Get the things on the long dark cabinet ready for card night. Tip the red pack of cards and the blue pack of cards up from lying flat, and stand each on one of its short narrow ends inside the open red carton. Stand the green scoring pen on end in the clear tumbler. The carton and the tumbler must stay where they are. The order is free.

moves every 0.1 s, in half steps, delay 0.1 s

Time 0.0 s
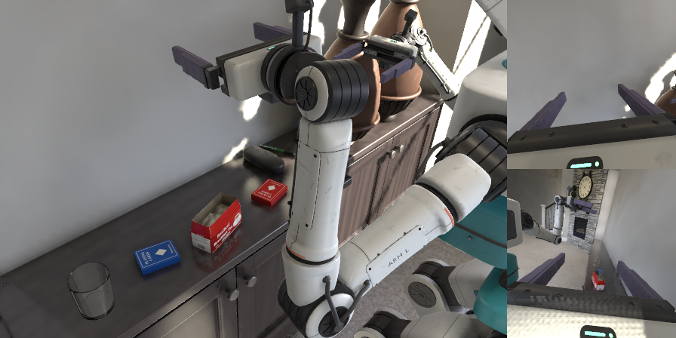C534 R562592495430507429429495570128e661637522 L485549410449507586585489551128e521619344

hold
L500502500
R500498500e497504503 L500508500e500508500
Re494508508 L500518500e500516500
Re491512511 L500524500e499524498
Re489514512 L500530500e499530498
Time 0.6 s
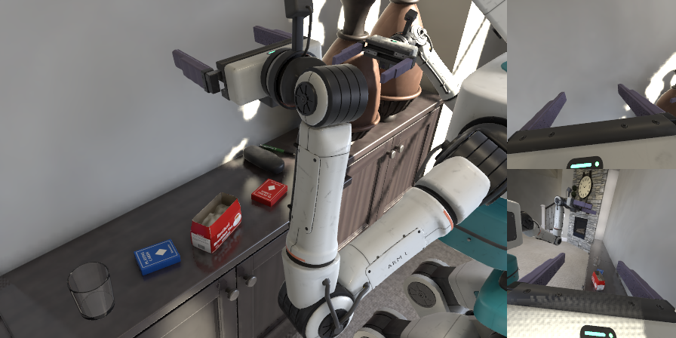C534 R562591495430507429429495570128e661638523 L485551410449507586585489551128e521621344

Re487516514 L500534500e500534500
Re485516515 L500536500e500536500
Re485516515 L500536500e499536498
Re485516513 L500536500e499536498
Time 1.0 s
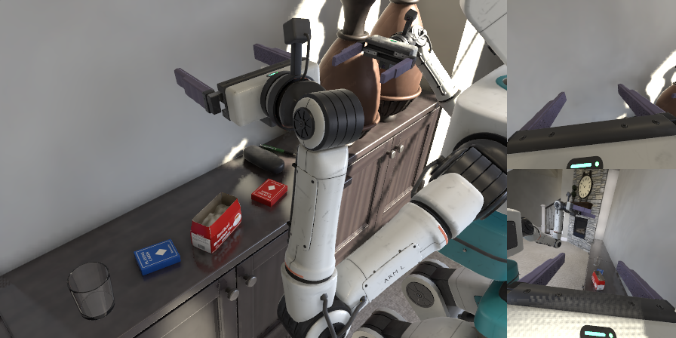C534 R562591495430507429429495570128e658641526 L485558410449507586585489551128e521628344

R500500500e487516512 L500534500e500534500
Re490512509 L500528500e500528500
Re493510506 L500522500e500520500
R500502500 L500514500e500514500
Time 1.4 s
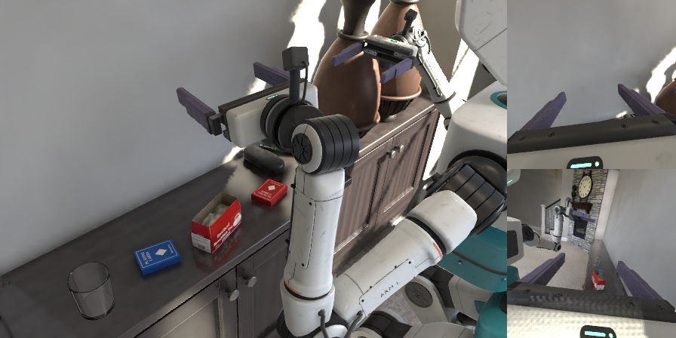C534 R562591495430507429429495570128e655644528 L485566410449507586585489551128e521636344

L500508500
R500500500
hold
hold
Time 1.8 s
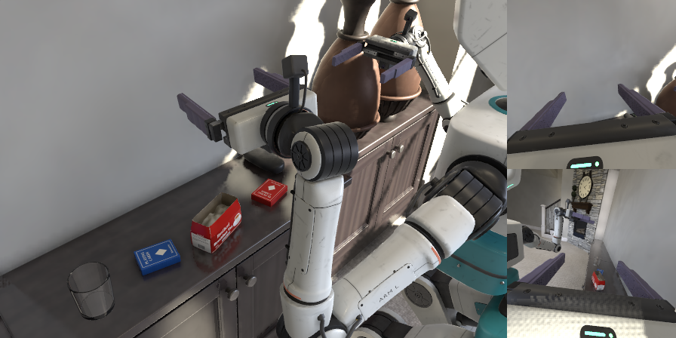C534 R562591495430507429429495570128e655645529 L485567410449507586585489551128e521638344

L497510503493498504464
L493520506484496511500
L489534512477494515500
L484544515471492517500
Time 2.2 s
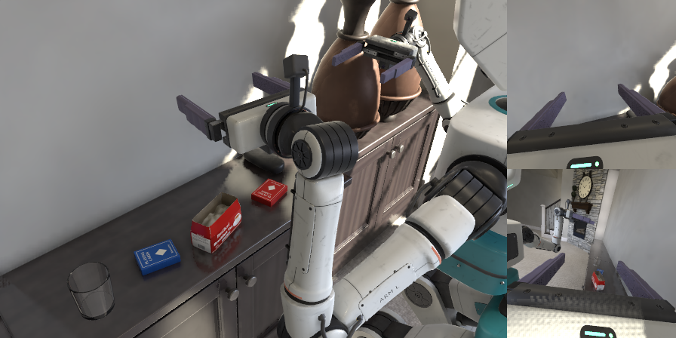C534 R562591495430507429429495570128e655645529 L484570411448510585585495553128e521637344

L482550516468492518500
L484550515468492518500
L484552515468494518500
L484550515465496516500
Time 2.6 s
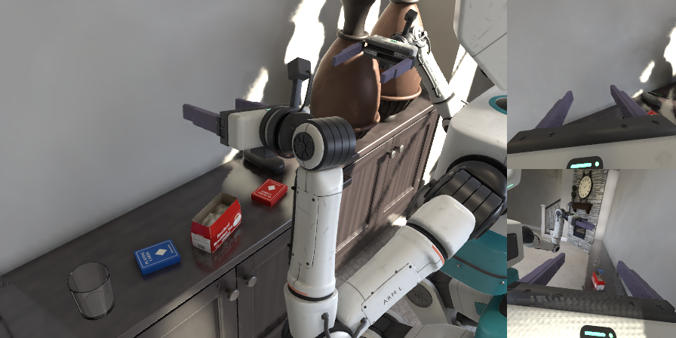C534 R562591495430507429429495570128e655645529 L481580414441521578581519556092e523638341

L484550515465496516500
L484550515465498516500
L483550513466498514500
L483550513466498512500
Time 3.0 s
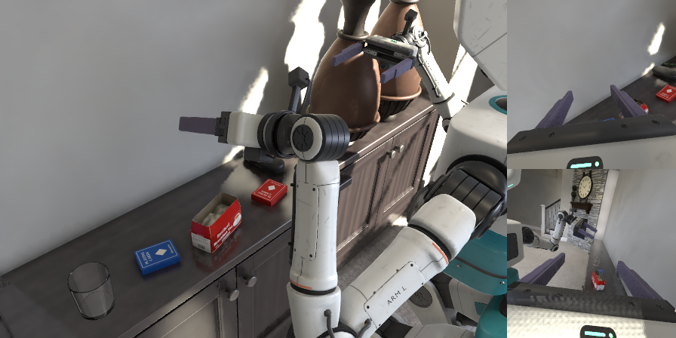C534 R562592495430507429429495570128e655645529 L476593418435534568575545549092e524635337

L483550513464500512500
L483550513464502512500
L485550513463502510500
L485548513463502510500
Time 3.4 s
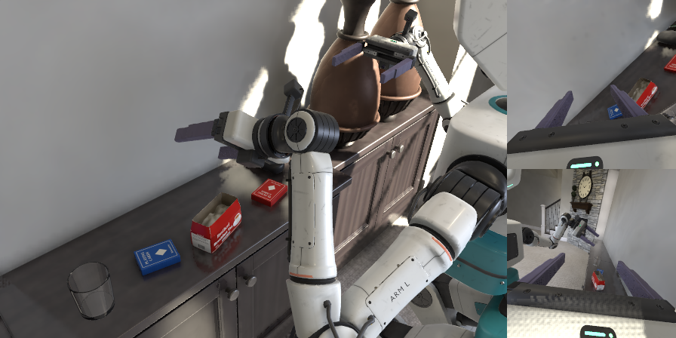C534 R562592495430507429429495570128e655645529 L473602421432544558570562536092e524631334

L485548513465502508500
L484550511465504508500
L484550511464506506500
L485548513464506506500
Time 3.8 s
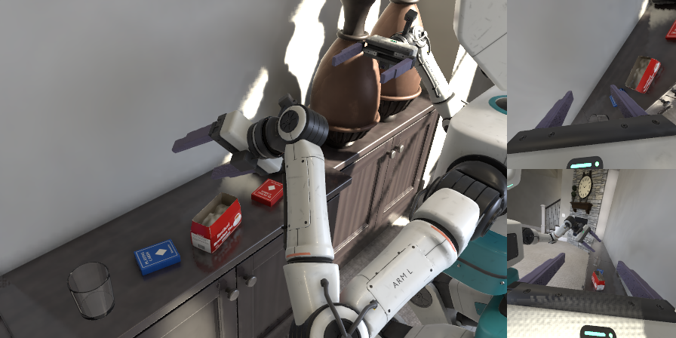C534 R562592495430507429429495570128e655645529 L470613423429554546566574515092e523620331

L485548513464506506500
L484548511464506504500e505352511
L486548510463506502500e501364533
L487548512463508500500
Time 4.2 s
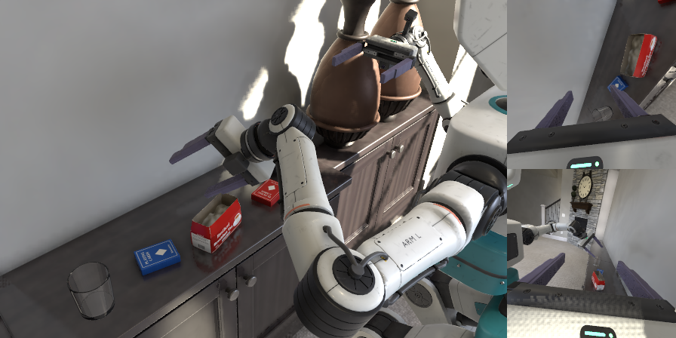C534 R562592495430507429429495570128e655645529 L466624426428562532563578491092e523592330

L487548512465510500500
L486548510464510498500
L486548510464510498500
L486548510464510498500
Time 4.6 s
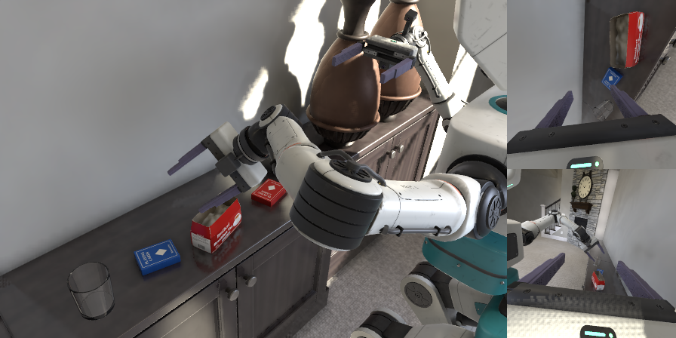C534 R562592495430507429429495570128e655645529 L463635428430569518561571466092e522572343

L486548510465512495500
L486548508465512493500
L486550508465512493500
L486548508465512493500e482506568
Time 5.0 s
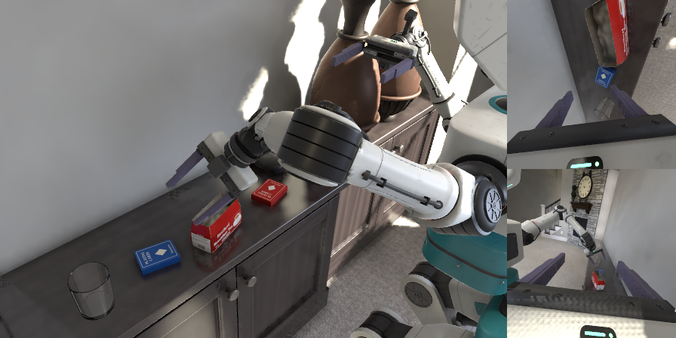C534 R562592495430507429429495570128e655645529 L459647430434575502559554440092e518564365

L487548506466512491500e477524559
L487548504466512491500e479526558
L487548504468512490500e480532554
L486548502468512488500e482534553
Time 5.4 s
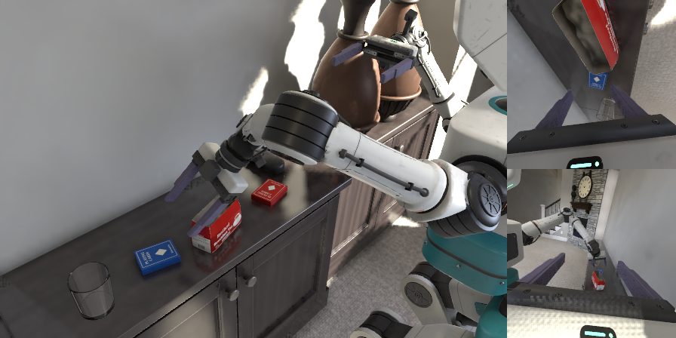C534 R562591495430507429429495570128e655645529 L457656432438577489557535425092e514567375

L487542498467512487500e488528553
L489534497469512486500
L493524498476510490500
L497514497486508494500
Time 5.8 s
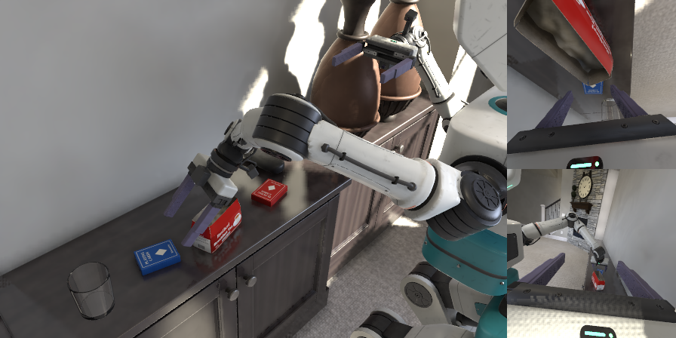C534 R562592495430507429429495570128e654645529 L454666431444579475552509415092e511574387

L499506498493504496500
L498504499495502497500e494512500
hold
hold
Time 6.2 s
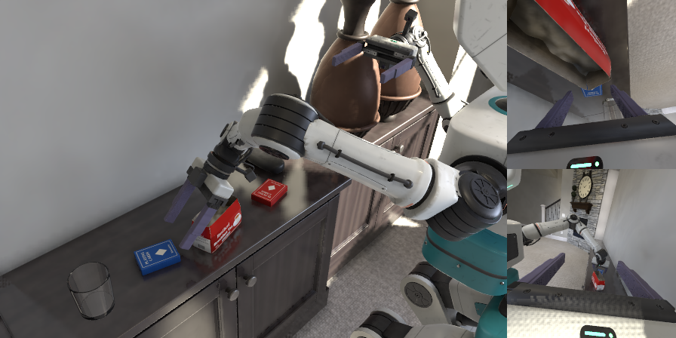C534 R562591495430507429429495570128e655645529 L453668431446579470548500412092e510576390

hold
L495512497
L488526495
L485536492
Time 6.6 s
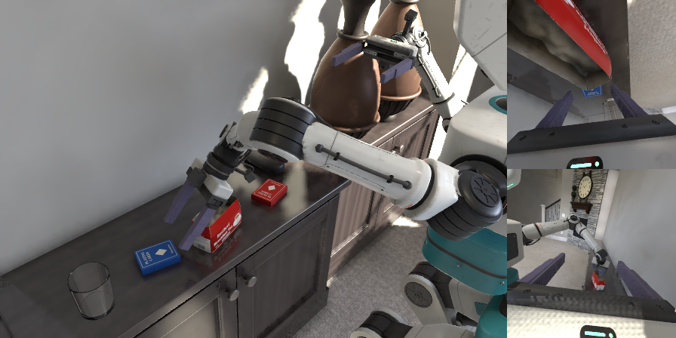C534 R562592495430507429429495570128e655645529 L453669431446579470548500412092e510577390

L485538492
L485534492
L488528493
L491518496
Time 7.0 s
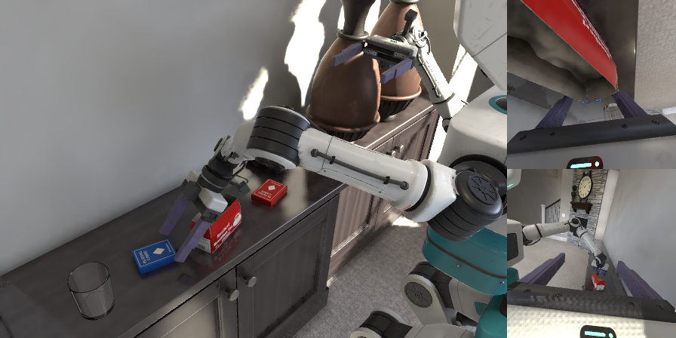C534 R562592495430507429429495570128e655645529 L449677429446579470548500413092e509581391

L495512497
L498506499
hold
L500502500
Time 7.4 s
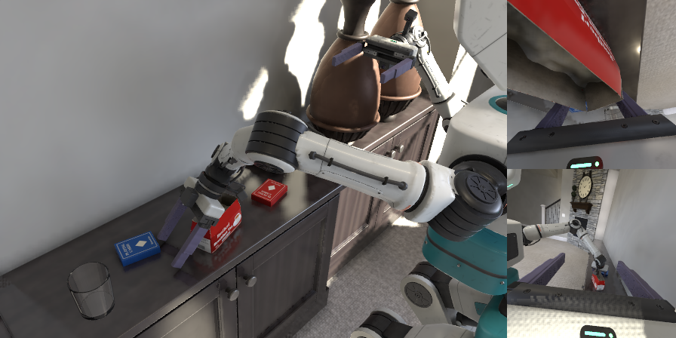C534 R562592495430507429429495570128e655645529 L448680428446579470548500412092e508583392

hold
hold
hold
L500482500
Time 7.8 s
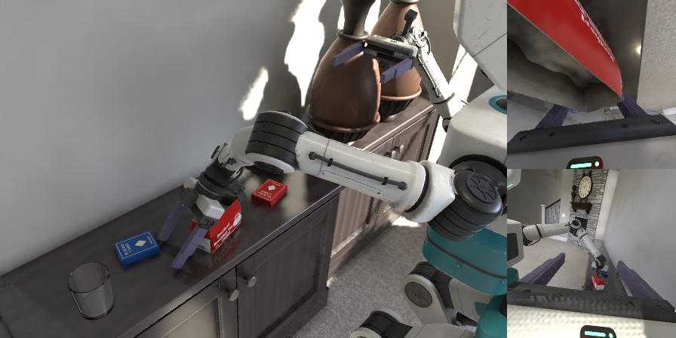C534 R562592495430507429429495570128e655645529 L448680428446579470548500412092e508583392

L500460500
L502432499e507470475
L504414493e510462464
L512416468
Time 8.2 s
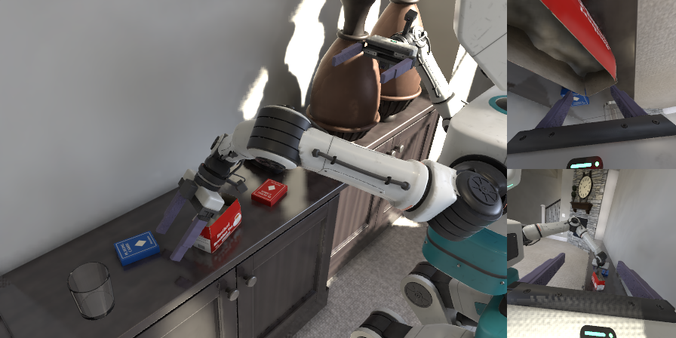C534 R562592495430507429429495570128e655645529 L448672428446579470548500412092e509579389

L522432440
L529450419
L531462412
L532470410498498501500e520500396
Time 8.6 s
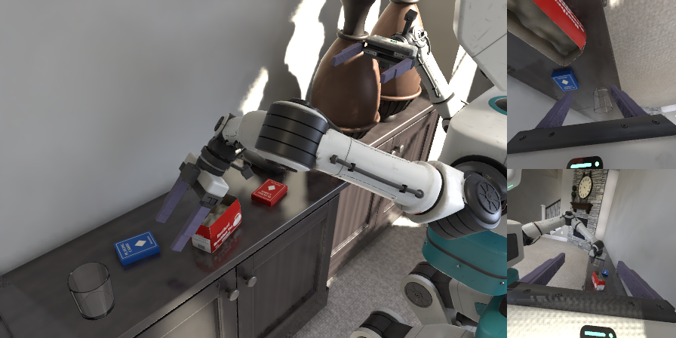C534 R562592495430507429429495570128e654645529 L453656417446579471548501412092e513570373

L534474409e522516394
L530480416
L526486430
L517492451
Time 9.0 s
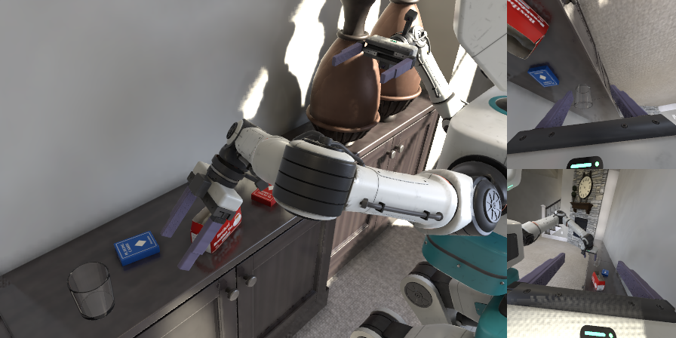C534 R562591495430507429429495570128e654645529 L460650398446579471548501412092e518573349

L510496470
L506498484
L504498491
hold
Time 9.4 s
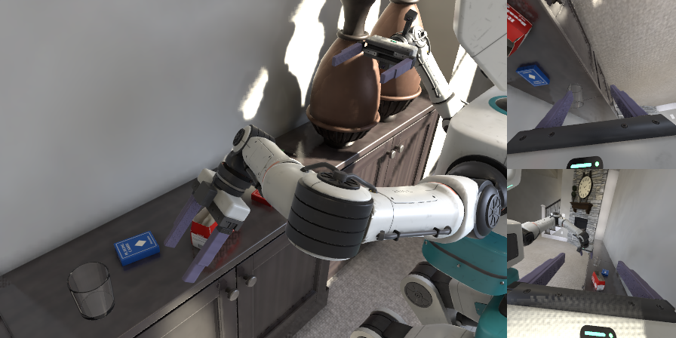C534 R562592495430507429429495570128e654645529 L463649390446579470548500412092e521578340

L499500498500500500500
hold
hold
hold
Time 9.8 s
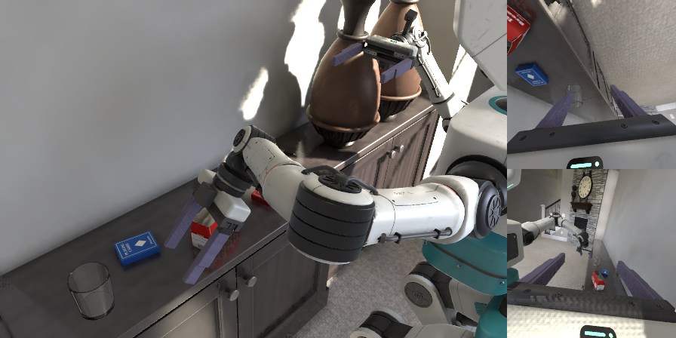C534 R562592495430507429429495570128e655645529 L463649390446579470548500412092e521578340

L498500499
L493498491502498501500
L487498483505496503500
L481498476505496503500
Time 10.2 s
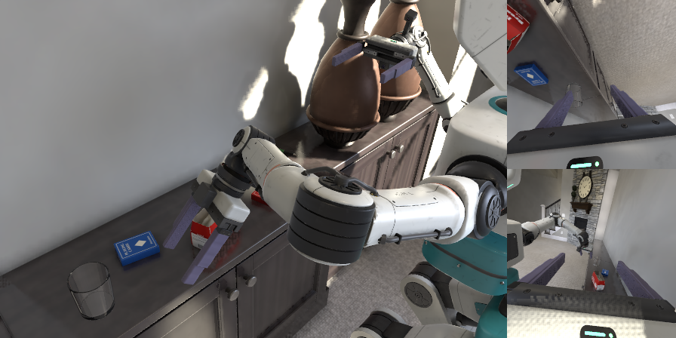C534 R562592495430507429429495570128e655645529 L462649389446579470549501413092e521579339

L477502471507496502500e507552465
L477506471507496504500e507568460
L477512477509498504500e506574469
L478518488509498502500e504580476
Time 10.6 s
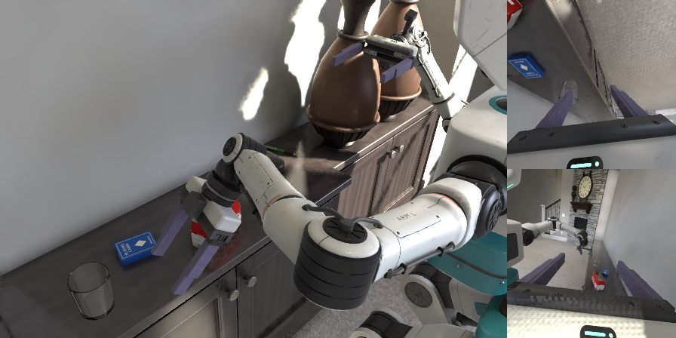C534 R562592495430507429429495570128e655645529 L458649383445579473551507414092e522589332

L479524500511500501500e497586490
L480528518511504501500e497592503
L483526536509508502500e490588517
L486522554509510502500e486580531
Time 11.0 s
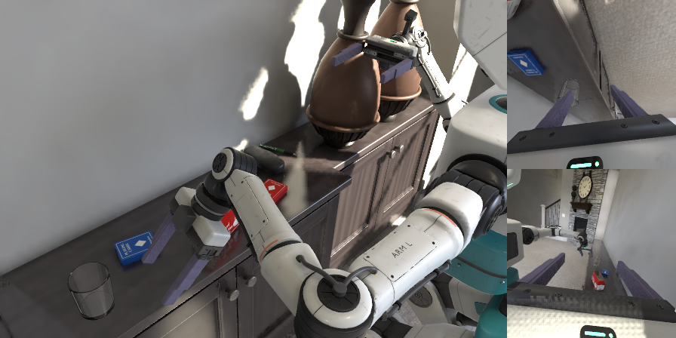C534 R562592495430507429429495570128e655645529 L453654384444581480551514415092e523608329

L490516565507512502500e484578544
L492508573507514502500e483562549
L494504574505514503500e483550551
L496496568504514505500e485538548
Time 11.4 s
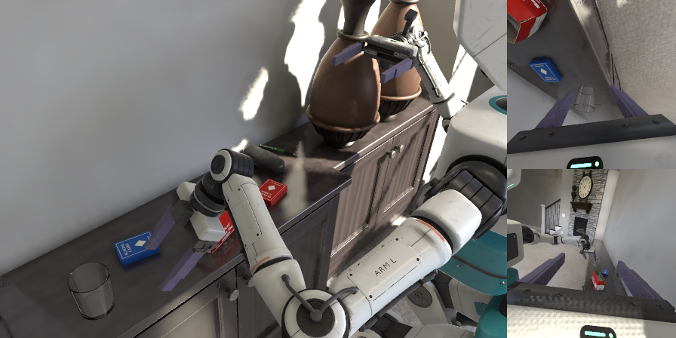C534 R562591495430507429429495570128e655645529 L450658397442581490543519412092e519625338

L500492556503510503500
L499494540503508503500
L498496523
hold
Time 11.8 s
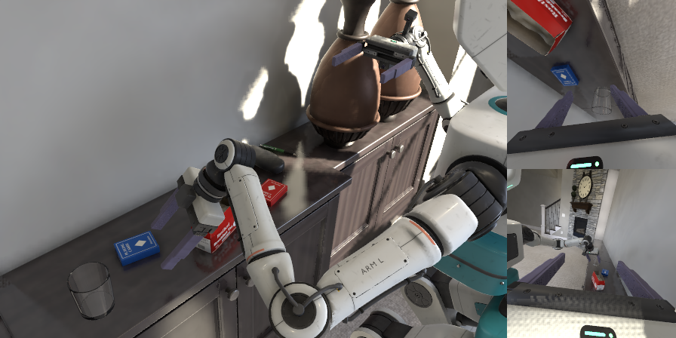C534 R562592495430507429429495570128e654645529 L450656410440580497535522409092e516631347

hold
L501500502
L498502515498498499500
L492504531493494498500e479500552
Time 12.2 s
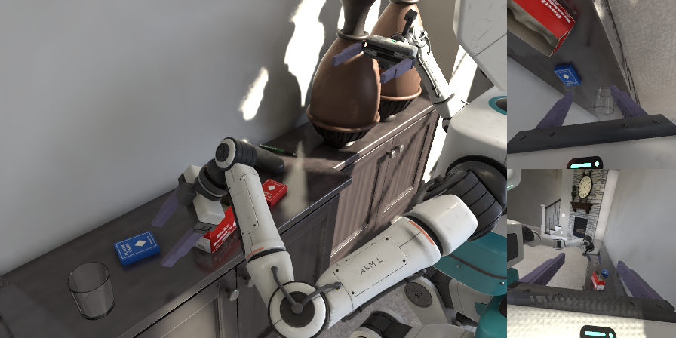C534 R562591495430507429429495570128e654645529 L450656411439579497534523409092e516631348

L485508558489492497500e467488582
L479510579486490496500e464482608
L475516586485488498500e470476615
L474522582485488498500e480470612
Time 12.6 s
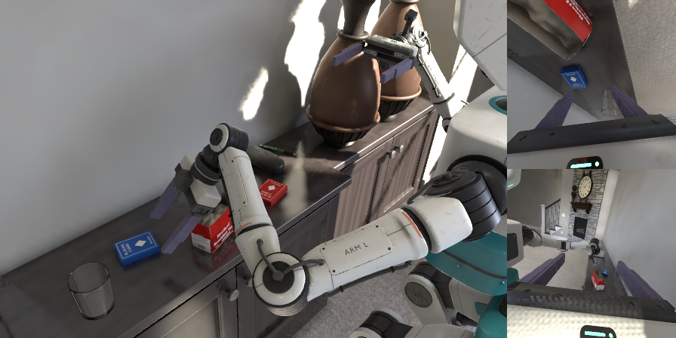C534 R562592495430507429429495570128e655645529 L447658423442581487540514410092e510630365

L474532568487488498500e489468599
L474538549487490498500e497470582
L482532524491492498500e501482554
L490522507496494499500e501492527
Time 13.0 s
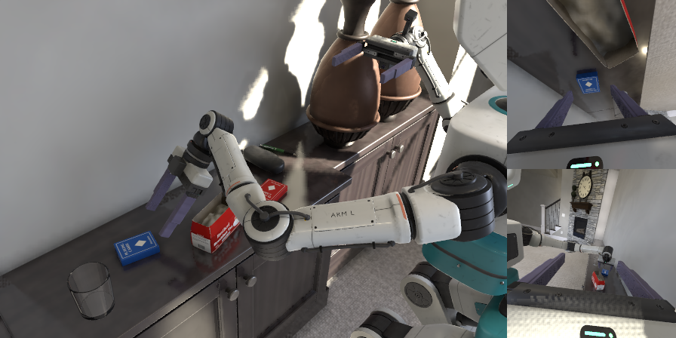C534 R562592495430507429429495570128e655645529 L440665438446579471549502413092e507622390

L494516500498498499500e500494508
L498510501e499496502
L500504500500500500500e499496498
hold
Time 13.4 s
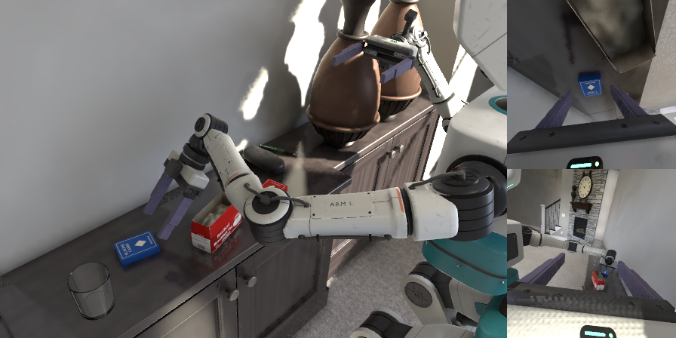C534 R562592495430507429429495570128e655645529 L439668438447579468551500414092e507621392

hold
hold
L493514498
L488526493e499498496
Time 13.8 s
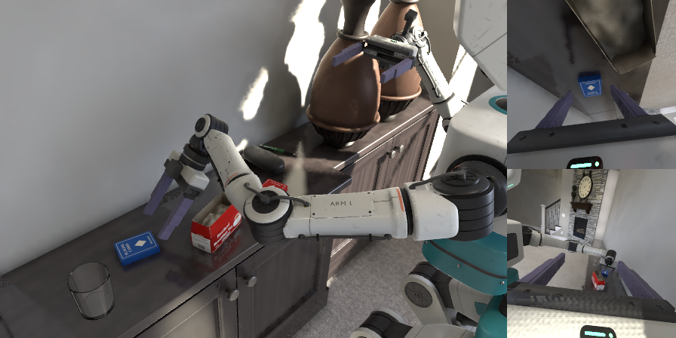C534 R562592495430507429429495570128e655645529 L439668438447579468551500414092e507621392

L485536492e499498496
L483538490
L484538494
L486528496
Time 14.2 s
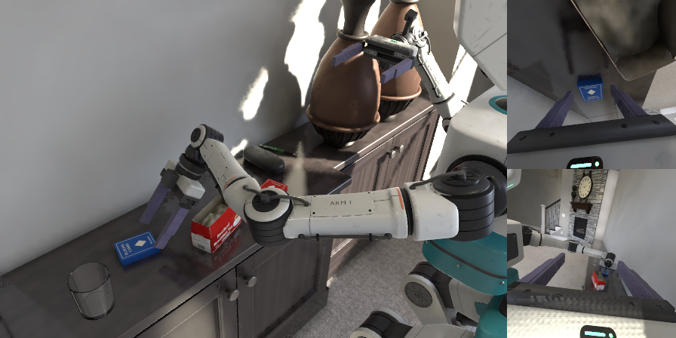C534 R562591495430507429429495570128e655645529 L436675437448579468551500414092e507622392

L493518496
L495512497
L498506499
L500502500
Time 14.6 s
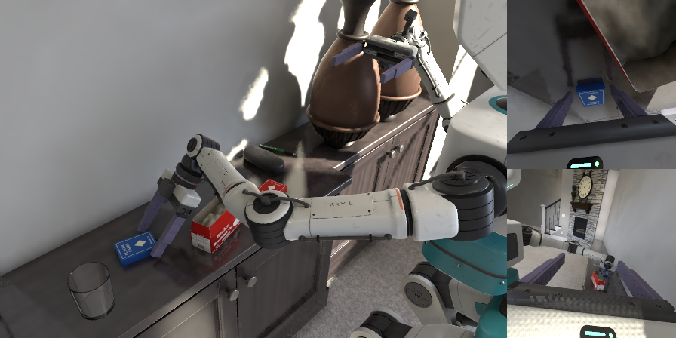C534 R562592495430507429429495570128e655645529 L434680436448579468551500414092e507623392

hold
hold
L500500500500500500460
L500500500500500500460
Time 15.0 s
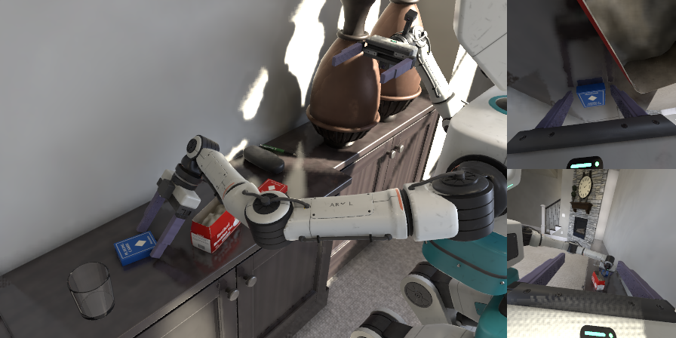C534 R562592495430507429429495570128e655645529 L434680436447579468551500414092e507623392

L500500500500500500460
L500500500500500500460
L500500500500500500460
L500500500500500500490
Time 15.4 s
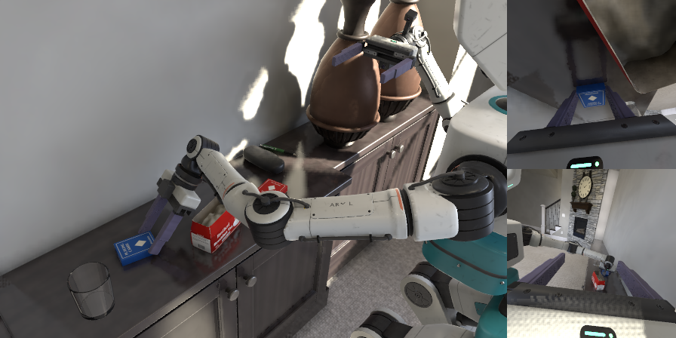C534 R562592495430507429429495570128e655645529 L434680436447579468551500414065e507623392

L500490500500500500490
L500470500500500500490
L500458500505498503500
L500464500510492505500
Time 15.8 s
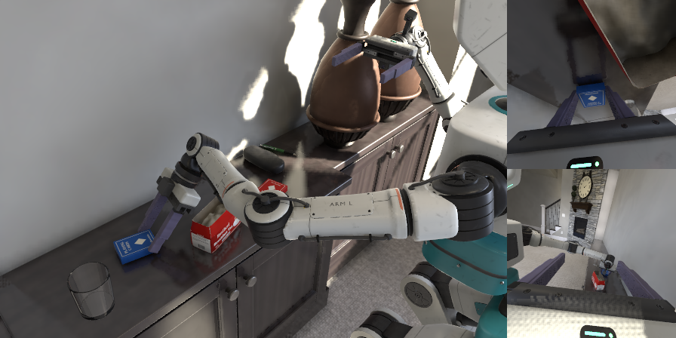C534 R562592495430507429429495570128e655645529 L434677436448579468551500414065e507622392

L501468502517486508500
L504466505522482512500
L507462504527480513500
L509464504529478513500
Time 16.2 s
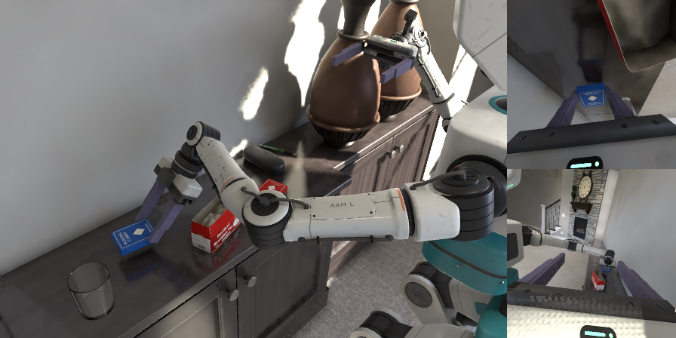C534 R562592495430507429429495570128e655645529 L434669436445579473559513420065e506620388

L509464504529478513500
L512464505528478511500
L514464506530480510500
L514464506529480508500
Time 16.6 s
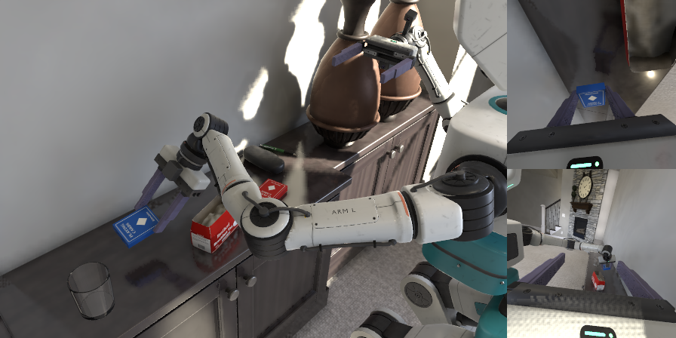C534 R562592495430507429429495570128e655645529 L437660437441579483569538439065e505619380

L514466506529478508500
L516466506529478508500
L518466505529480508500
L519464507531480506500
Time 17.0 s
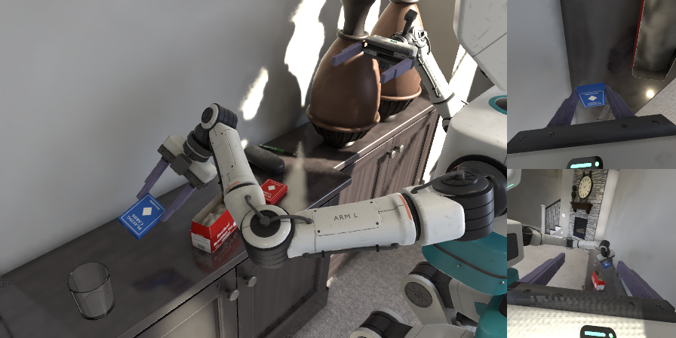C534 R562592495430507429429495570128e655645529 L440654439439578490574553458065e505619377

L519466509530478504500
L521468507530478504500
L521470507530480504500
L523468508532480503500
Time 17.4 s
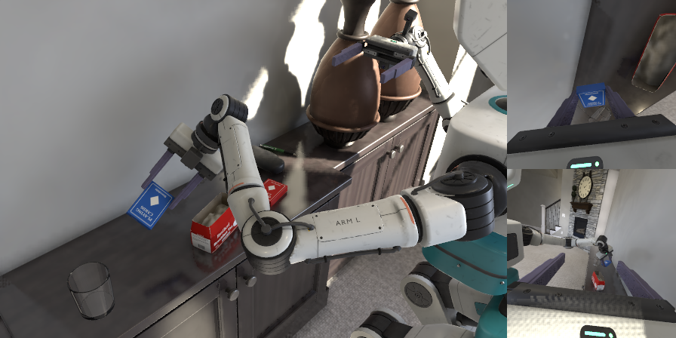C534 R562592495430507429429495570128e655645529 L444646440436577498576563484065e506619373

L525470507532480503500
L525472507530480502500e501494481
L526472509532480501500
L527472509532480501500
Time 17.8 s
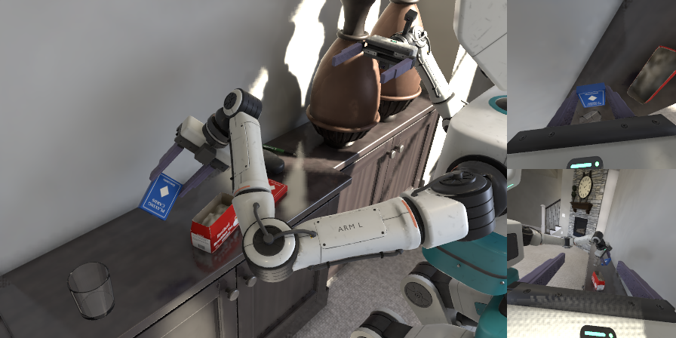C534 R562592495430507429429495570128e655645529 L450639442434575508575565515065e506619369

L531478508531480499500
L532480510533482499500
L534482509532482497500
L534486509532482497500
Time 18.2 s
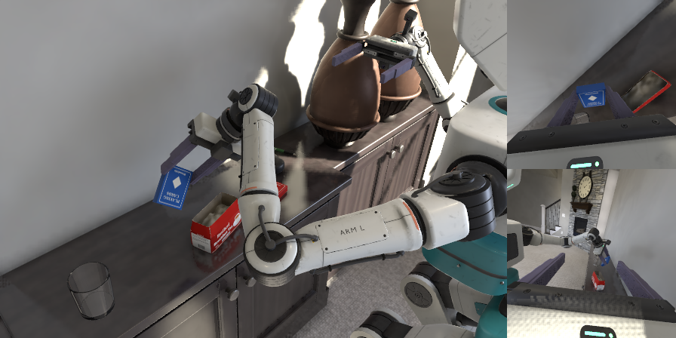C534 R562592495430507429429495570128e655645529 L456634444432572515571559538065e507620367

L536492510532482497500
L536498510532482495500
L536504510532482495500
L534512509534482494500
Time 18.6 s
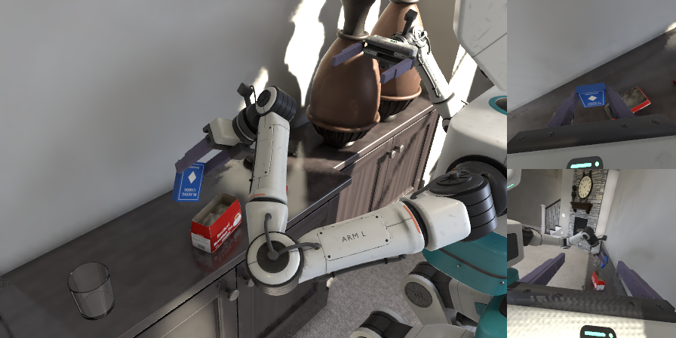C534 R562592495430507429429495570128e655645529 L465633446432569525565542563065e508624364

L531518508533482493500
L527524509533484493500
L519528509533484493500
L512526507533484491500
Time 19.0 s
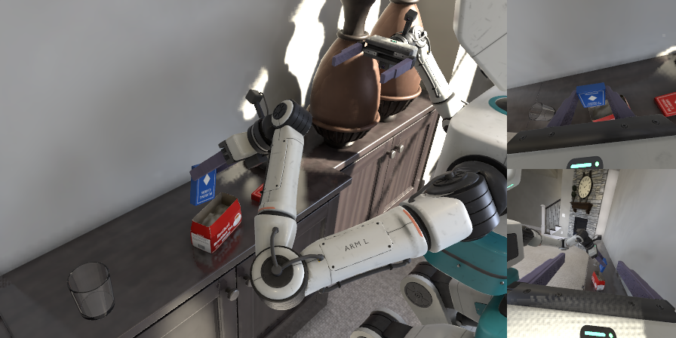C534 R562592495430507429429495570128e655645529 L471636448431565532558524578065e510628361

L507520504527486492500
L504514501519490494500
L502508501513494496500
hold
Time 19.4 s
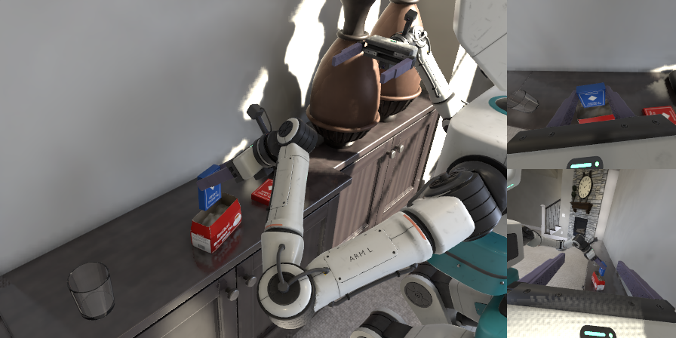C534 R562592495430507429429495570128e655645529 L473641449431562538550502587065e513632355

L500502500502500499500
hold
hold
hold
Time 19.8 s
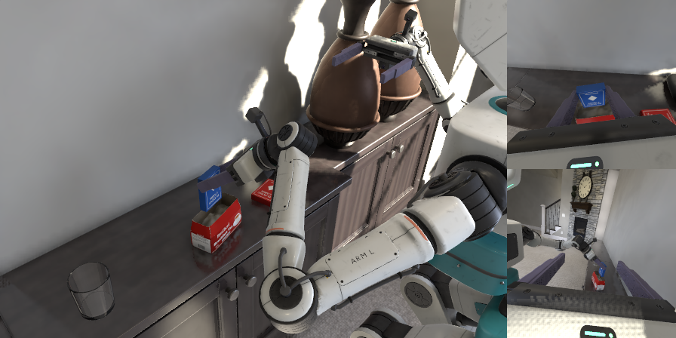C534 R562592495430507429429495570128e655645529 L473642449431561539550500587065e513632355

L498504501
L499510502500498500500
L498518501
L500528500
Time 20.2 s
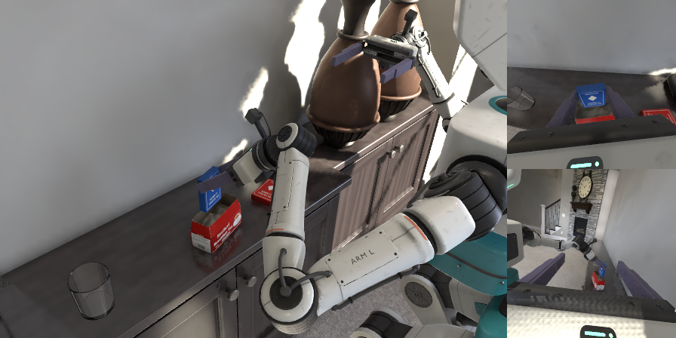C534 R562592495430507429429495570128e655645529 L473643450431561539549500587065e513632355

L500540500
L500546500
L500550500
L500550500
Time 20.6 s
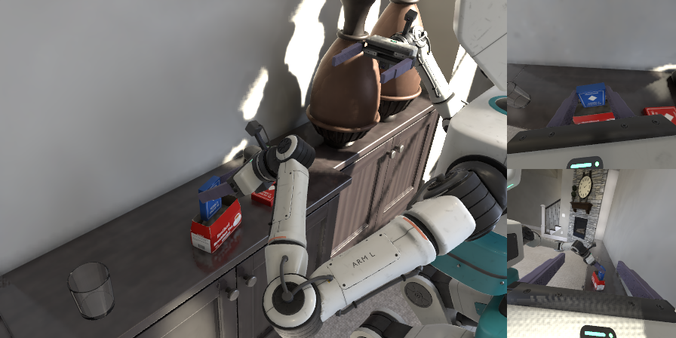C534 R562592495430507429429495570128e655645529 L473651450431561539549500587065e515634353

L500546500
L500538500
L500528500
L500518500
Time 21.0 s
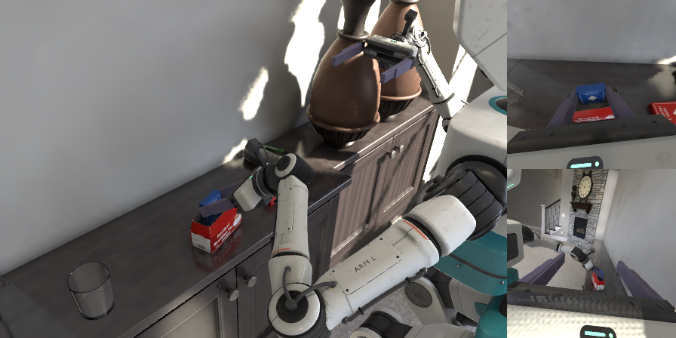C534 R562592495430507429429495570128e655645529 L473661450431561538549500587065e517637351

L500512500
L500506500
hold
hold
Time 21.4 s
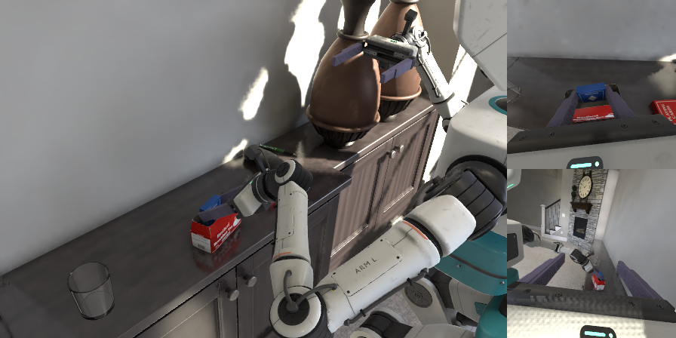C534 R562592495430507429429495570128e655645529 L473664450431561539549500587065e518638350

L500502500499500498515
hold
hold
hold
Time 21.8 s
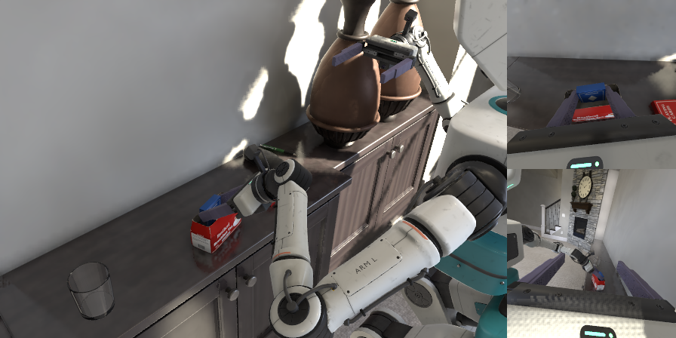C534 R562592495430507429429495570128e655645529 L473664450431562538549500587075e518638350

hold
hold
hold
hold
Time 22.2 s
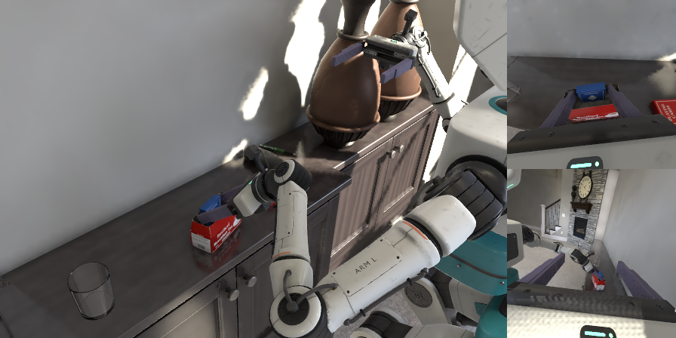C534 R562592495430507429429495570128e655645529 L473664450432562538549500587080e518638350

L507488496
L514474492
L519460488
L521456488500502500500
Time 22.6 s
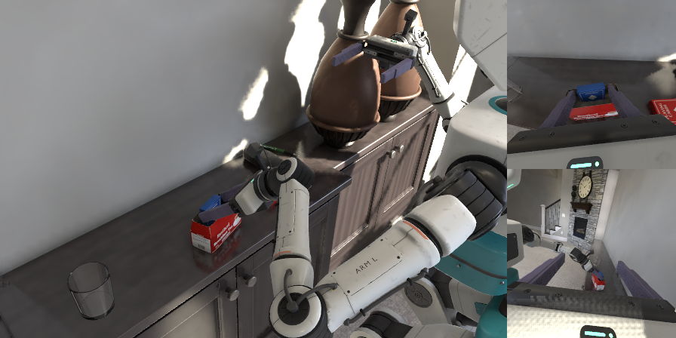C534 R562592495430507429429495570128e655645529 L474661449431562539549500587080e517637350

L520464490496508499500
L515476496491514496497
L516476504486522494500
L520474511483530492500
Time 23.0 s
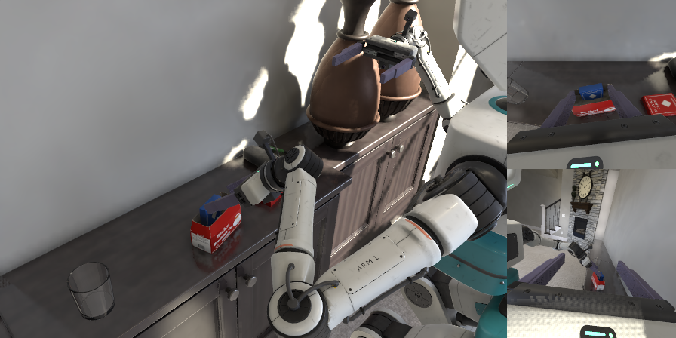C534 R562592495430507429429495570128e655645529 L479654447434564540554502584080e516632348

L523476516485532492500
L523480523485532492500
L523486529486534494500
L524492533488536493500
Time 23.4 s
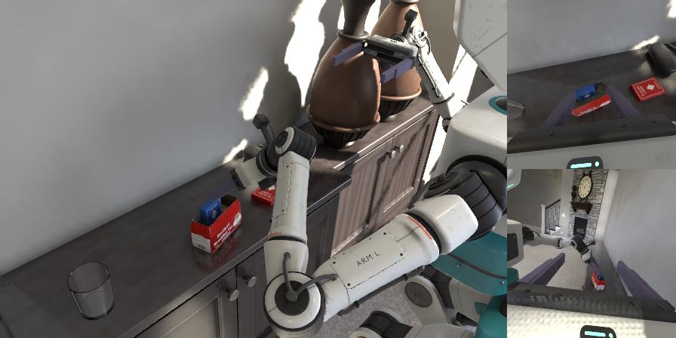C534 R562592495430507429429495570128e655645529 L483648450448572546572508569077e514628350

L524498535488534493500
L524504535490534495500
L522510533492536494500
L522514533492536494500
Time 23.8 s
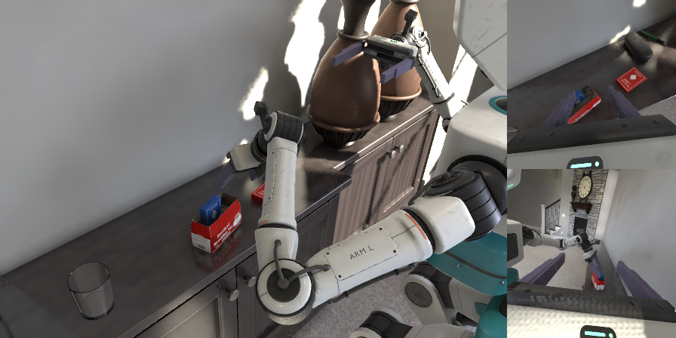C534 R562592495430507429429495570128e655645529 L489648458465579550588509546077e511629357

L521516531493536496500
L519520530495536495500
L518522528496536495500
L518524528496536495500
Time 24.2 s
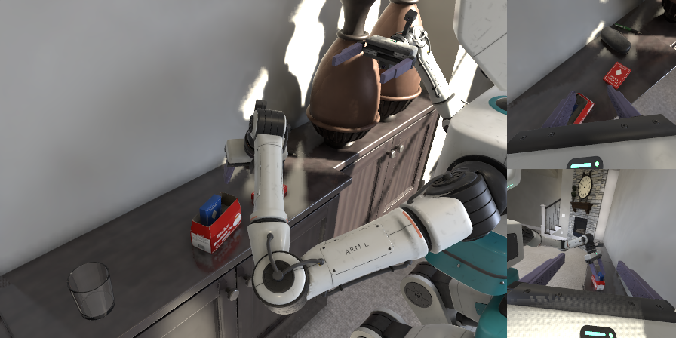C534 R562591495430507429429495570128e655645529 L493651465483583553598507520077e510630362

L520526526499536496500
L517528524501538496500
L516528520501538496500
L516528520503536495500
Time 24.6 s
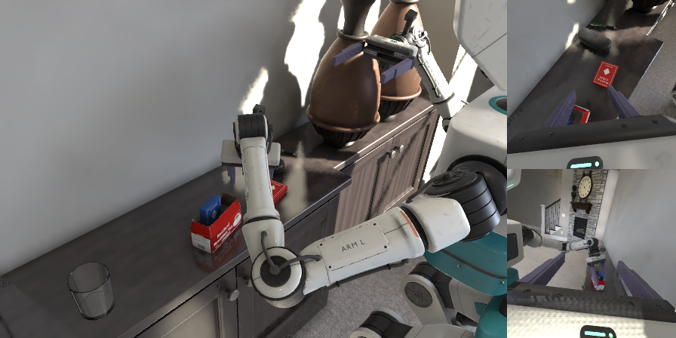C534 R562592495430507429429495570128e655645529 L497657470501584554600504492077e510632367

L516528518503536495500
L515530516505536496500
L515528515507536496500
L513524511507534496500
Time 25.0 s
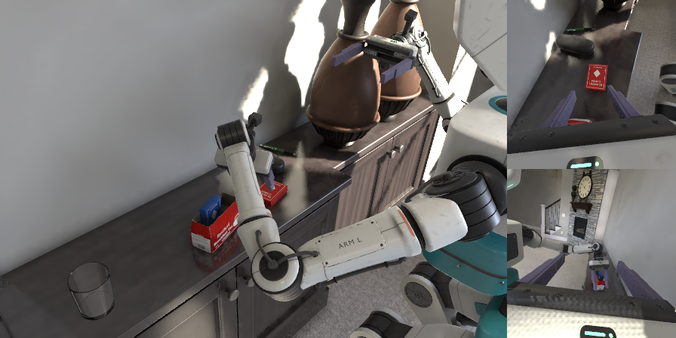C534 R562592495430507429429495570128e655645529 L501663475520582553593501464077e510635372

L508516506505526496500
L505508503504518499500
L502504501504510499500
L502502501502504499500
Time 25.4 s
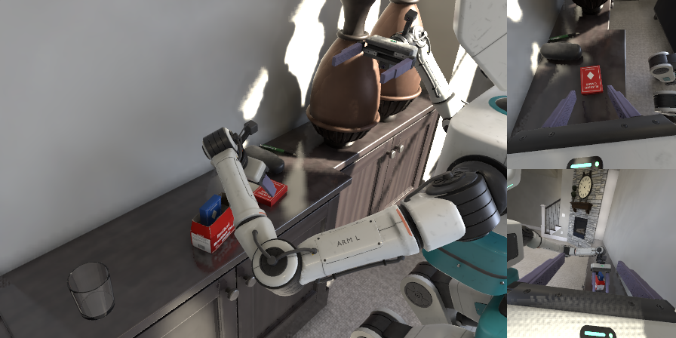C534 R562592495430507429429495570128e655645529 L503667476533579551584500446077e511637377

L500502500
hold
hold
L504514505
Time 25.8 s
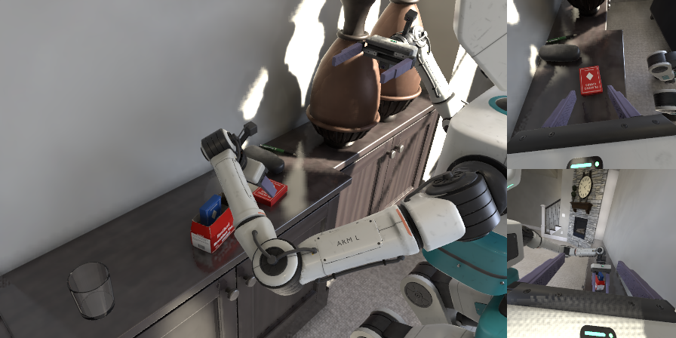C534 R562592495430507429429495570128e655645529 L503668476534579551583501444077e511637377

L507526510
L508536512
L506540515499502498500
L506538513
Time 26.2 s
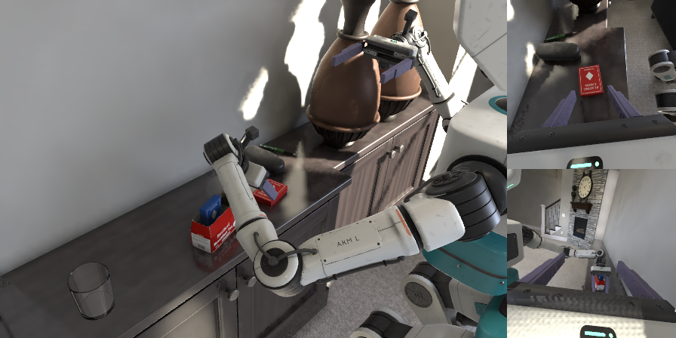C534 R562592495430507429429495570128e655645529 L504672478534579551583501444077e512639378

L505530511500500500500
L504520507
L504512505
hold
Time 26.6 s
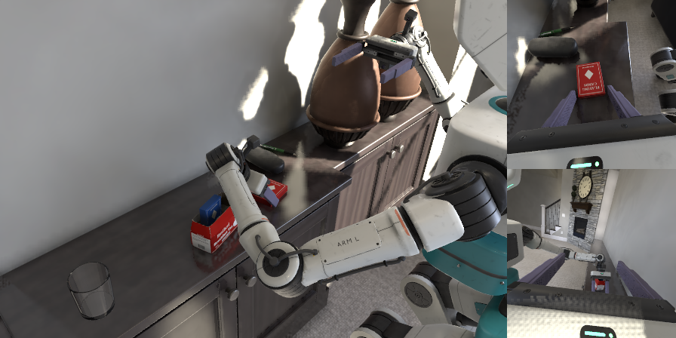C534 R562592495430507429429495570128e655645529 L505679481535579551583500444077e513641380

L500502500
hold
L500500500
hold
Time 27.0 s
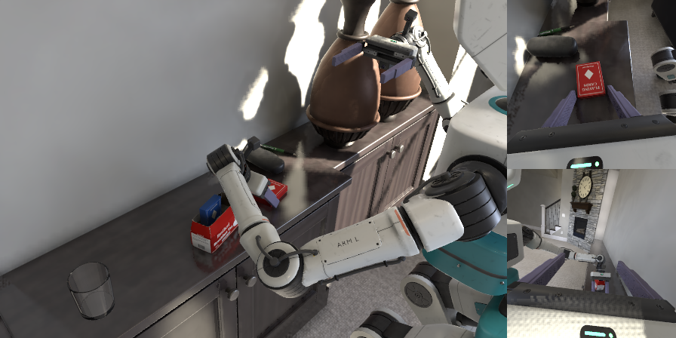C534 R562592495430507429429495570128e655645529 L506680481535579551583500444077e513642380

hold
L500500500500500500460
L500500500500500500460
L500500500500500500460
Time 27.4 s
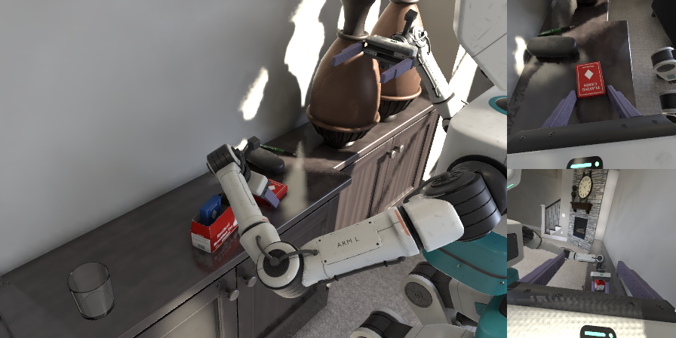C534 R562592495430507429429495570128e655645529 L506680481535579551583500444077e513642380

L500500500500500500460
L500500500500500500490
L500500500500500500490
L500488500500500500490
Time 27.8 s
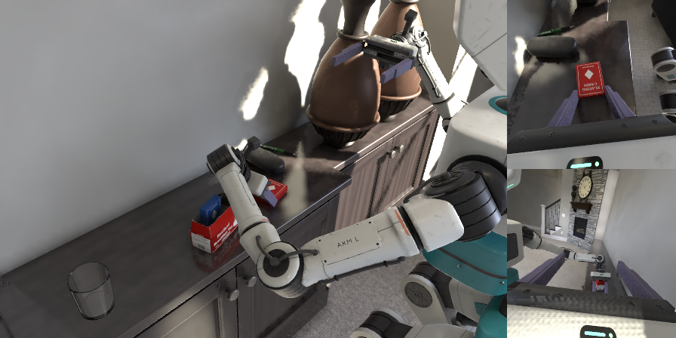C534 R562592495430507429429495570128e655645529 L506680481535579551583500444065e513642380

L500470500
L500460500501502504500
L498464501503506512500
L495468497507508519500
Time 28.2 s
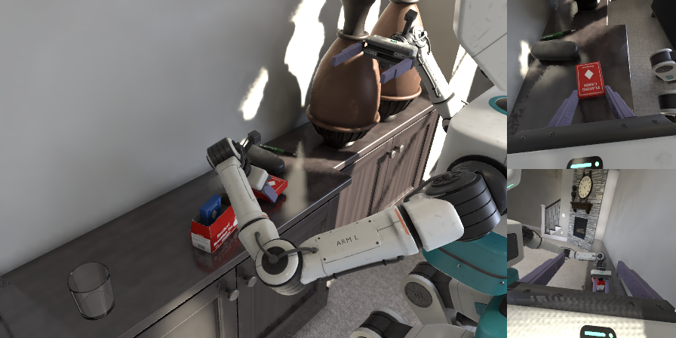C534 R562592495430507429429495570128e655645529 L506675481534579551582501443065e512640380

L492466494510512526500
L490464493509516531500
L487464491507516531500
L488464487505516532500
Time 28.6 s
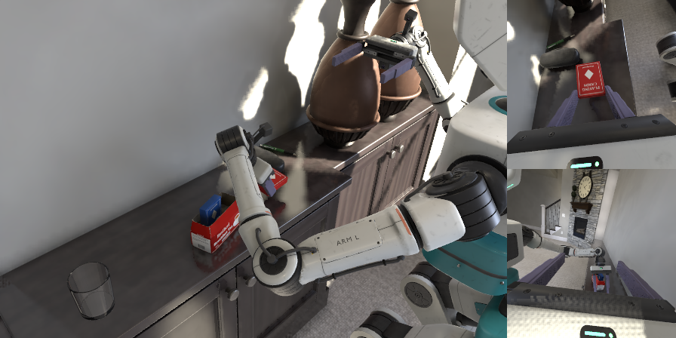C534 R562592495430507429429495570128e655645529 L504667480523582553575519437065e511637377

L487464485505516532500
L485464485503516532500
L485466485503516532500
L485466484501516533500
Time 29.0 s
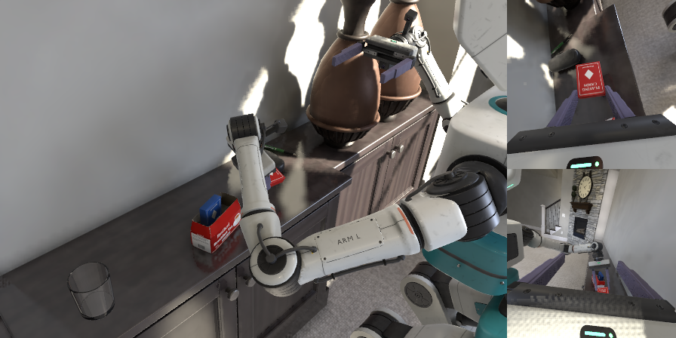C534 R562592495430507429429495570128e655645529 L501660477509584554560539430065e509632373

L484466482501516533500
L484466482499516534500
L484466482499516532500
L484466480497516532500
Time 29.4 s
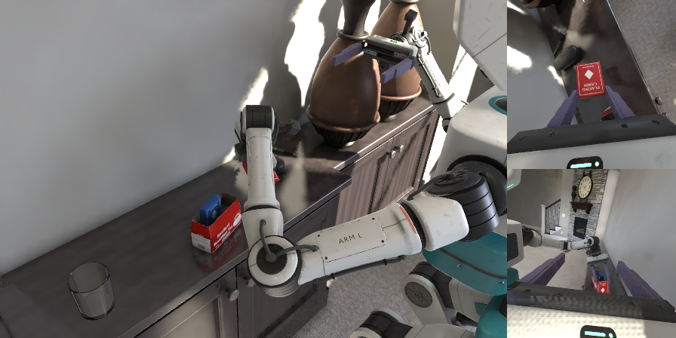C534 R562592495430507429429495570128e655645529 L498652473493584554539552424065e508628369

L481468478495516533500
L481468478495516533500
L481470476493516533500
L483470476492516531500
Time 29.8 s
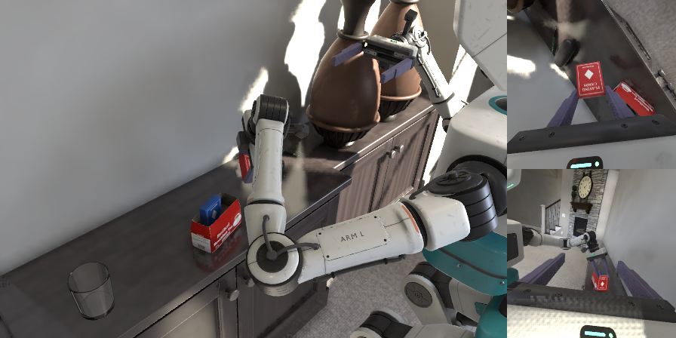C534 R562592495430507429429495570128e655645529 L494645468479582553515556418065e508624366

L482472474490514532500
L480472474490514532500
L480474473488514532500
L479474471488514531500
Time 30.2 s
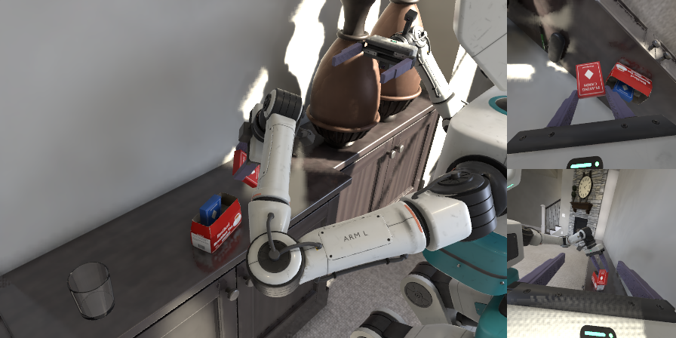C534 R562592495430507429429495570128e655645529 L490639463465579550492551414065e508620362

L479476469486514531500
L479480469486514531500
L476484467484512532500
L476490465484512530500
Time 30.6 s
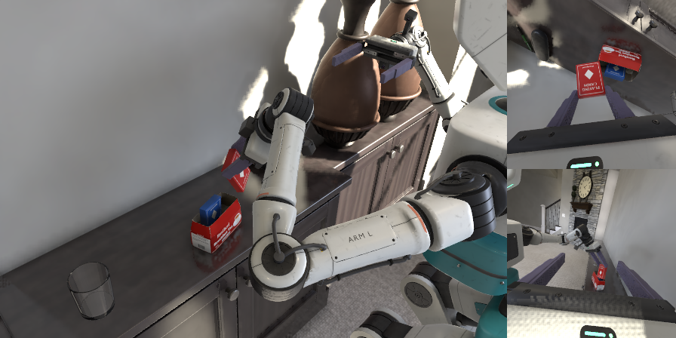C534 R562592495430507429429495570128e655645529 L485634456451574547472537412065e508617357

L477498465484512530500
L479508469482510530500
L484516480479510529500
L490516488482508524500
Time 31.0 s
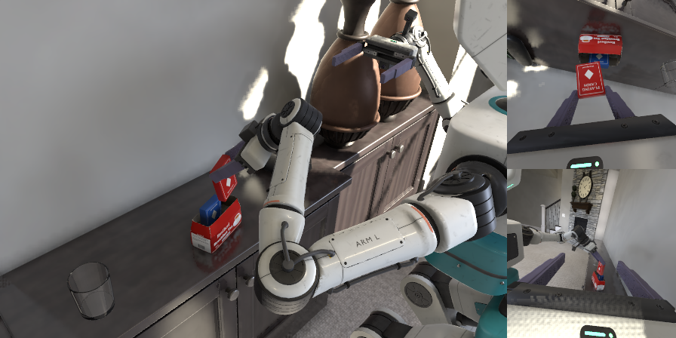C534 R562592495430507429429495570128e655645529 L480633448439567542457517411065e510615351

L496510493488506518500
L499506496493504510500
L500504500495502505500
hold
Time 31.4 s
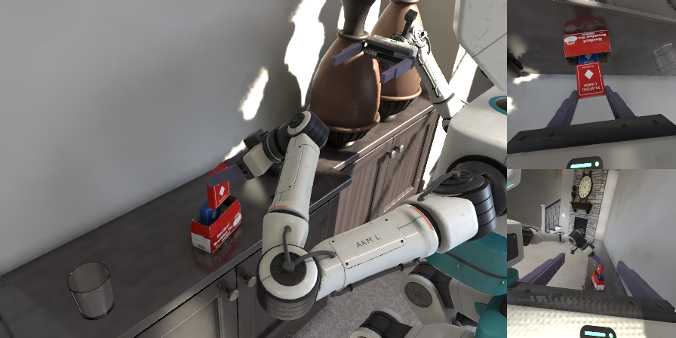C534 R562592495430507429429495570128e655645529 L478636446432562539452501412065e511615350

L500502500
hold
hold
hold
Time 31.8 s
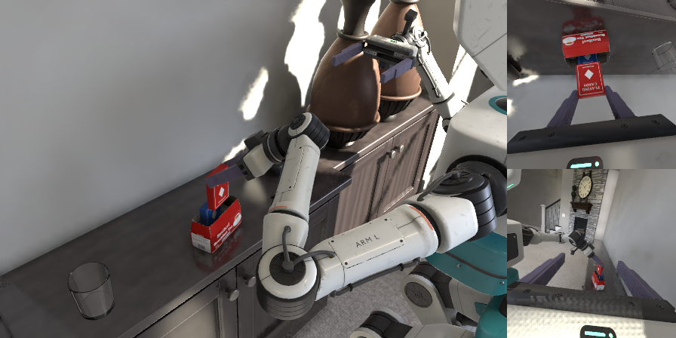C534 R562592495430507429429495570128e655645529 L478636447431562538451500413065e511616350

L500504500
L500510500499502502500
L500520500
L499530498
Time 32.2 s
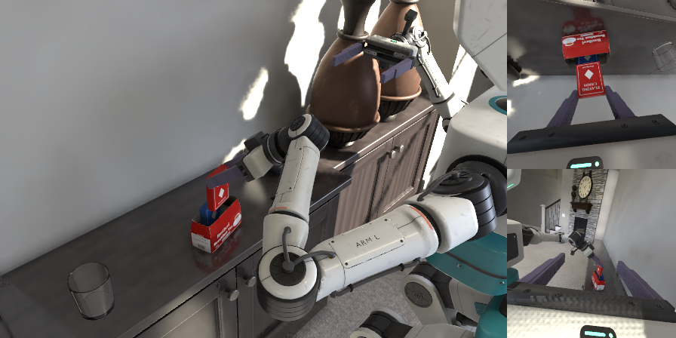C534 R562592495430507429429495570128e655645529 L478637447431561538451499413065e511616349

L499542498
L500554500
L500558500
L500558500
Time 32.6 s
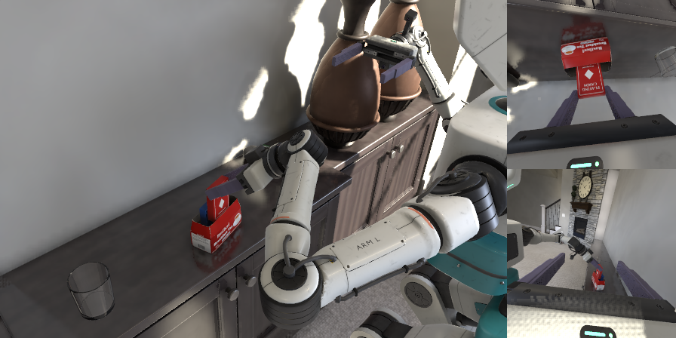C534 R562592495430507429429495570128e655645529 L478646447431561539450499413065e512618347

L500552500
L500544500
L500532500
L500522500
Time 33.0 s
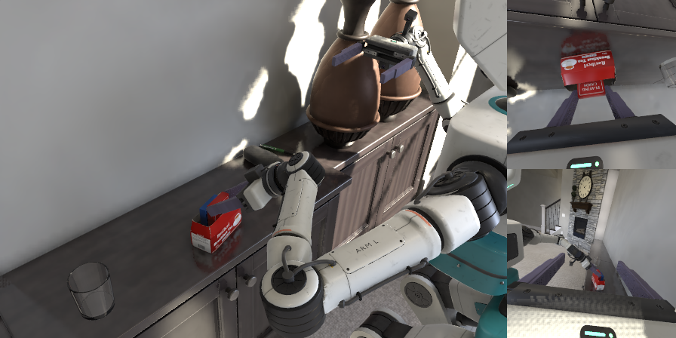C534 R562592495430507429429495570128e655645529 L478658447431561539451499413065e513621346

L500512500
L500506500
L500504500
hold
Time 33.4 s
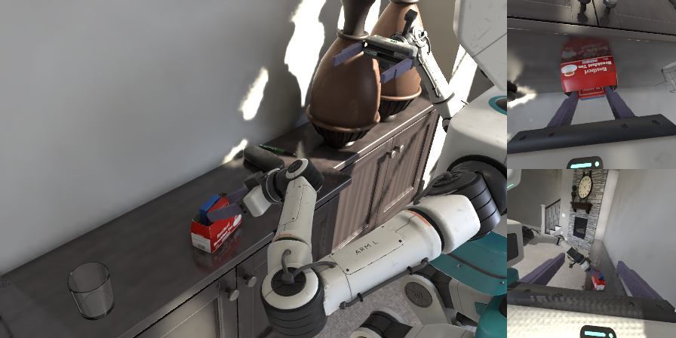C534 R562592495430507429429495570128e655645529 L478661447431561539451499413065e514622346

hold
L500502500500500500515
hold
hold
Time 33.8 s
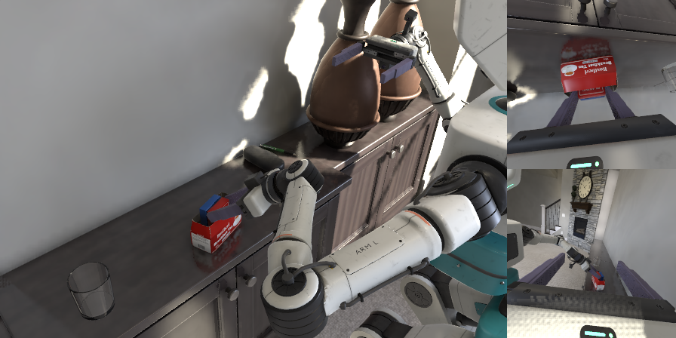C534 R562592495430507429429495570128e655645529 L478661447431561539451499413065e514621346

hold
hold
hold
hold
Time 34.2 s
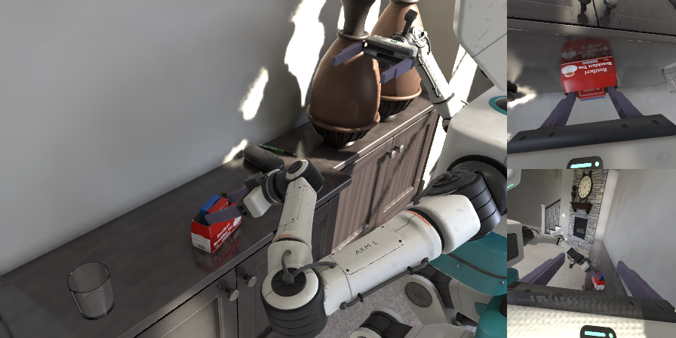C534 R562592495430507429429495570128e655645529 L478662447431561539451499413080e514622346

hold
hold
hold
hold
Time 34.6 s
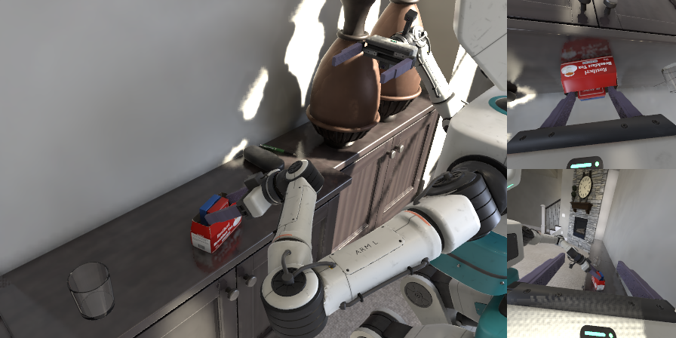C534 R562592495430507429429495570128e655645529 L478662447431561539451499413080e514622346

L505488496
L512474492
L520462490
L524456489499498498500
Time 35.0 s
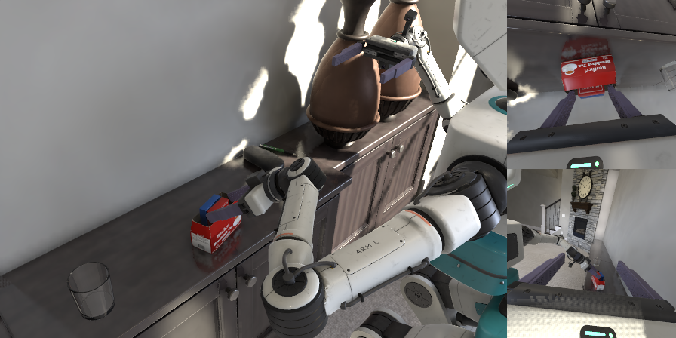C534 R562592495430507429429495570128e655645529 L479659446431561539450499413080e514620345

L523460491505496495500
L520468498512492490470
L525474514519486486500
L532478530524484483500
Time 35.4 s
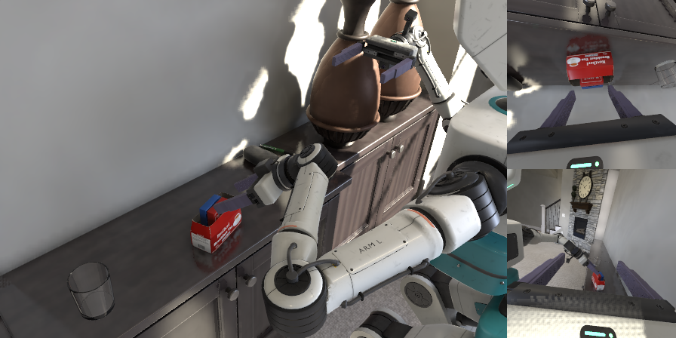C534 R562592495430507429429495570128e655645529 L485650444432562539455507411080e513619347

L534486540526482480500
L532492545526482480500
L530498547525482478500
L528498548525482478500
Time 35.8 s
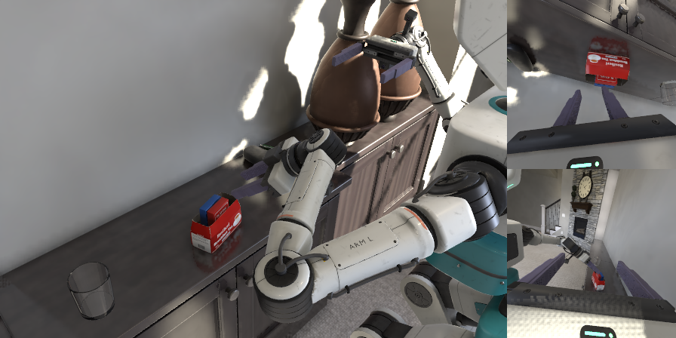C534 R562592495430507429429495570128e655645529 L492647453436564542470530409050e510625359

L528500548523482479500
L528502548523482479500
L528502548523482479500
L526504549523482479500
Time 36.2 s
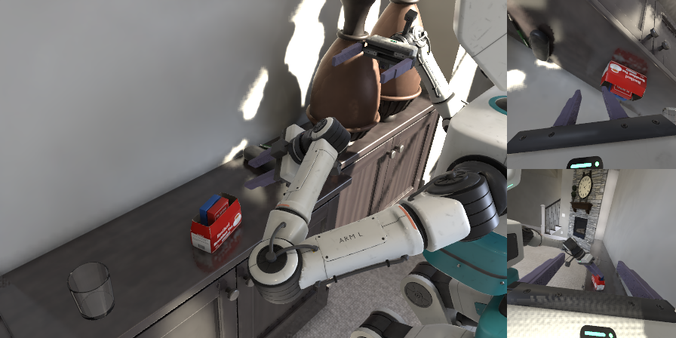C534 R562592495430507429429495570128e655645529 L498647463440566545487548413050e509629368

L527504551523482479500
L527504551523482477500e501504546
L526506549523480477500e495486539
L524506549523480477500e499492540
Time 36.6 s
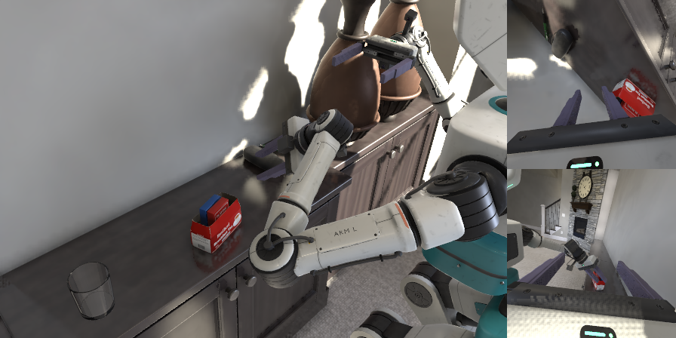C534 R562592495430507429429495570128e655645529 L503648474445568548508562422050e509633380

L525508551520482476500e504504543
L524506549520482476500e505500540
L526508549520480476500e507504540
L524508549520480476500
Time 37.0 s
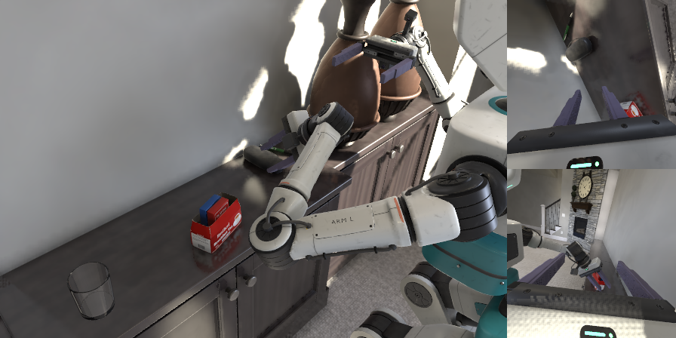C534 R562592495430507429429495570128e655645529 L509649485450570551531570436050e510632390

L524508549520480476500
L524508549518480476500e511504538
L523510550518480476500e510500535
L523510550518480476500
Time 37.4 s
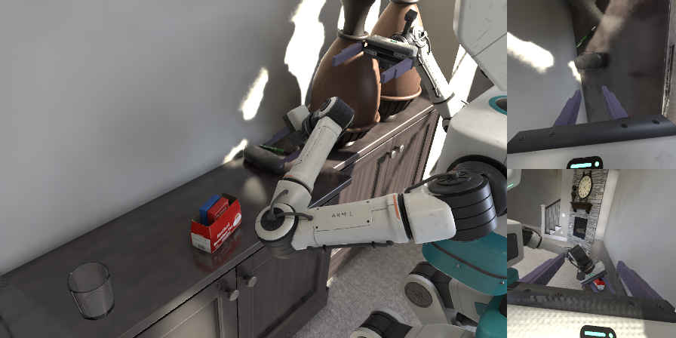C534 R562592495430507429429495570128e655645529 L514651496454571554554570453050e512634399

L524512549518480474500
L523512550518480474500
L522512548518480474500
L522512548516480475500e520508532
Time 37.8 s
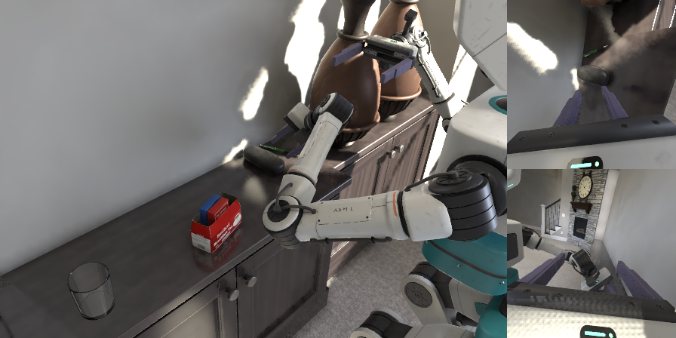C534 R562592495430507429429495570128e655645529 L519654507460572557573563472050e517638408

L523514550516480475500e513496530
L521514550516480475500
L520514548515480473500
L522516548515480473500e523508529
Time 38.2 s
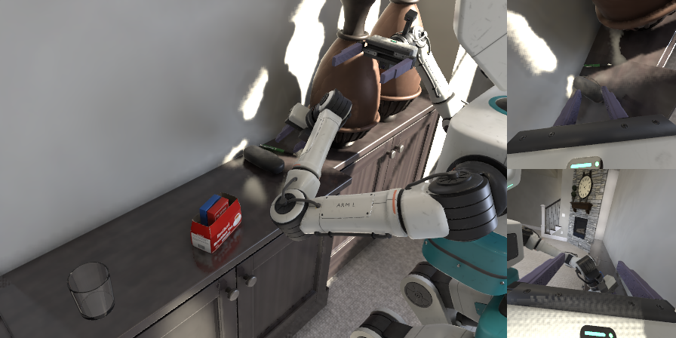C534 R562592495430507429429495570128e655645529 L524657518465573559587549491050e521639415

L520518548513478473500e518500526
L518520549513480473500e522504527
L518522547513480473500e524508524
L515524546513478473500e516500520
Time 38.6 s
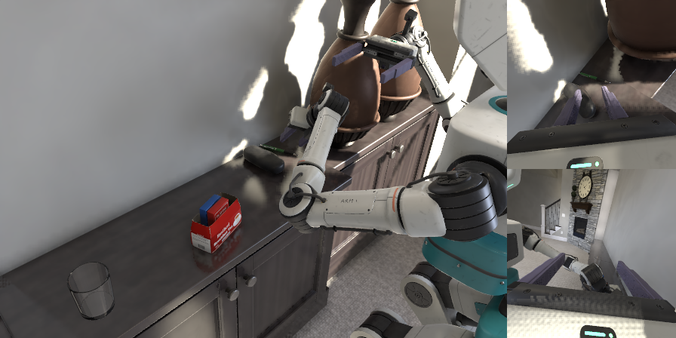C534 R562591495430507429429495570128e655645529 L528661529470573561595530510050e526640421

L512524540513478471500e515502516
L509522531511480474500e518510512
L506518519508486479500
L501512510506490486500
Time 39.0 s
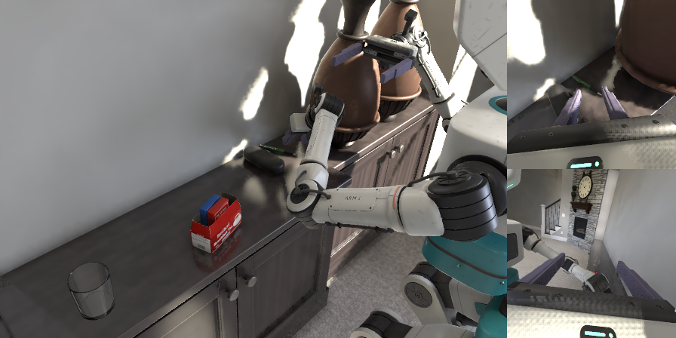C534 R562591495430507429429495570128e655645529 L531666537475573563596508528050e530641426

L499508504504494493500
L501504502501498498500
hold
L500500500500500500500
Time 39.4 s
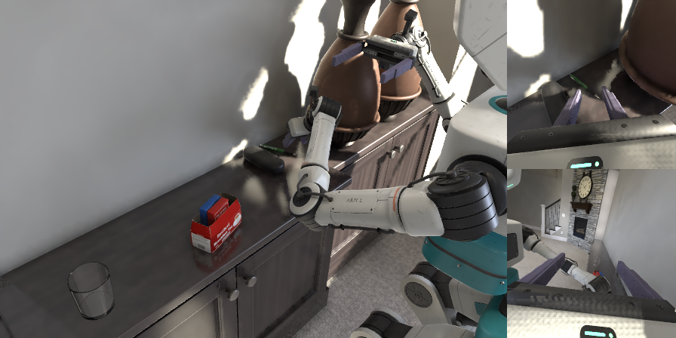C534 R562592495430507429429495570128e655645529 L531668539477573564594500533050e532643426

hold
hold
L498512507
L495526512
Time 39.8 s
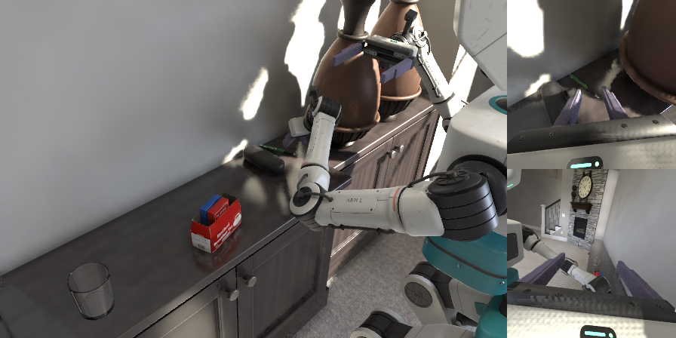C534 R562592495430507429429495570128e655645529 L531668539477573564594500533050e532643426

L494536516e503500503
L495538518e497492505
L494534516e499494504
L495528512
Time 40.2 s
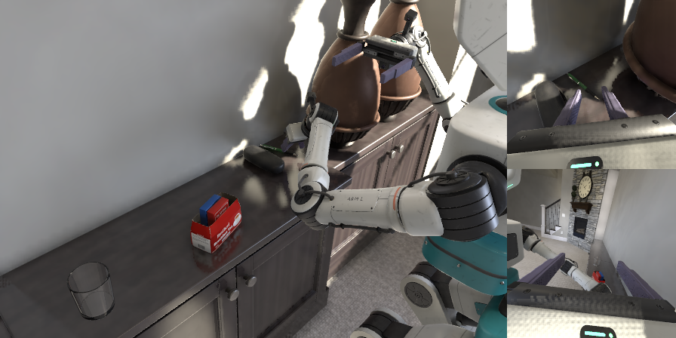C534 R562592495430507429429495570128e655645529 L530675542477573564594500533050e532642427

L496520509
L497512505
L499504502
L501502502
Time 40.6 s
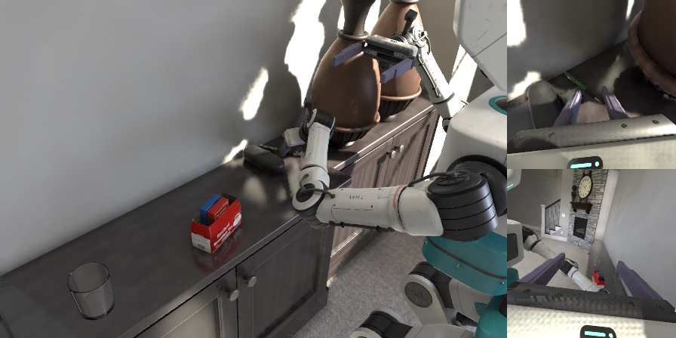C534 R562592495430507429429495570128e655645529 L529680544477573564594500533050e533643428

hold
hold
hold
L500500500500500500460
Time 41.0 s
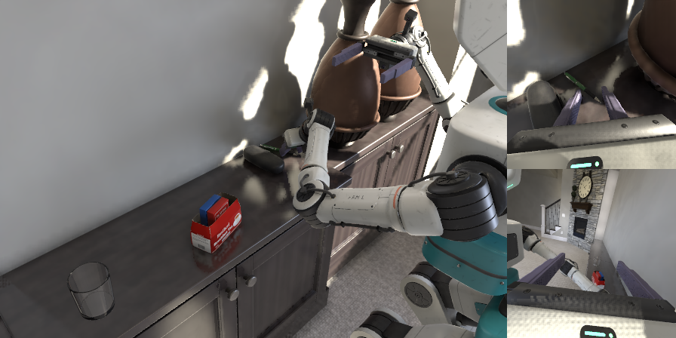C534 R562592495430507429429495570128e655645529 L529680545477573564594500533050e534643428

L500500500500500500460
L500500500500500500460
hold
hold
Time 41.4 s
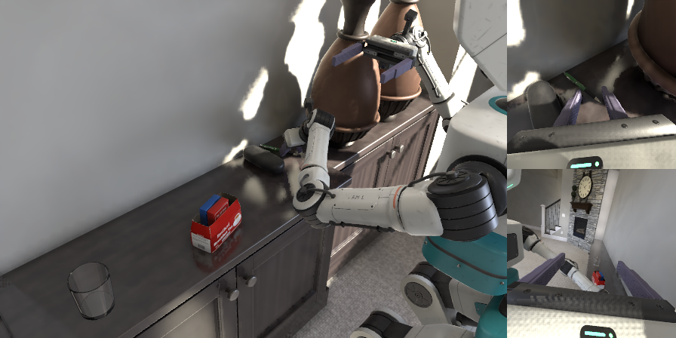C534 R562592495430507429429495570128e655645529 L529680545477573564594500533050e534643428

L499500498500500500470
L499502498
hold
hold
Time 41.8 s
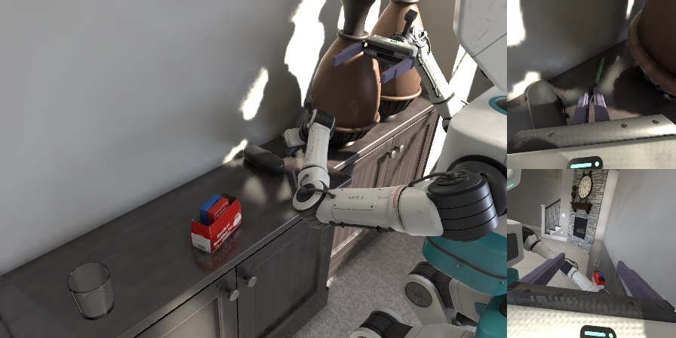C534 R562592495430507429429495570128e655645529 L529680544477573564594500533010e533643428

hold
hold
hold
L499506498
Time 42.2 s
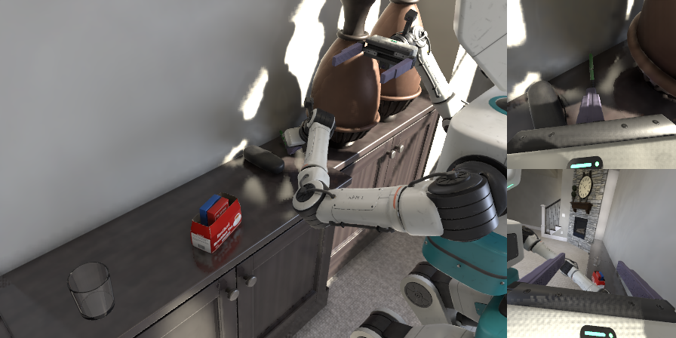C534 R562591495430507429429495570128e655645529 L529679544477573564594500533000e533643428

L502506493
L505506488
L506504486
L506496484
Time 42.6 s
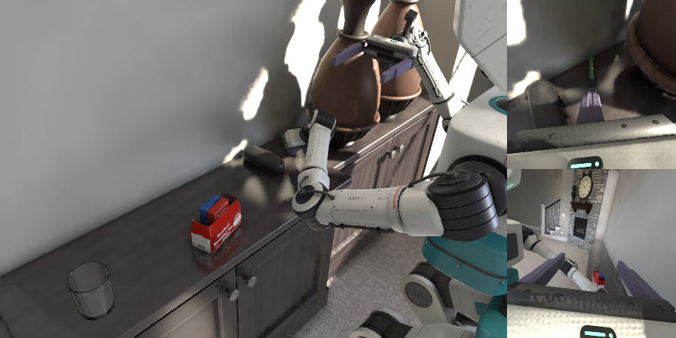C534 R562592495430507429429495570128e655645529 L530680543477573565594500533000e533643427

L506484484
L506470486
L506458486
L504458486
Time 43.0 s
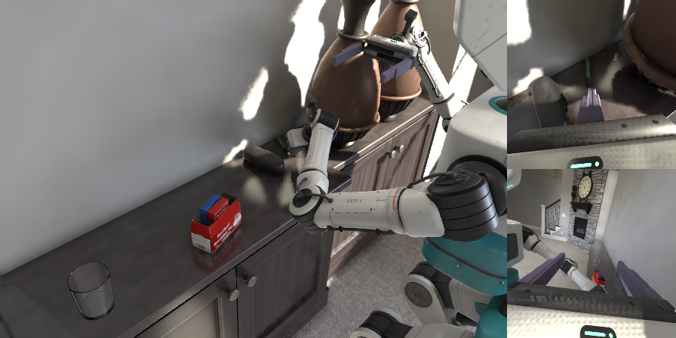C534 R562592495430507429429495570128e655645529 L531677540477573564594500533000e531643424

L504470491
L503484495
hold
L500498500
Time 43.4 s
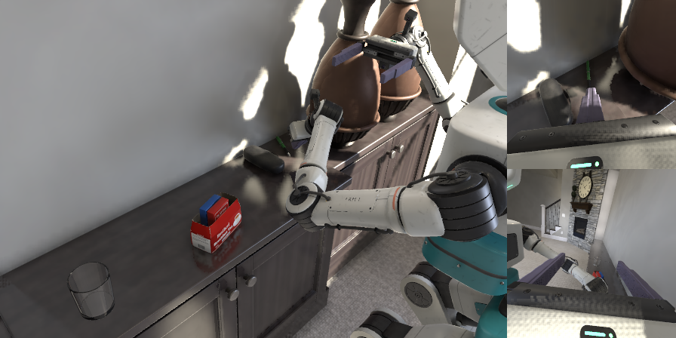C534 R562592495430507429429495570128e655645529 L532670537477573564594500533000e529641424

hold
hold
L500500500500500500536
hold
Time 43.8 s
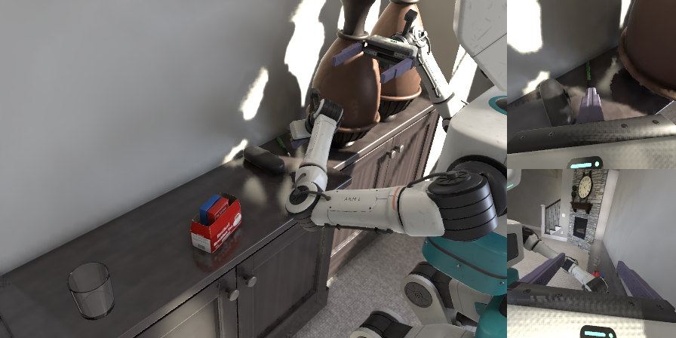C534 R562592495430507429429495570128e655645529 L532670537477573564594500533000e529641424

hold
hold
hold
hold
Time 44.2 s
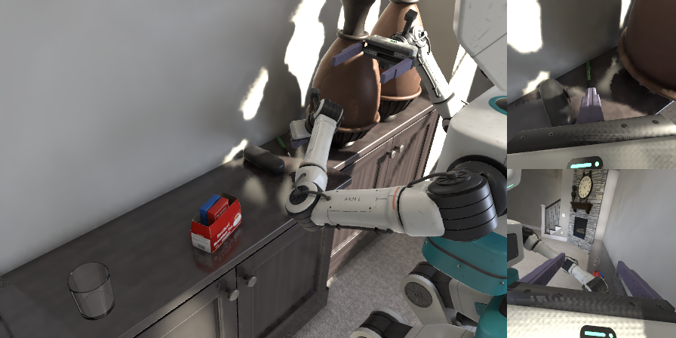C534 R562592495430507429429495570128e655645529 L532670537477573564594500533000e529641424

hold
hold
hold
hold
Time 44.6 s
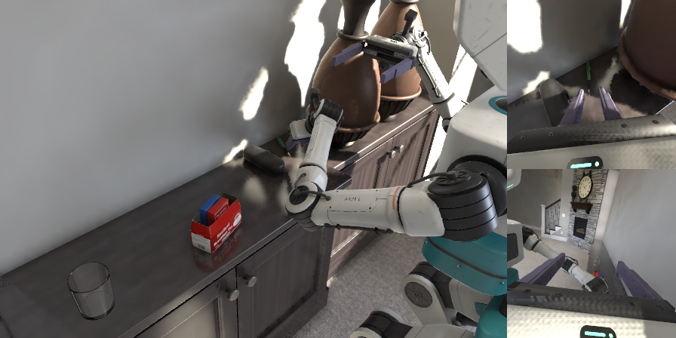C534 R562592495430507429429495570128e655645529 L532670537477573564594500533036e529641424

L497504505
L494510514498502499500
L488518524498504499500
L484526532498504499500
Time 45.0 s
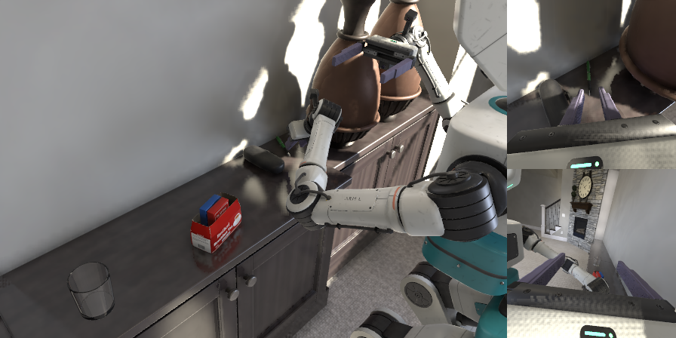C534 R562592495430507429429495570128e655645529 L531671539478574564595500533036e530641425

L482532532496504499500
L485534529
L488528522498502501500
L492520515
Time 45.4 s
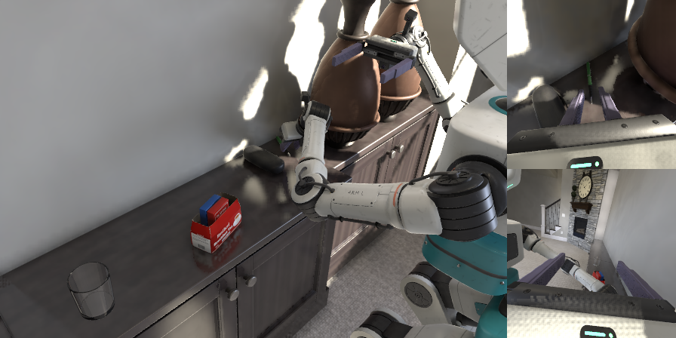C534 R562592495430507429429495570128e655645529 L528677545480576562595500530036e533639430

L495510510
L497506505499500498500
L499502502
hold
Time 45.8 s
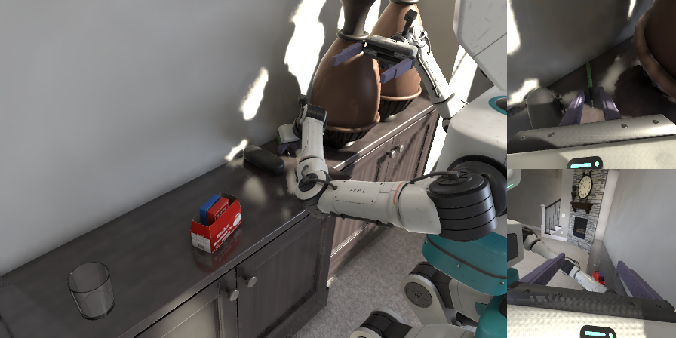C534 R562592495430507429429495570128e655645529 L526681548481576562596500529036e535638432

hold
hold
L500500500501500502464
hold
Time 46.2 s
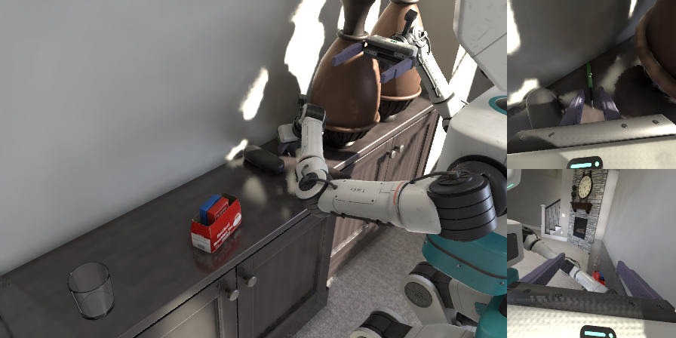C534 R562592495430507429429495570128e655645529 L526681548481576562596500529036e535638432

L500502500500500500500
hold
hold
hold
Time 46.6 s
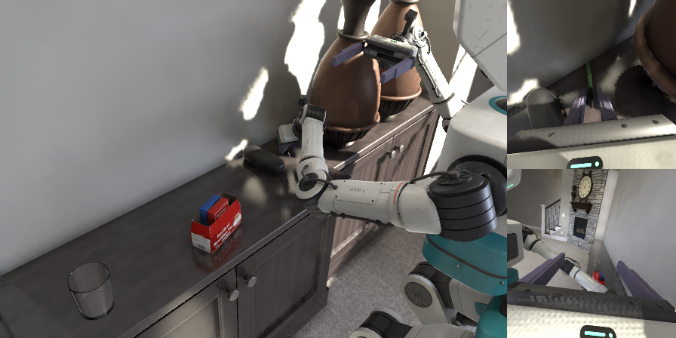C534 R562592495430507429429495570128e655645529 L526681548481576562596500529009e535638432

hold
hold
hold
hold
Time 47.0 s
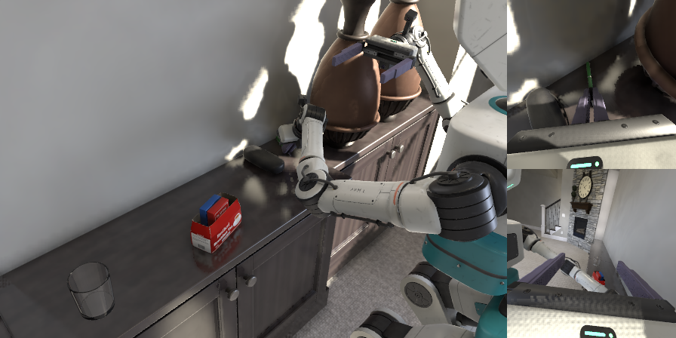C534 R562592495430507429429495570128e655645529 L526681548481576562596500529008e535638432

L501498496
L503494489
L506482484
L509470481
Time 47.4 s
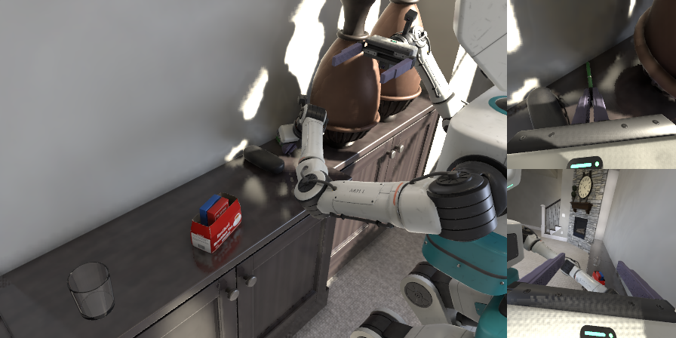C534 R562592495430507429429495570128e655645529 L527680546481576562596500529008e533639430

L509464481
L506466486
L505476490
L503490495
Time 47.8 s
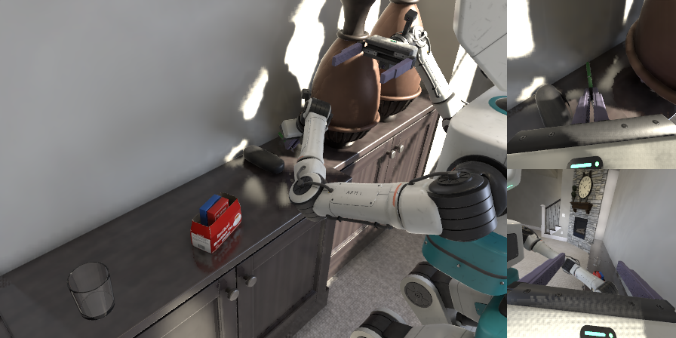C534 R562592495430507429429495570128e655645529 L528673543481576562596500529008e531638429

hold
hold
L496488487
L489474470
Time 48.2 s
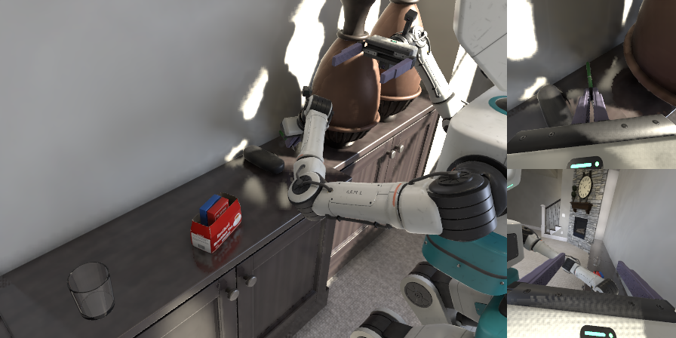C534 R562592495430507429429495570128e655645529 L529672542481576562596500529008e531638428

L472464446495502504500
L456460425488504510500
L447462415483508513500
L440466413480508516500
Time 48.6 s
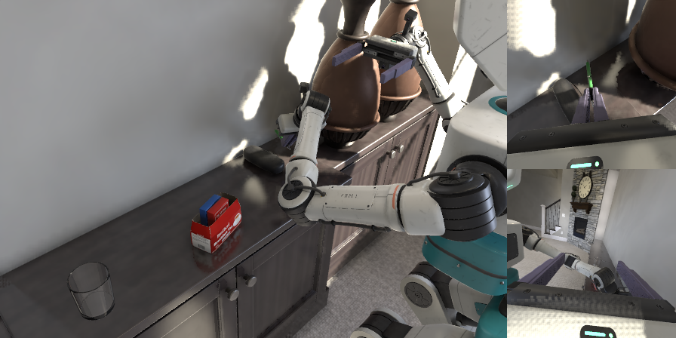C534 R562592495430507429429495570128e655645529 L523665531479578559596505528008e524636421

L437470412478508517500
L435472412475510515500e467472457
L435474412475510515500
L433472413475510515500
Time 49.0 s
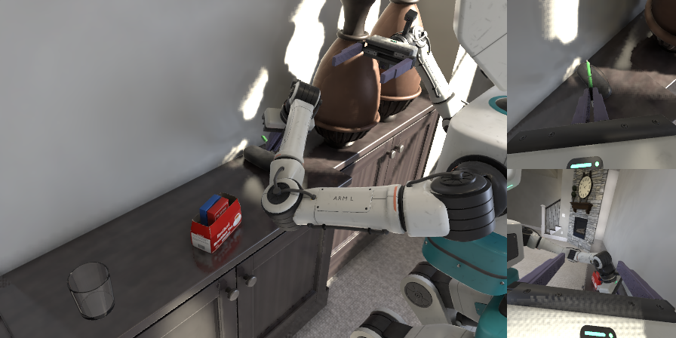C534 R562591495430507429429495570128e655645529 L510658512473583548596520519008e515630411

L433472411475510515500
L435474411475510513500
L435476412475510513500
L433476413477510513500
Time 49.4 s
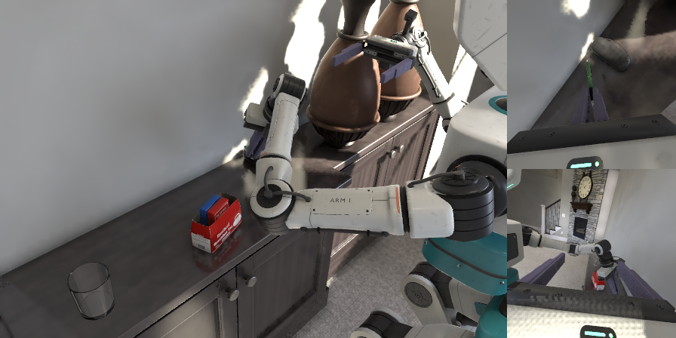C534 R562592495430507429429495570128e655645529 L496652493467587535594533507008e509623400

L433474413476512511500
L435476412474512512500
L435476412474510510500
L433476413474510510500
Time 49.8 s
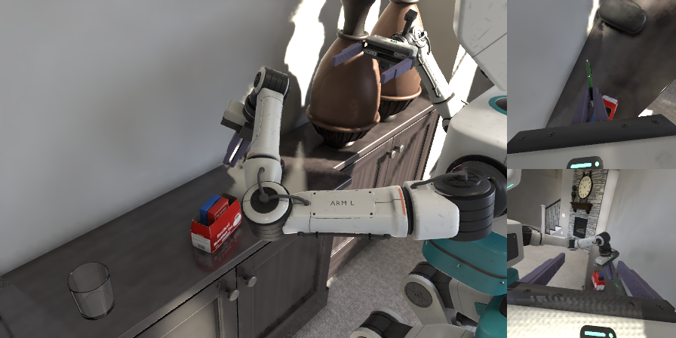C534 R562592495430507429429495570128e655645529 L481646473461589522591541491008e505616389

L433476413474510510500
L433476413474510510500
L433478413473510508500
L435478411473510506500
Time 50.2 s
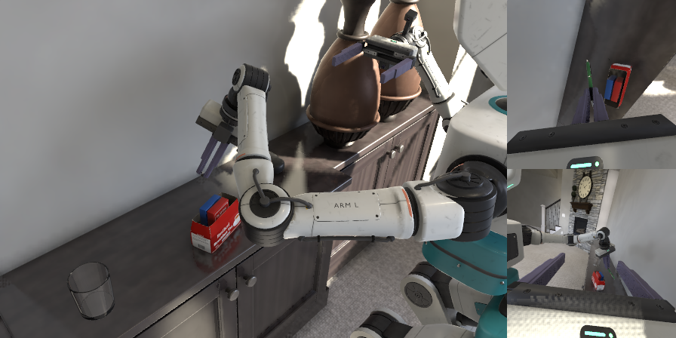C534 R562592495430507429429495570128e655645529 L467641454456590508586544476008e504611380

L435476411474510505500
L433478413474512505500
L433478413473512506500
L433478413472510504500
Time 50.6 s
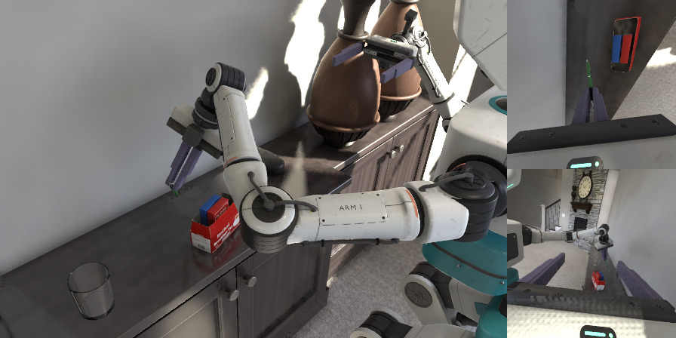C534 R562592495430507429429495570128e655645529 L450636432453588492581540458008e505605371

L435478412472510504500
L435480412472510504500
L433480413471510502500
L433482413473510501500
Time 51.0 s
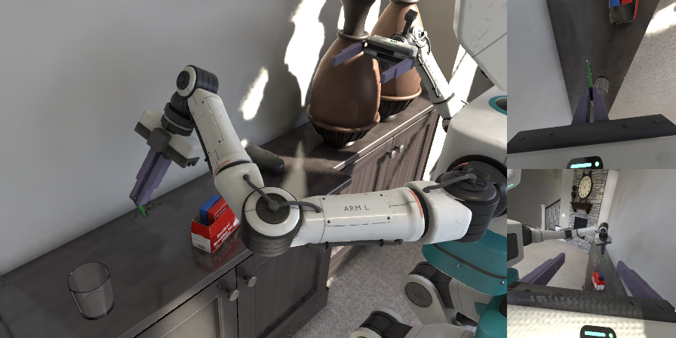C534 R562592495430507429429495570128e655645529 L438632415450584480577533446008e505603367

L433484413473510501500
L433486413471510500500
L441492423471508500500
L450498435473508499500
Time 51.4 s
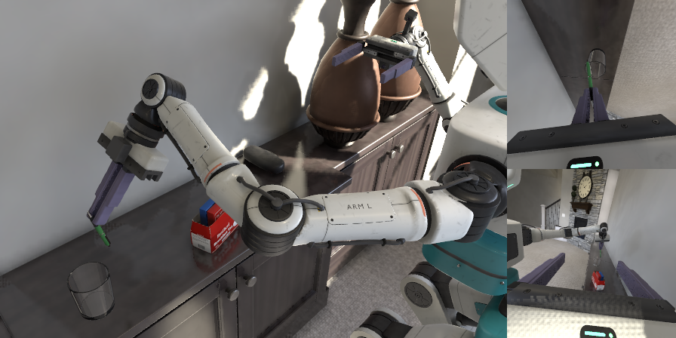C534 R562592495430507429429495570128e655645529 L423628395449579466573519435008e505600366

L466502456479508500500
L483504476485506500500
L493506490492502500500
L497506497496500499500
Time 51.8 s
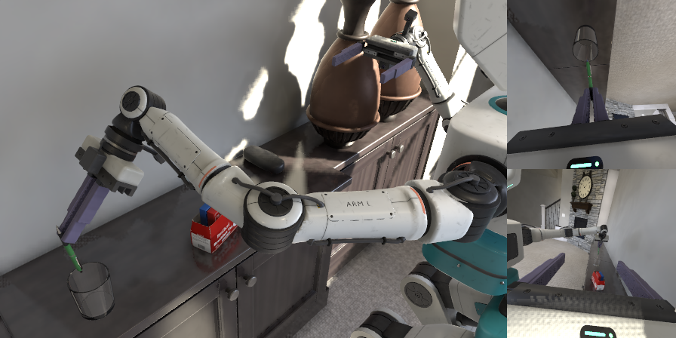C534 R562592495430507429429495570128e655645529 L416628385447573457570508429008e505600366

hold
hold
hold
L500506500
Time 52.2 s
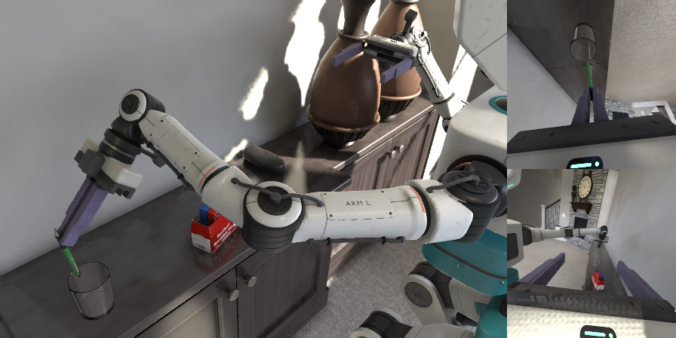C534 R562592495430507429429495570128e655645529 L415629384448573455570506429008e505600367

L502512499502500499500
L502522499
L500530500
L500544500
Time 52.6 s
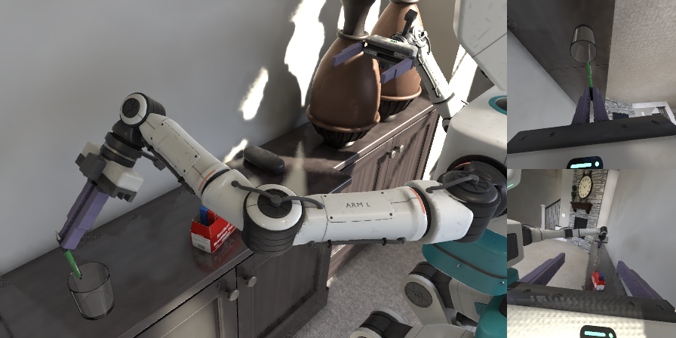C534 R562591495430507429429495570128e655645529 L416632384448573456570507429008e505601366

L500554500
L500560500
L500558500
L500552500
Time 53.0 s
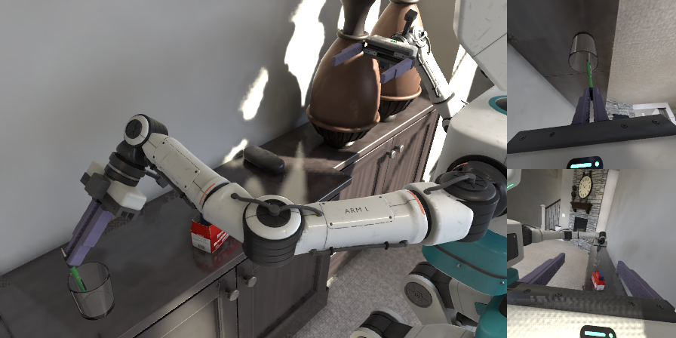C534 R562592495430507429429495570128e655645529 L415643384448573456570506429008e506605364

L500544500
L501532502
L502522499
L500514500
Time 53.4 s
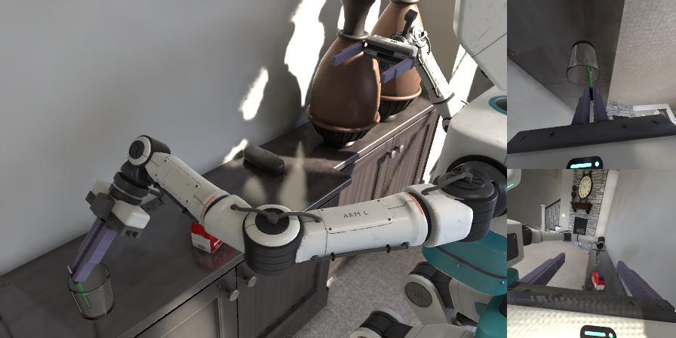C534 R562592495430507429429495570128e655645529 L415653384448573456570506429008e506608363

L500508500
hold
hold
L500502500500500500500
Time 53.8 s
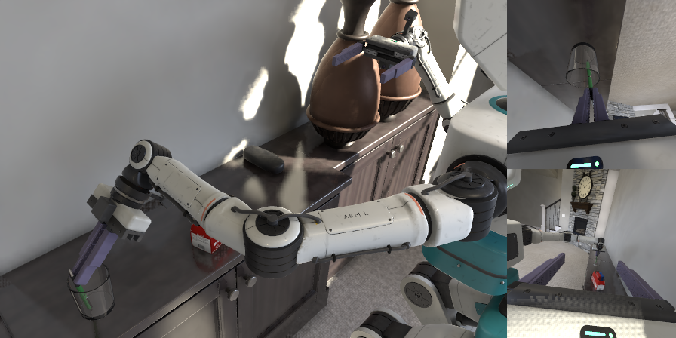C534 R562591495430507429429495570128e655645529 L415654384448573456570507429008e506609363

hold
hold
hold
L500500500
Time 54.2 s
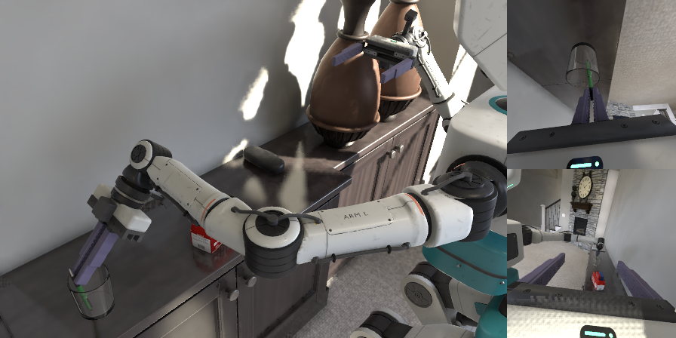C534 R562592495430507429429495570128e655645529 L416654384447572455570507429008e506609363

hold
hold
hold
L500500500500500500528
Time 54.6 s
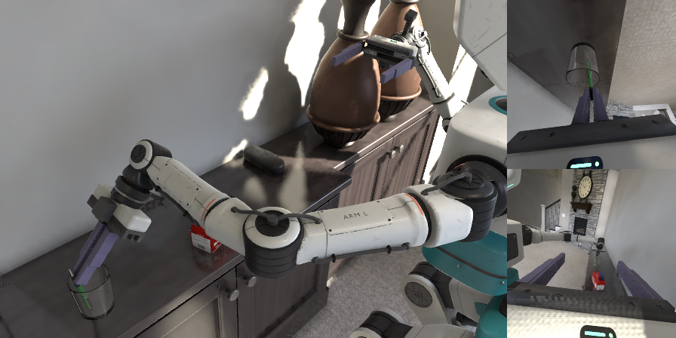C534 R562592495430507429429495570128e655645529 L416654384447573456570507429008e506609363

hold
hold
hold
hold
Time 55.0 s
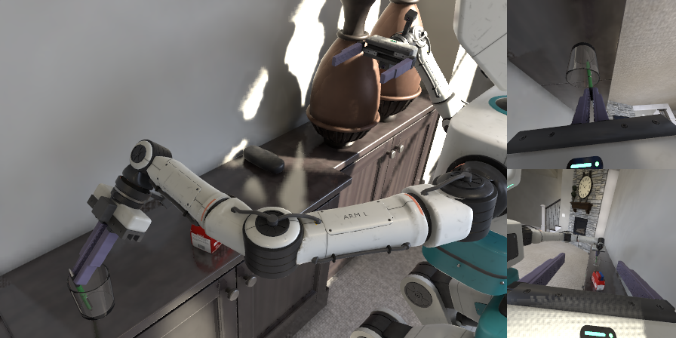C534 R562592495430507429429495570128e655645529 L416654384447573456570507429008e506609363

hold
hold
L505494505
L512484511
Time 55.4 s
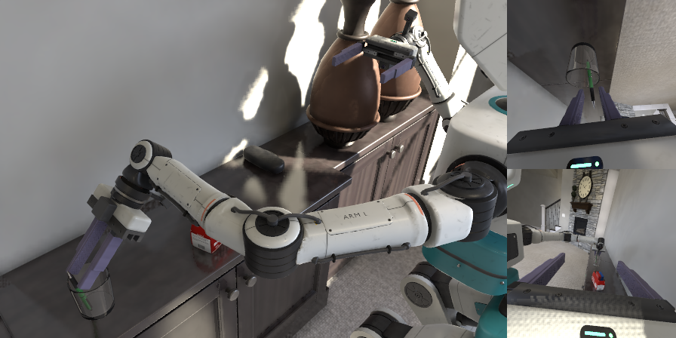C534 R562592495430507429429495570128e655645529 L416654384447573456570507429036e506609363

L522464519502500499500
L533442528
L541428534
L543428535499500498540
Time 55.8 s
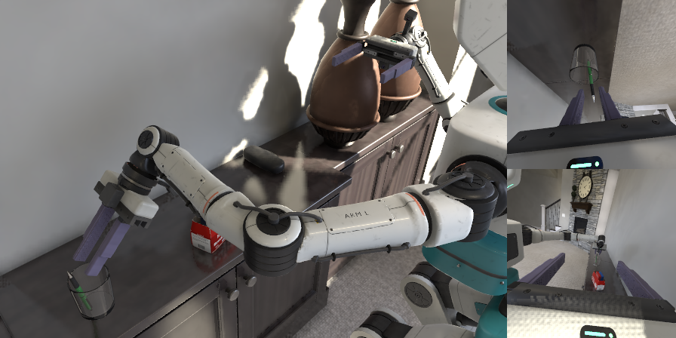C534 R562592495430507429429495570128e655645529 L421644389447573456570507429036e506606363

L540434532499500498540
L534442530500500500540
L525458522498498501540
L516474514498498501540
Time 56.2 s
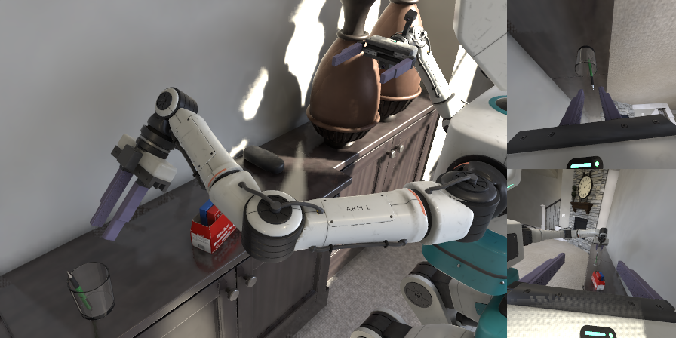C534 R562592495430507429429495570128e655645529 L429632395447573457569507428041e505602365

L509486508500500500540e501486502
L505492503500500500540e501484498
L502498499499500498540
L500500500499500498534
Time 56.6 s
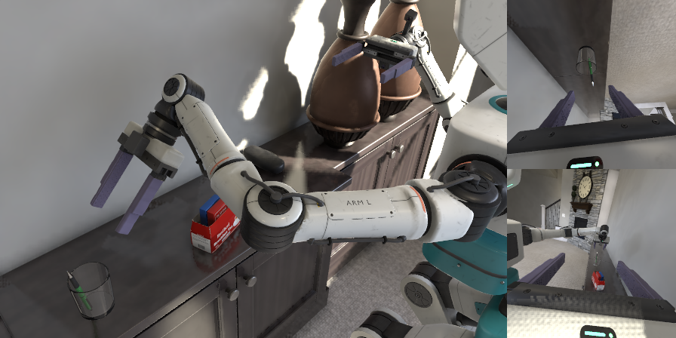C534 R562591495430507429429495570128e655645529 L431627397447573456570507429094e505599366

hold
hold
hold
hold
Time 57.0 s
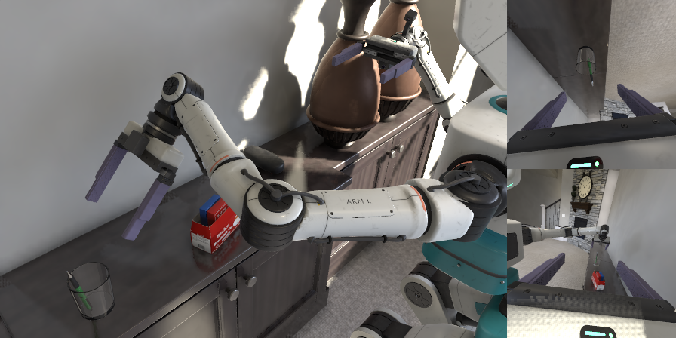C534 R562592495430507429429495570128e655645529 L431627397448573456570506429128e505599367

hold
hold
hold
hold
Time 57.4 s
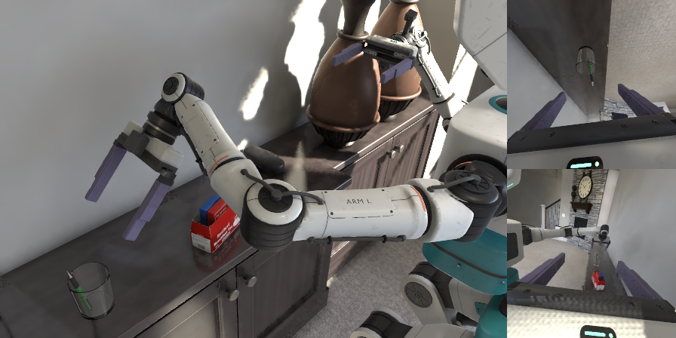C534 R562592495430507429429495570128e655645529 L431627397448573456570506429128e505599367

hold
hold
hold
hold
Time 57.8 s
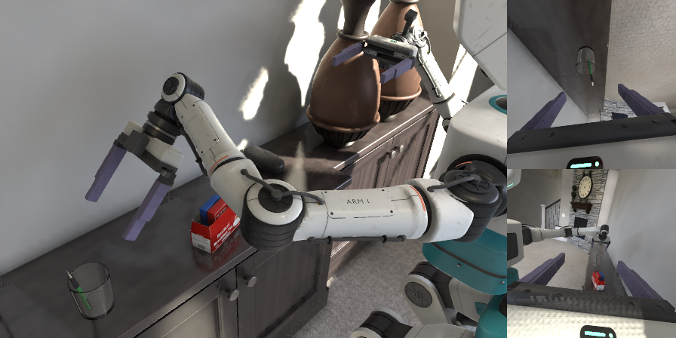C534 R562592495430507429429495570128e655645529 L431627397448573456570506429128e505599367

hold
hold
hold
hold
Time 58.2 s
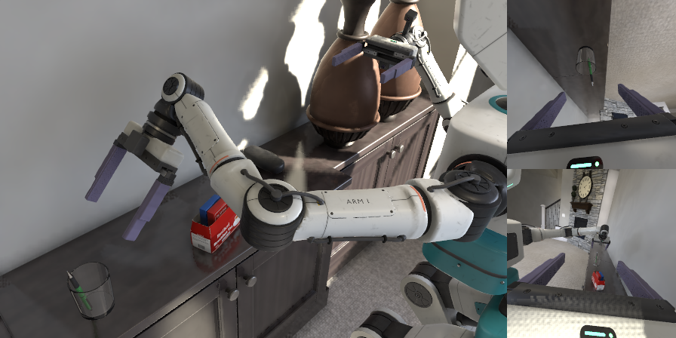C534 R562592495430507429429495570128e655645529 L431627397448573456570506429128e505599367

hold
hold
hold
hold
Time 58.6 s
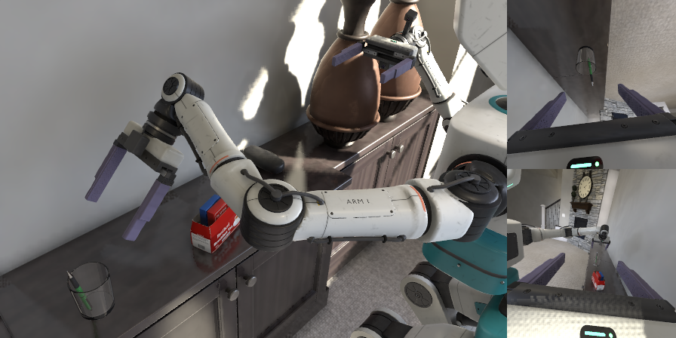C534 R562592495430507429429495570128e655645529 L431627397448573456570506429128e505599367

done
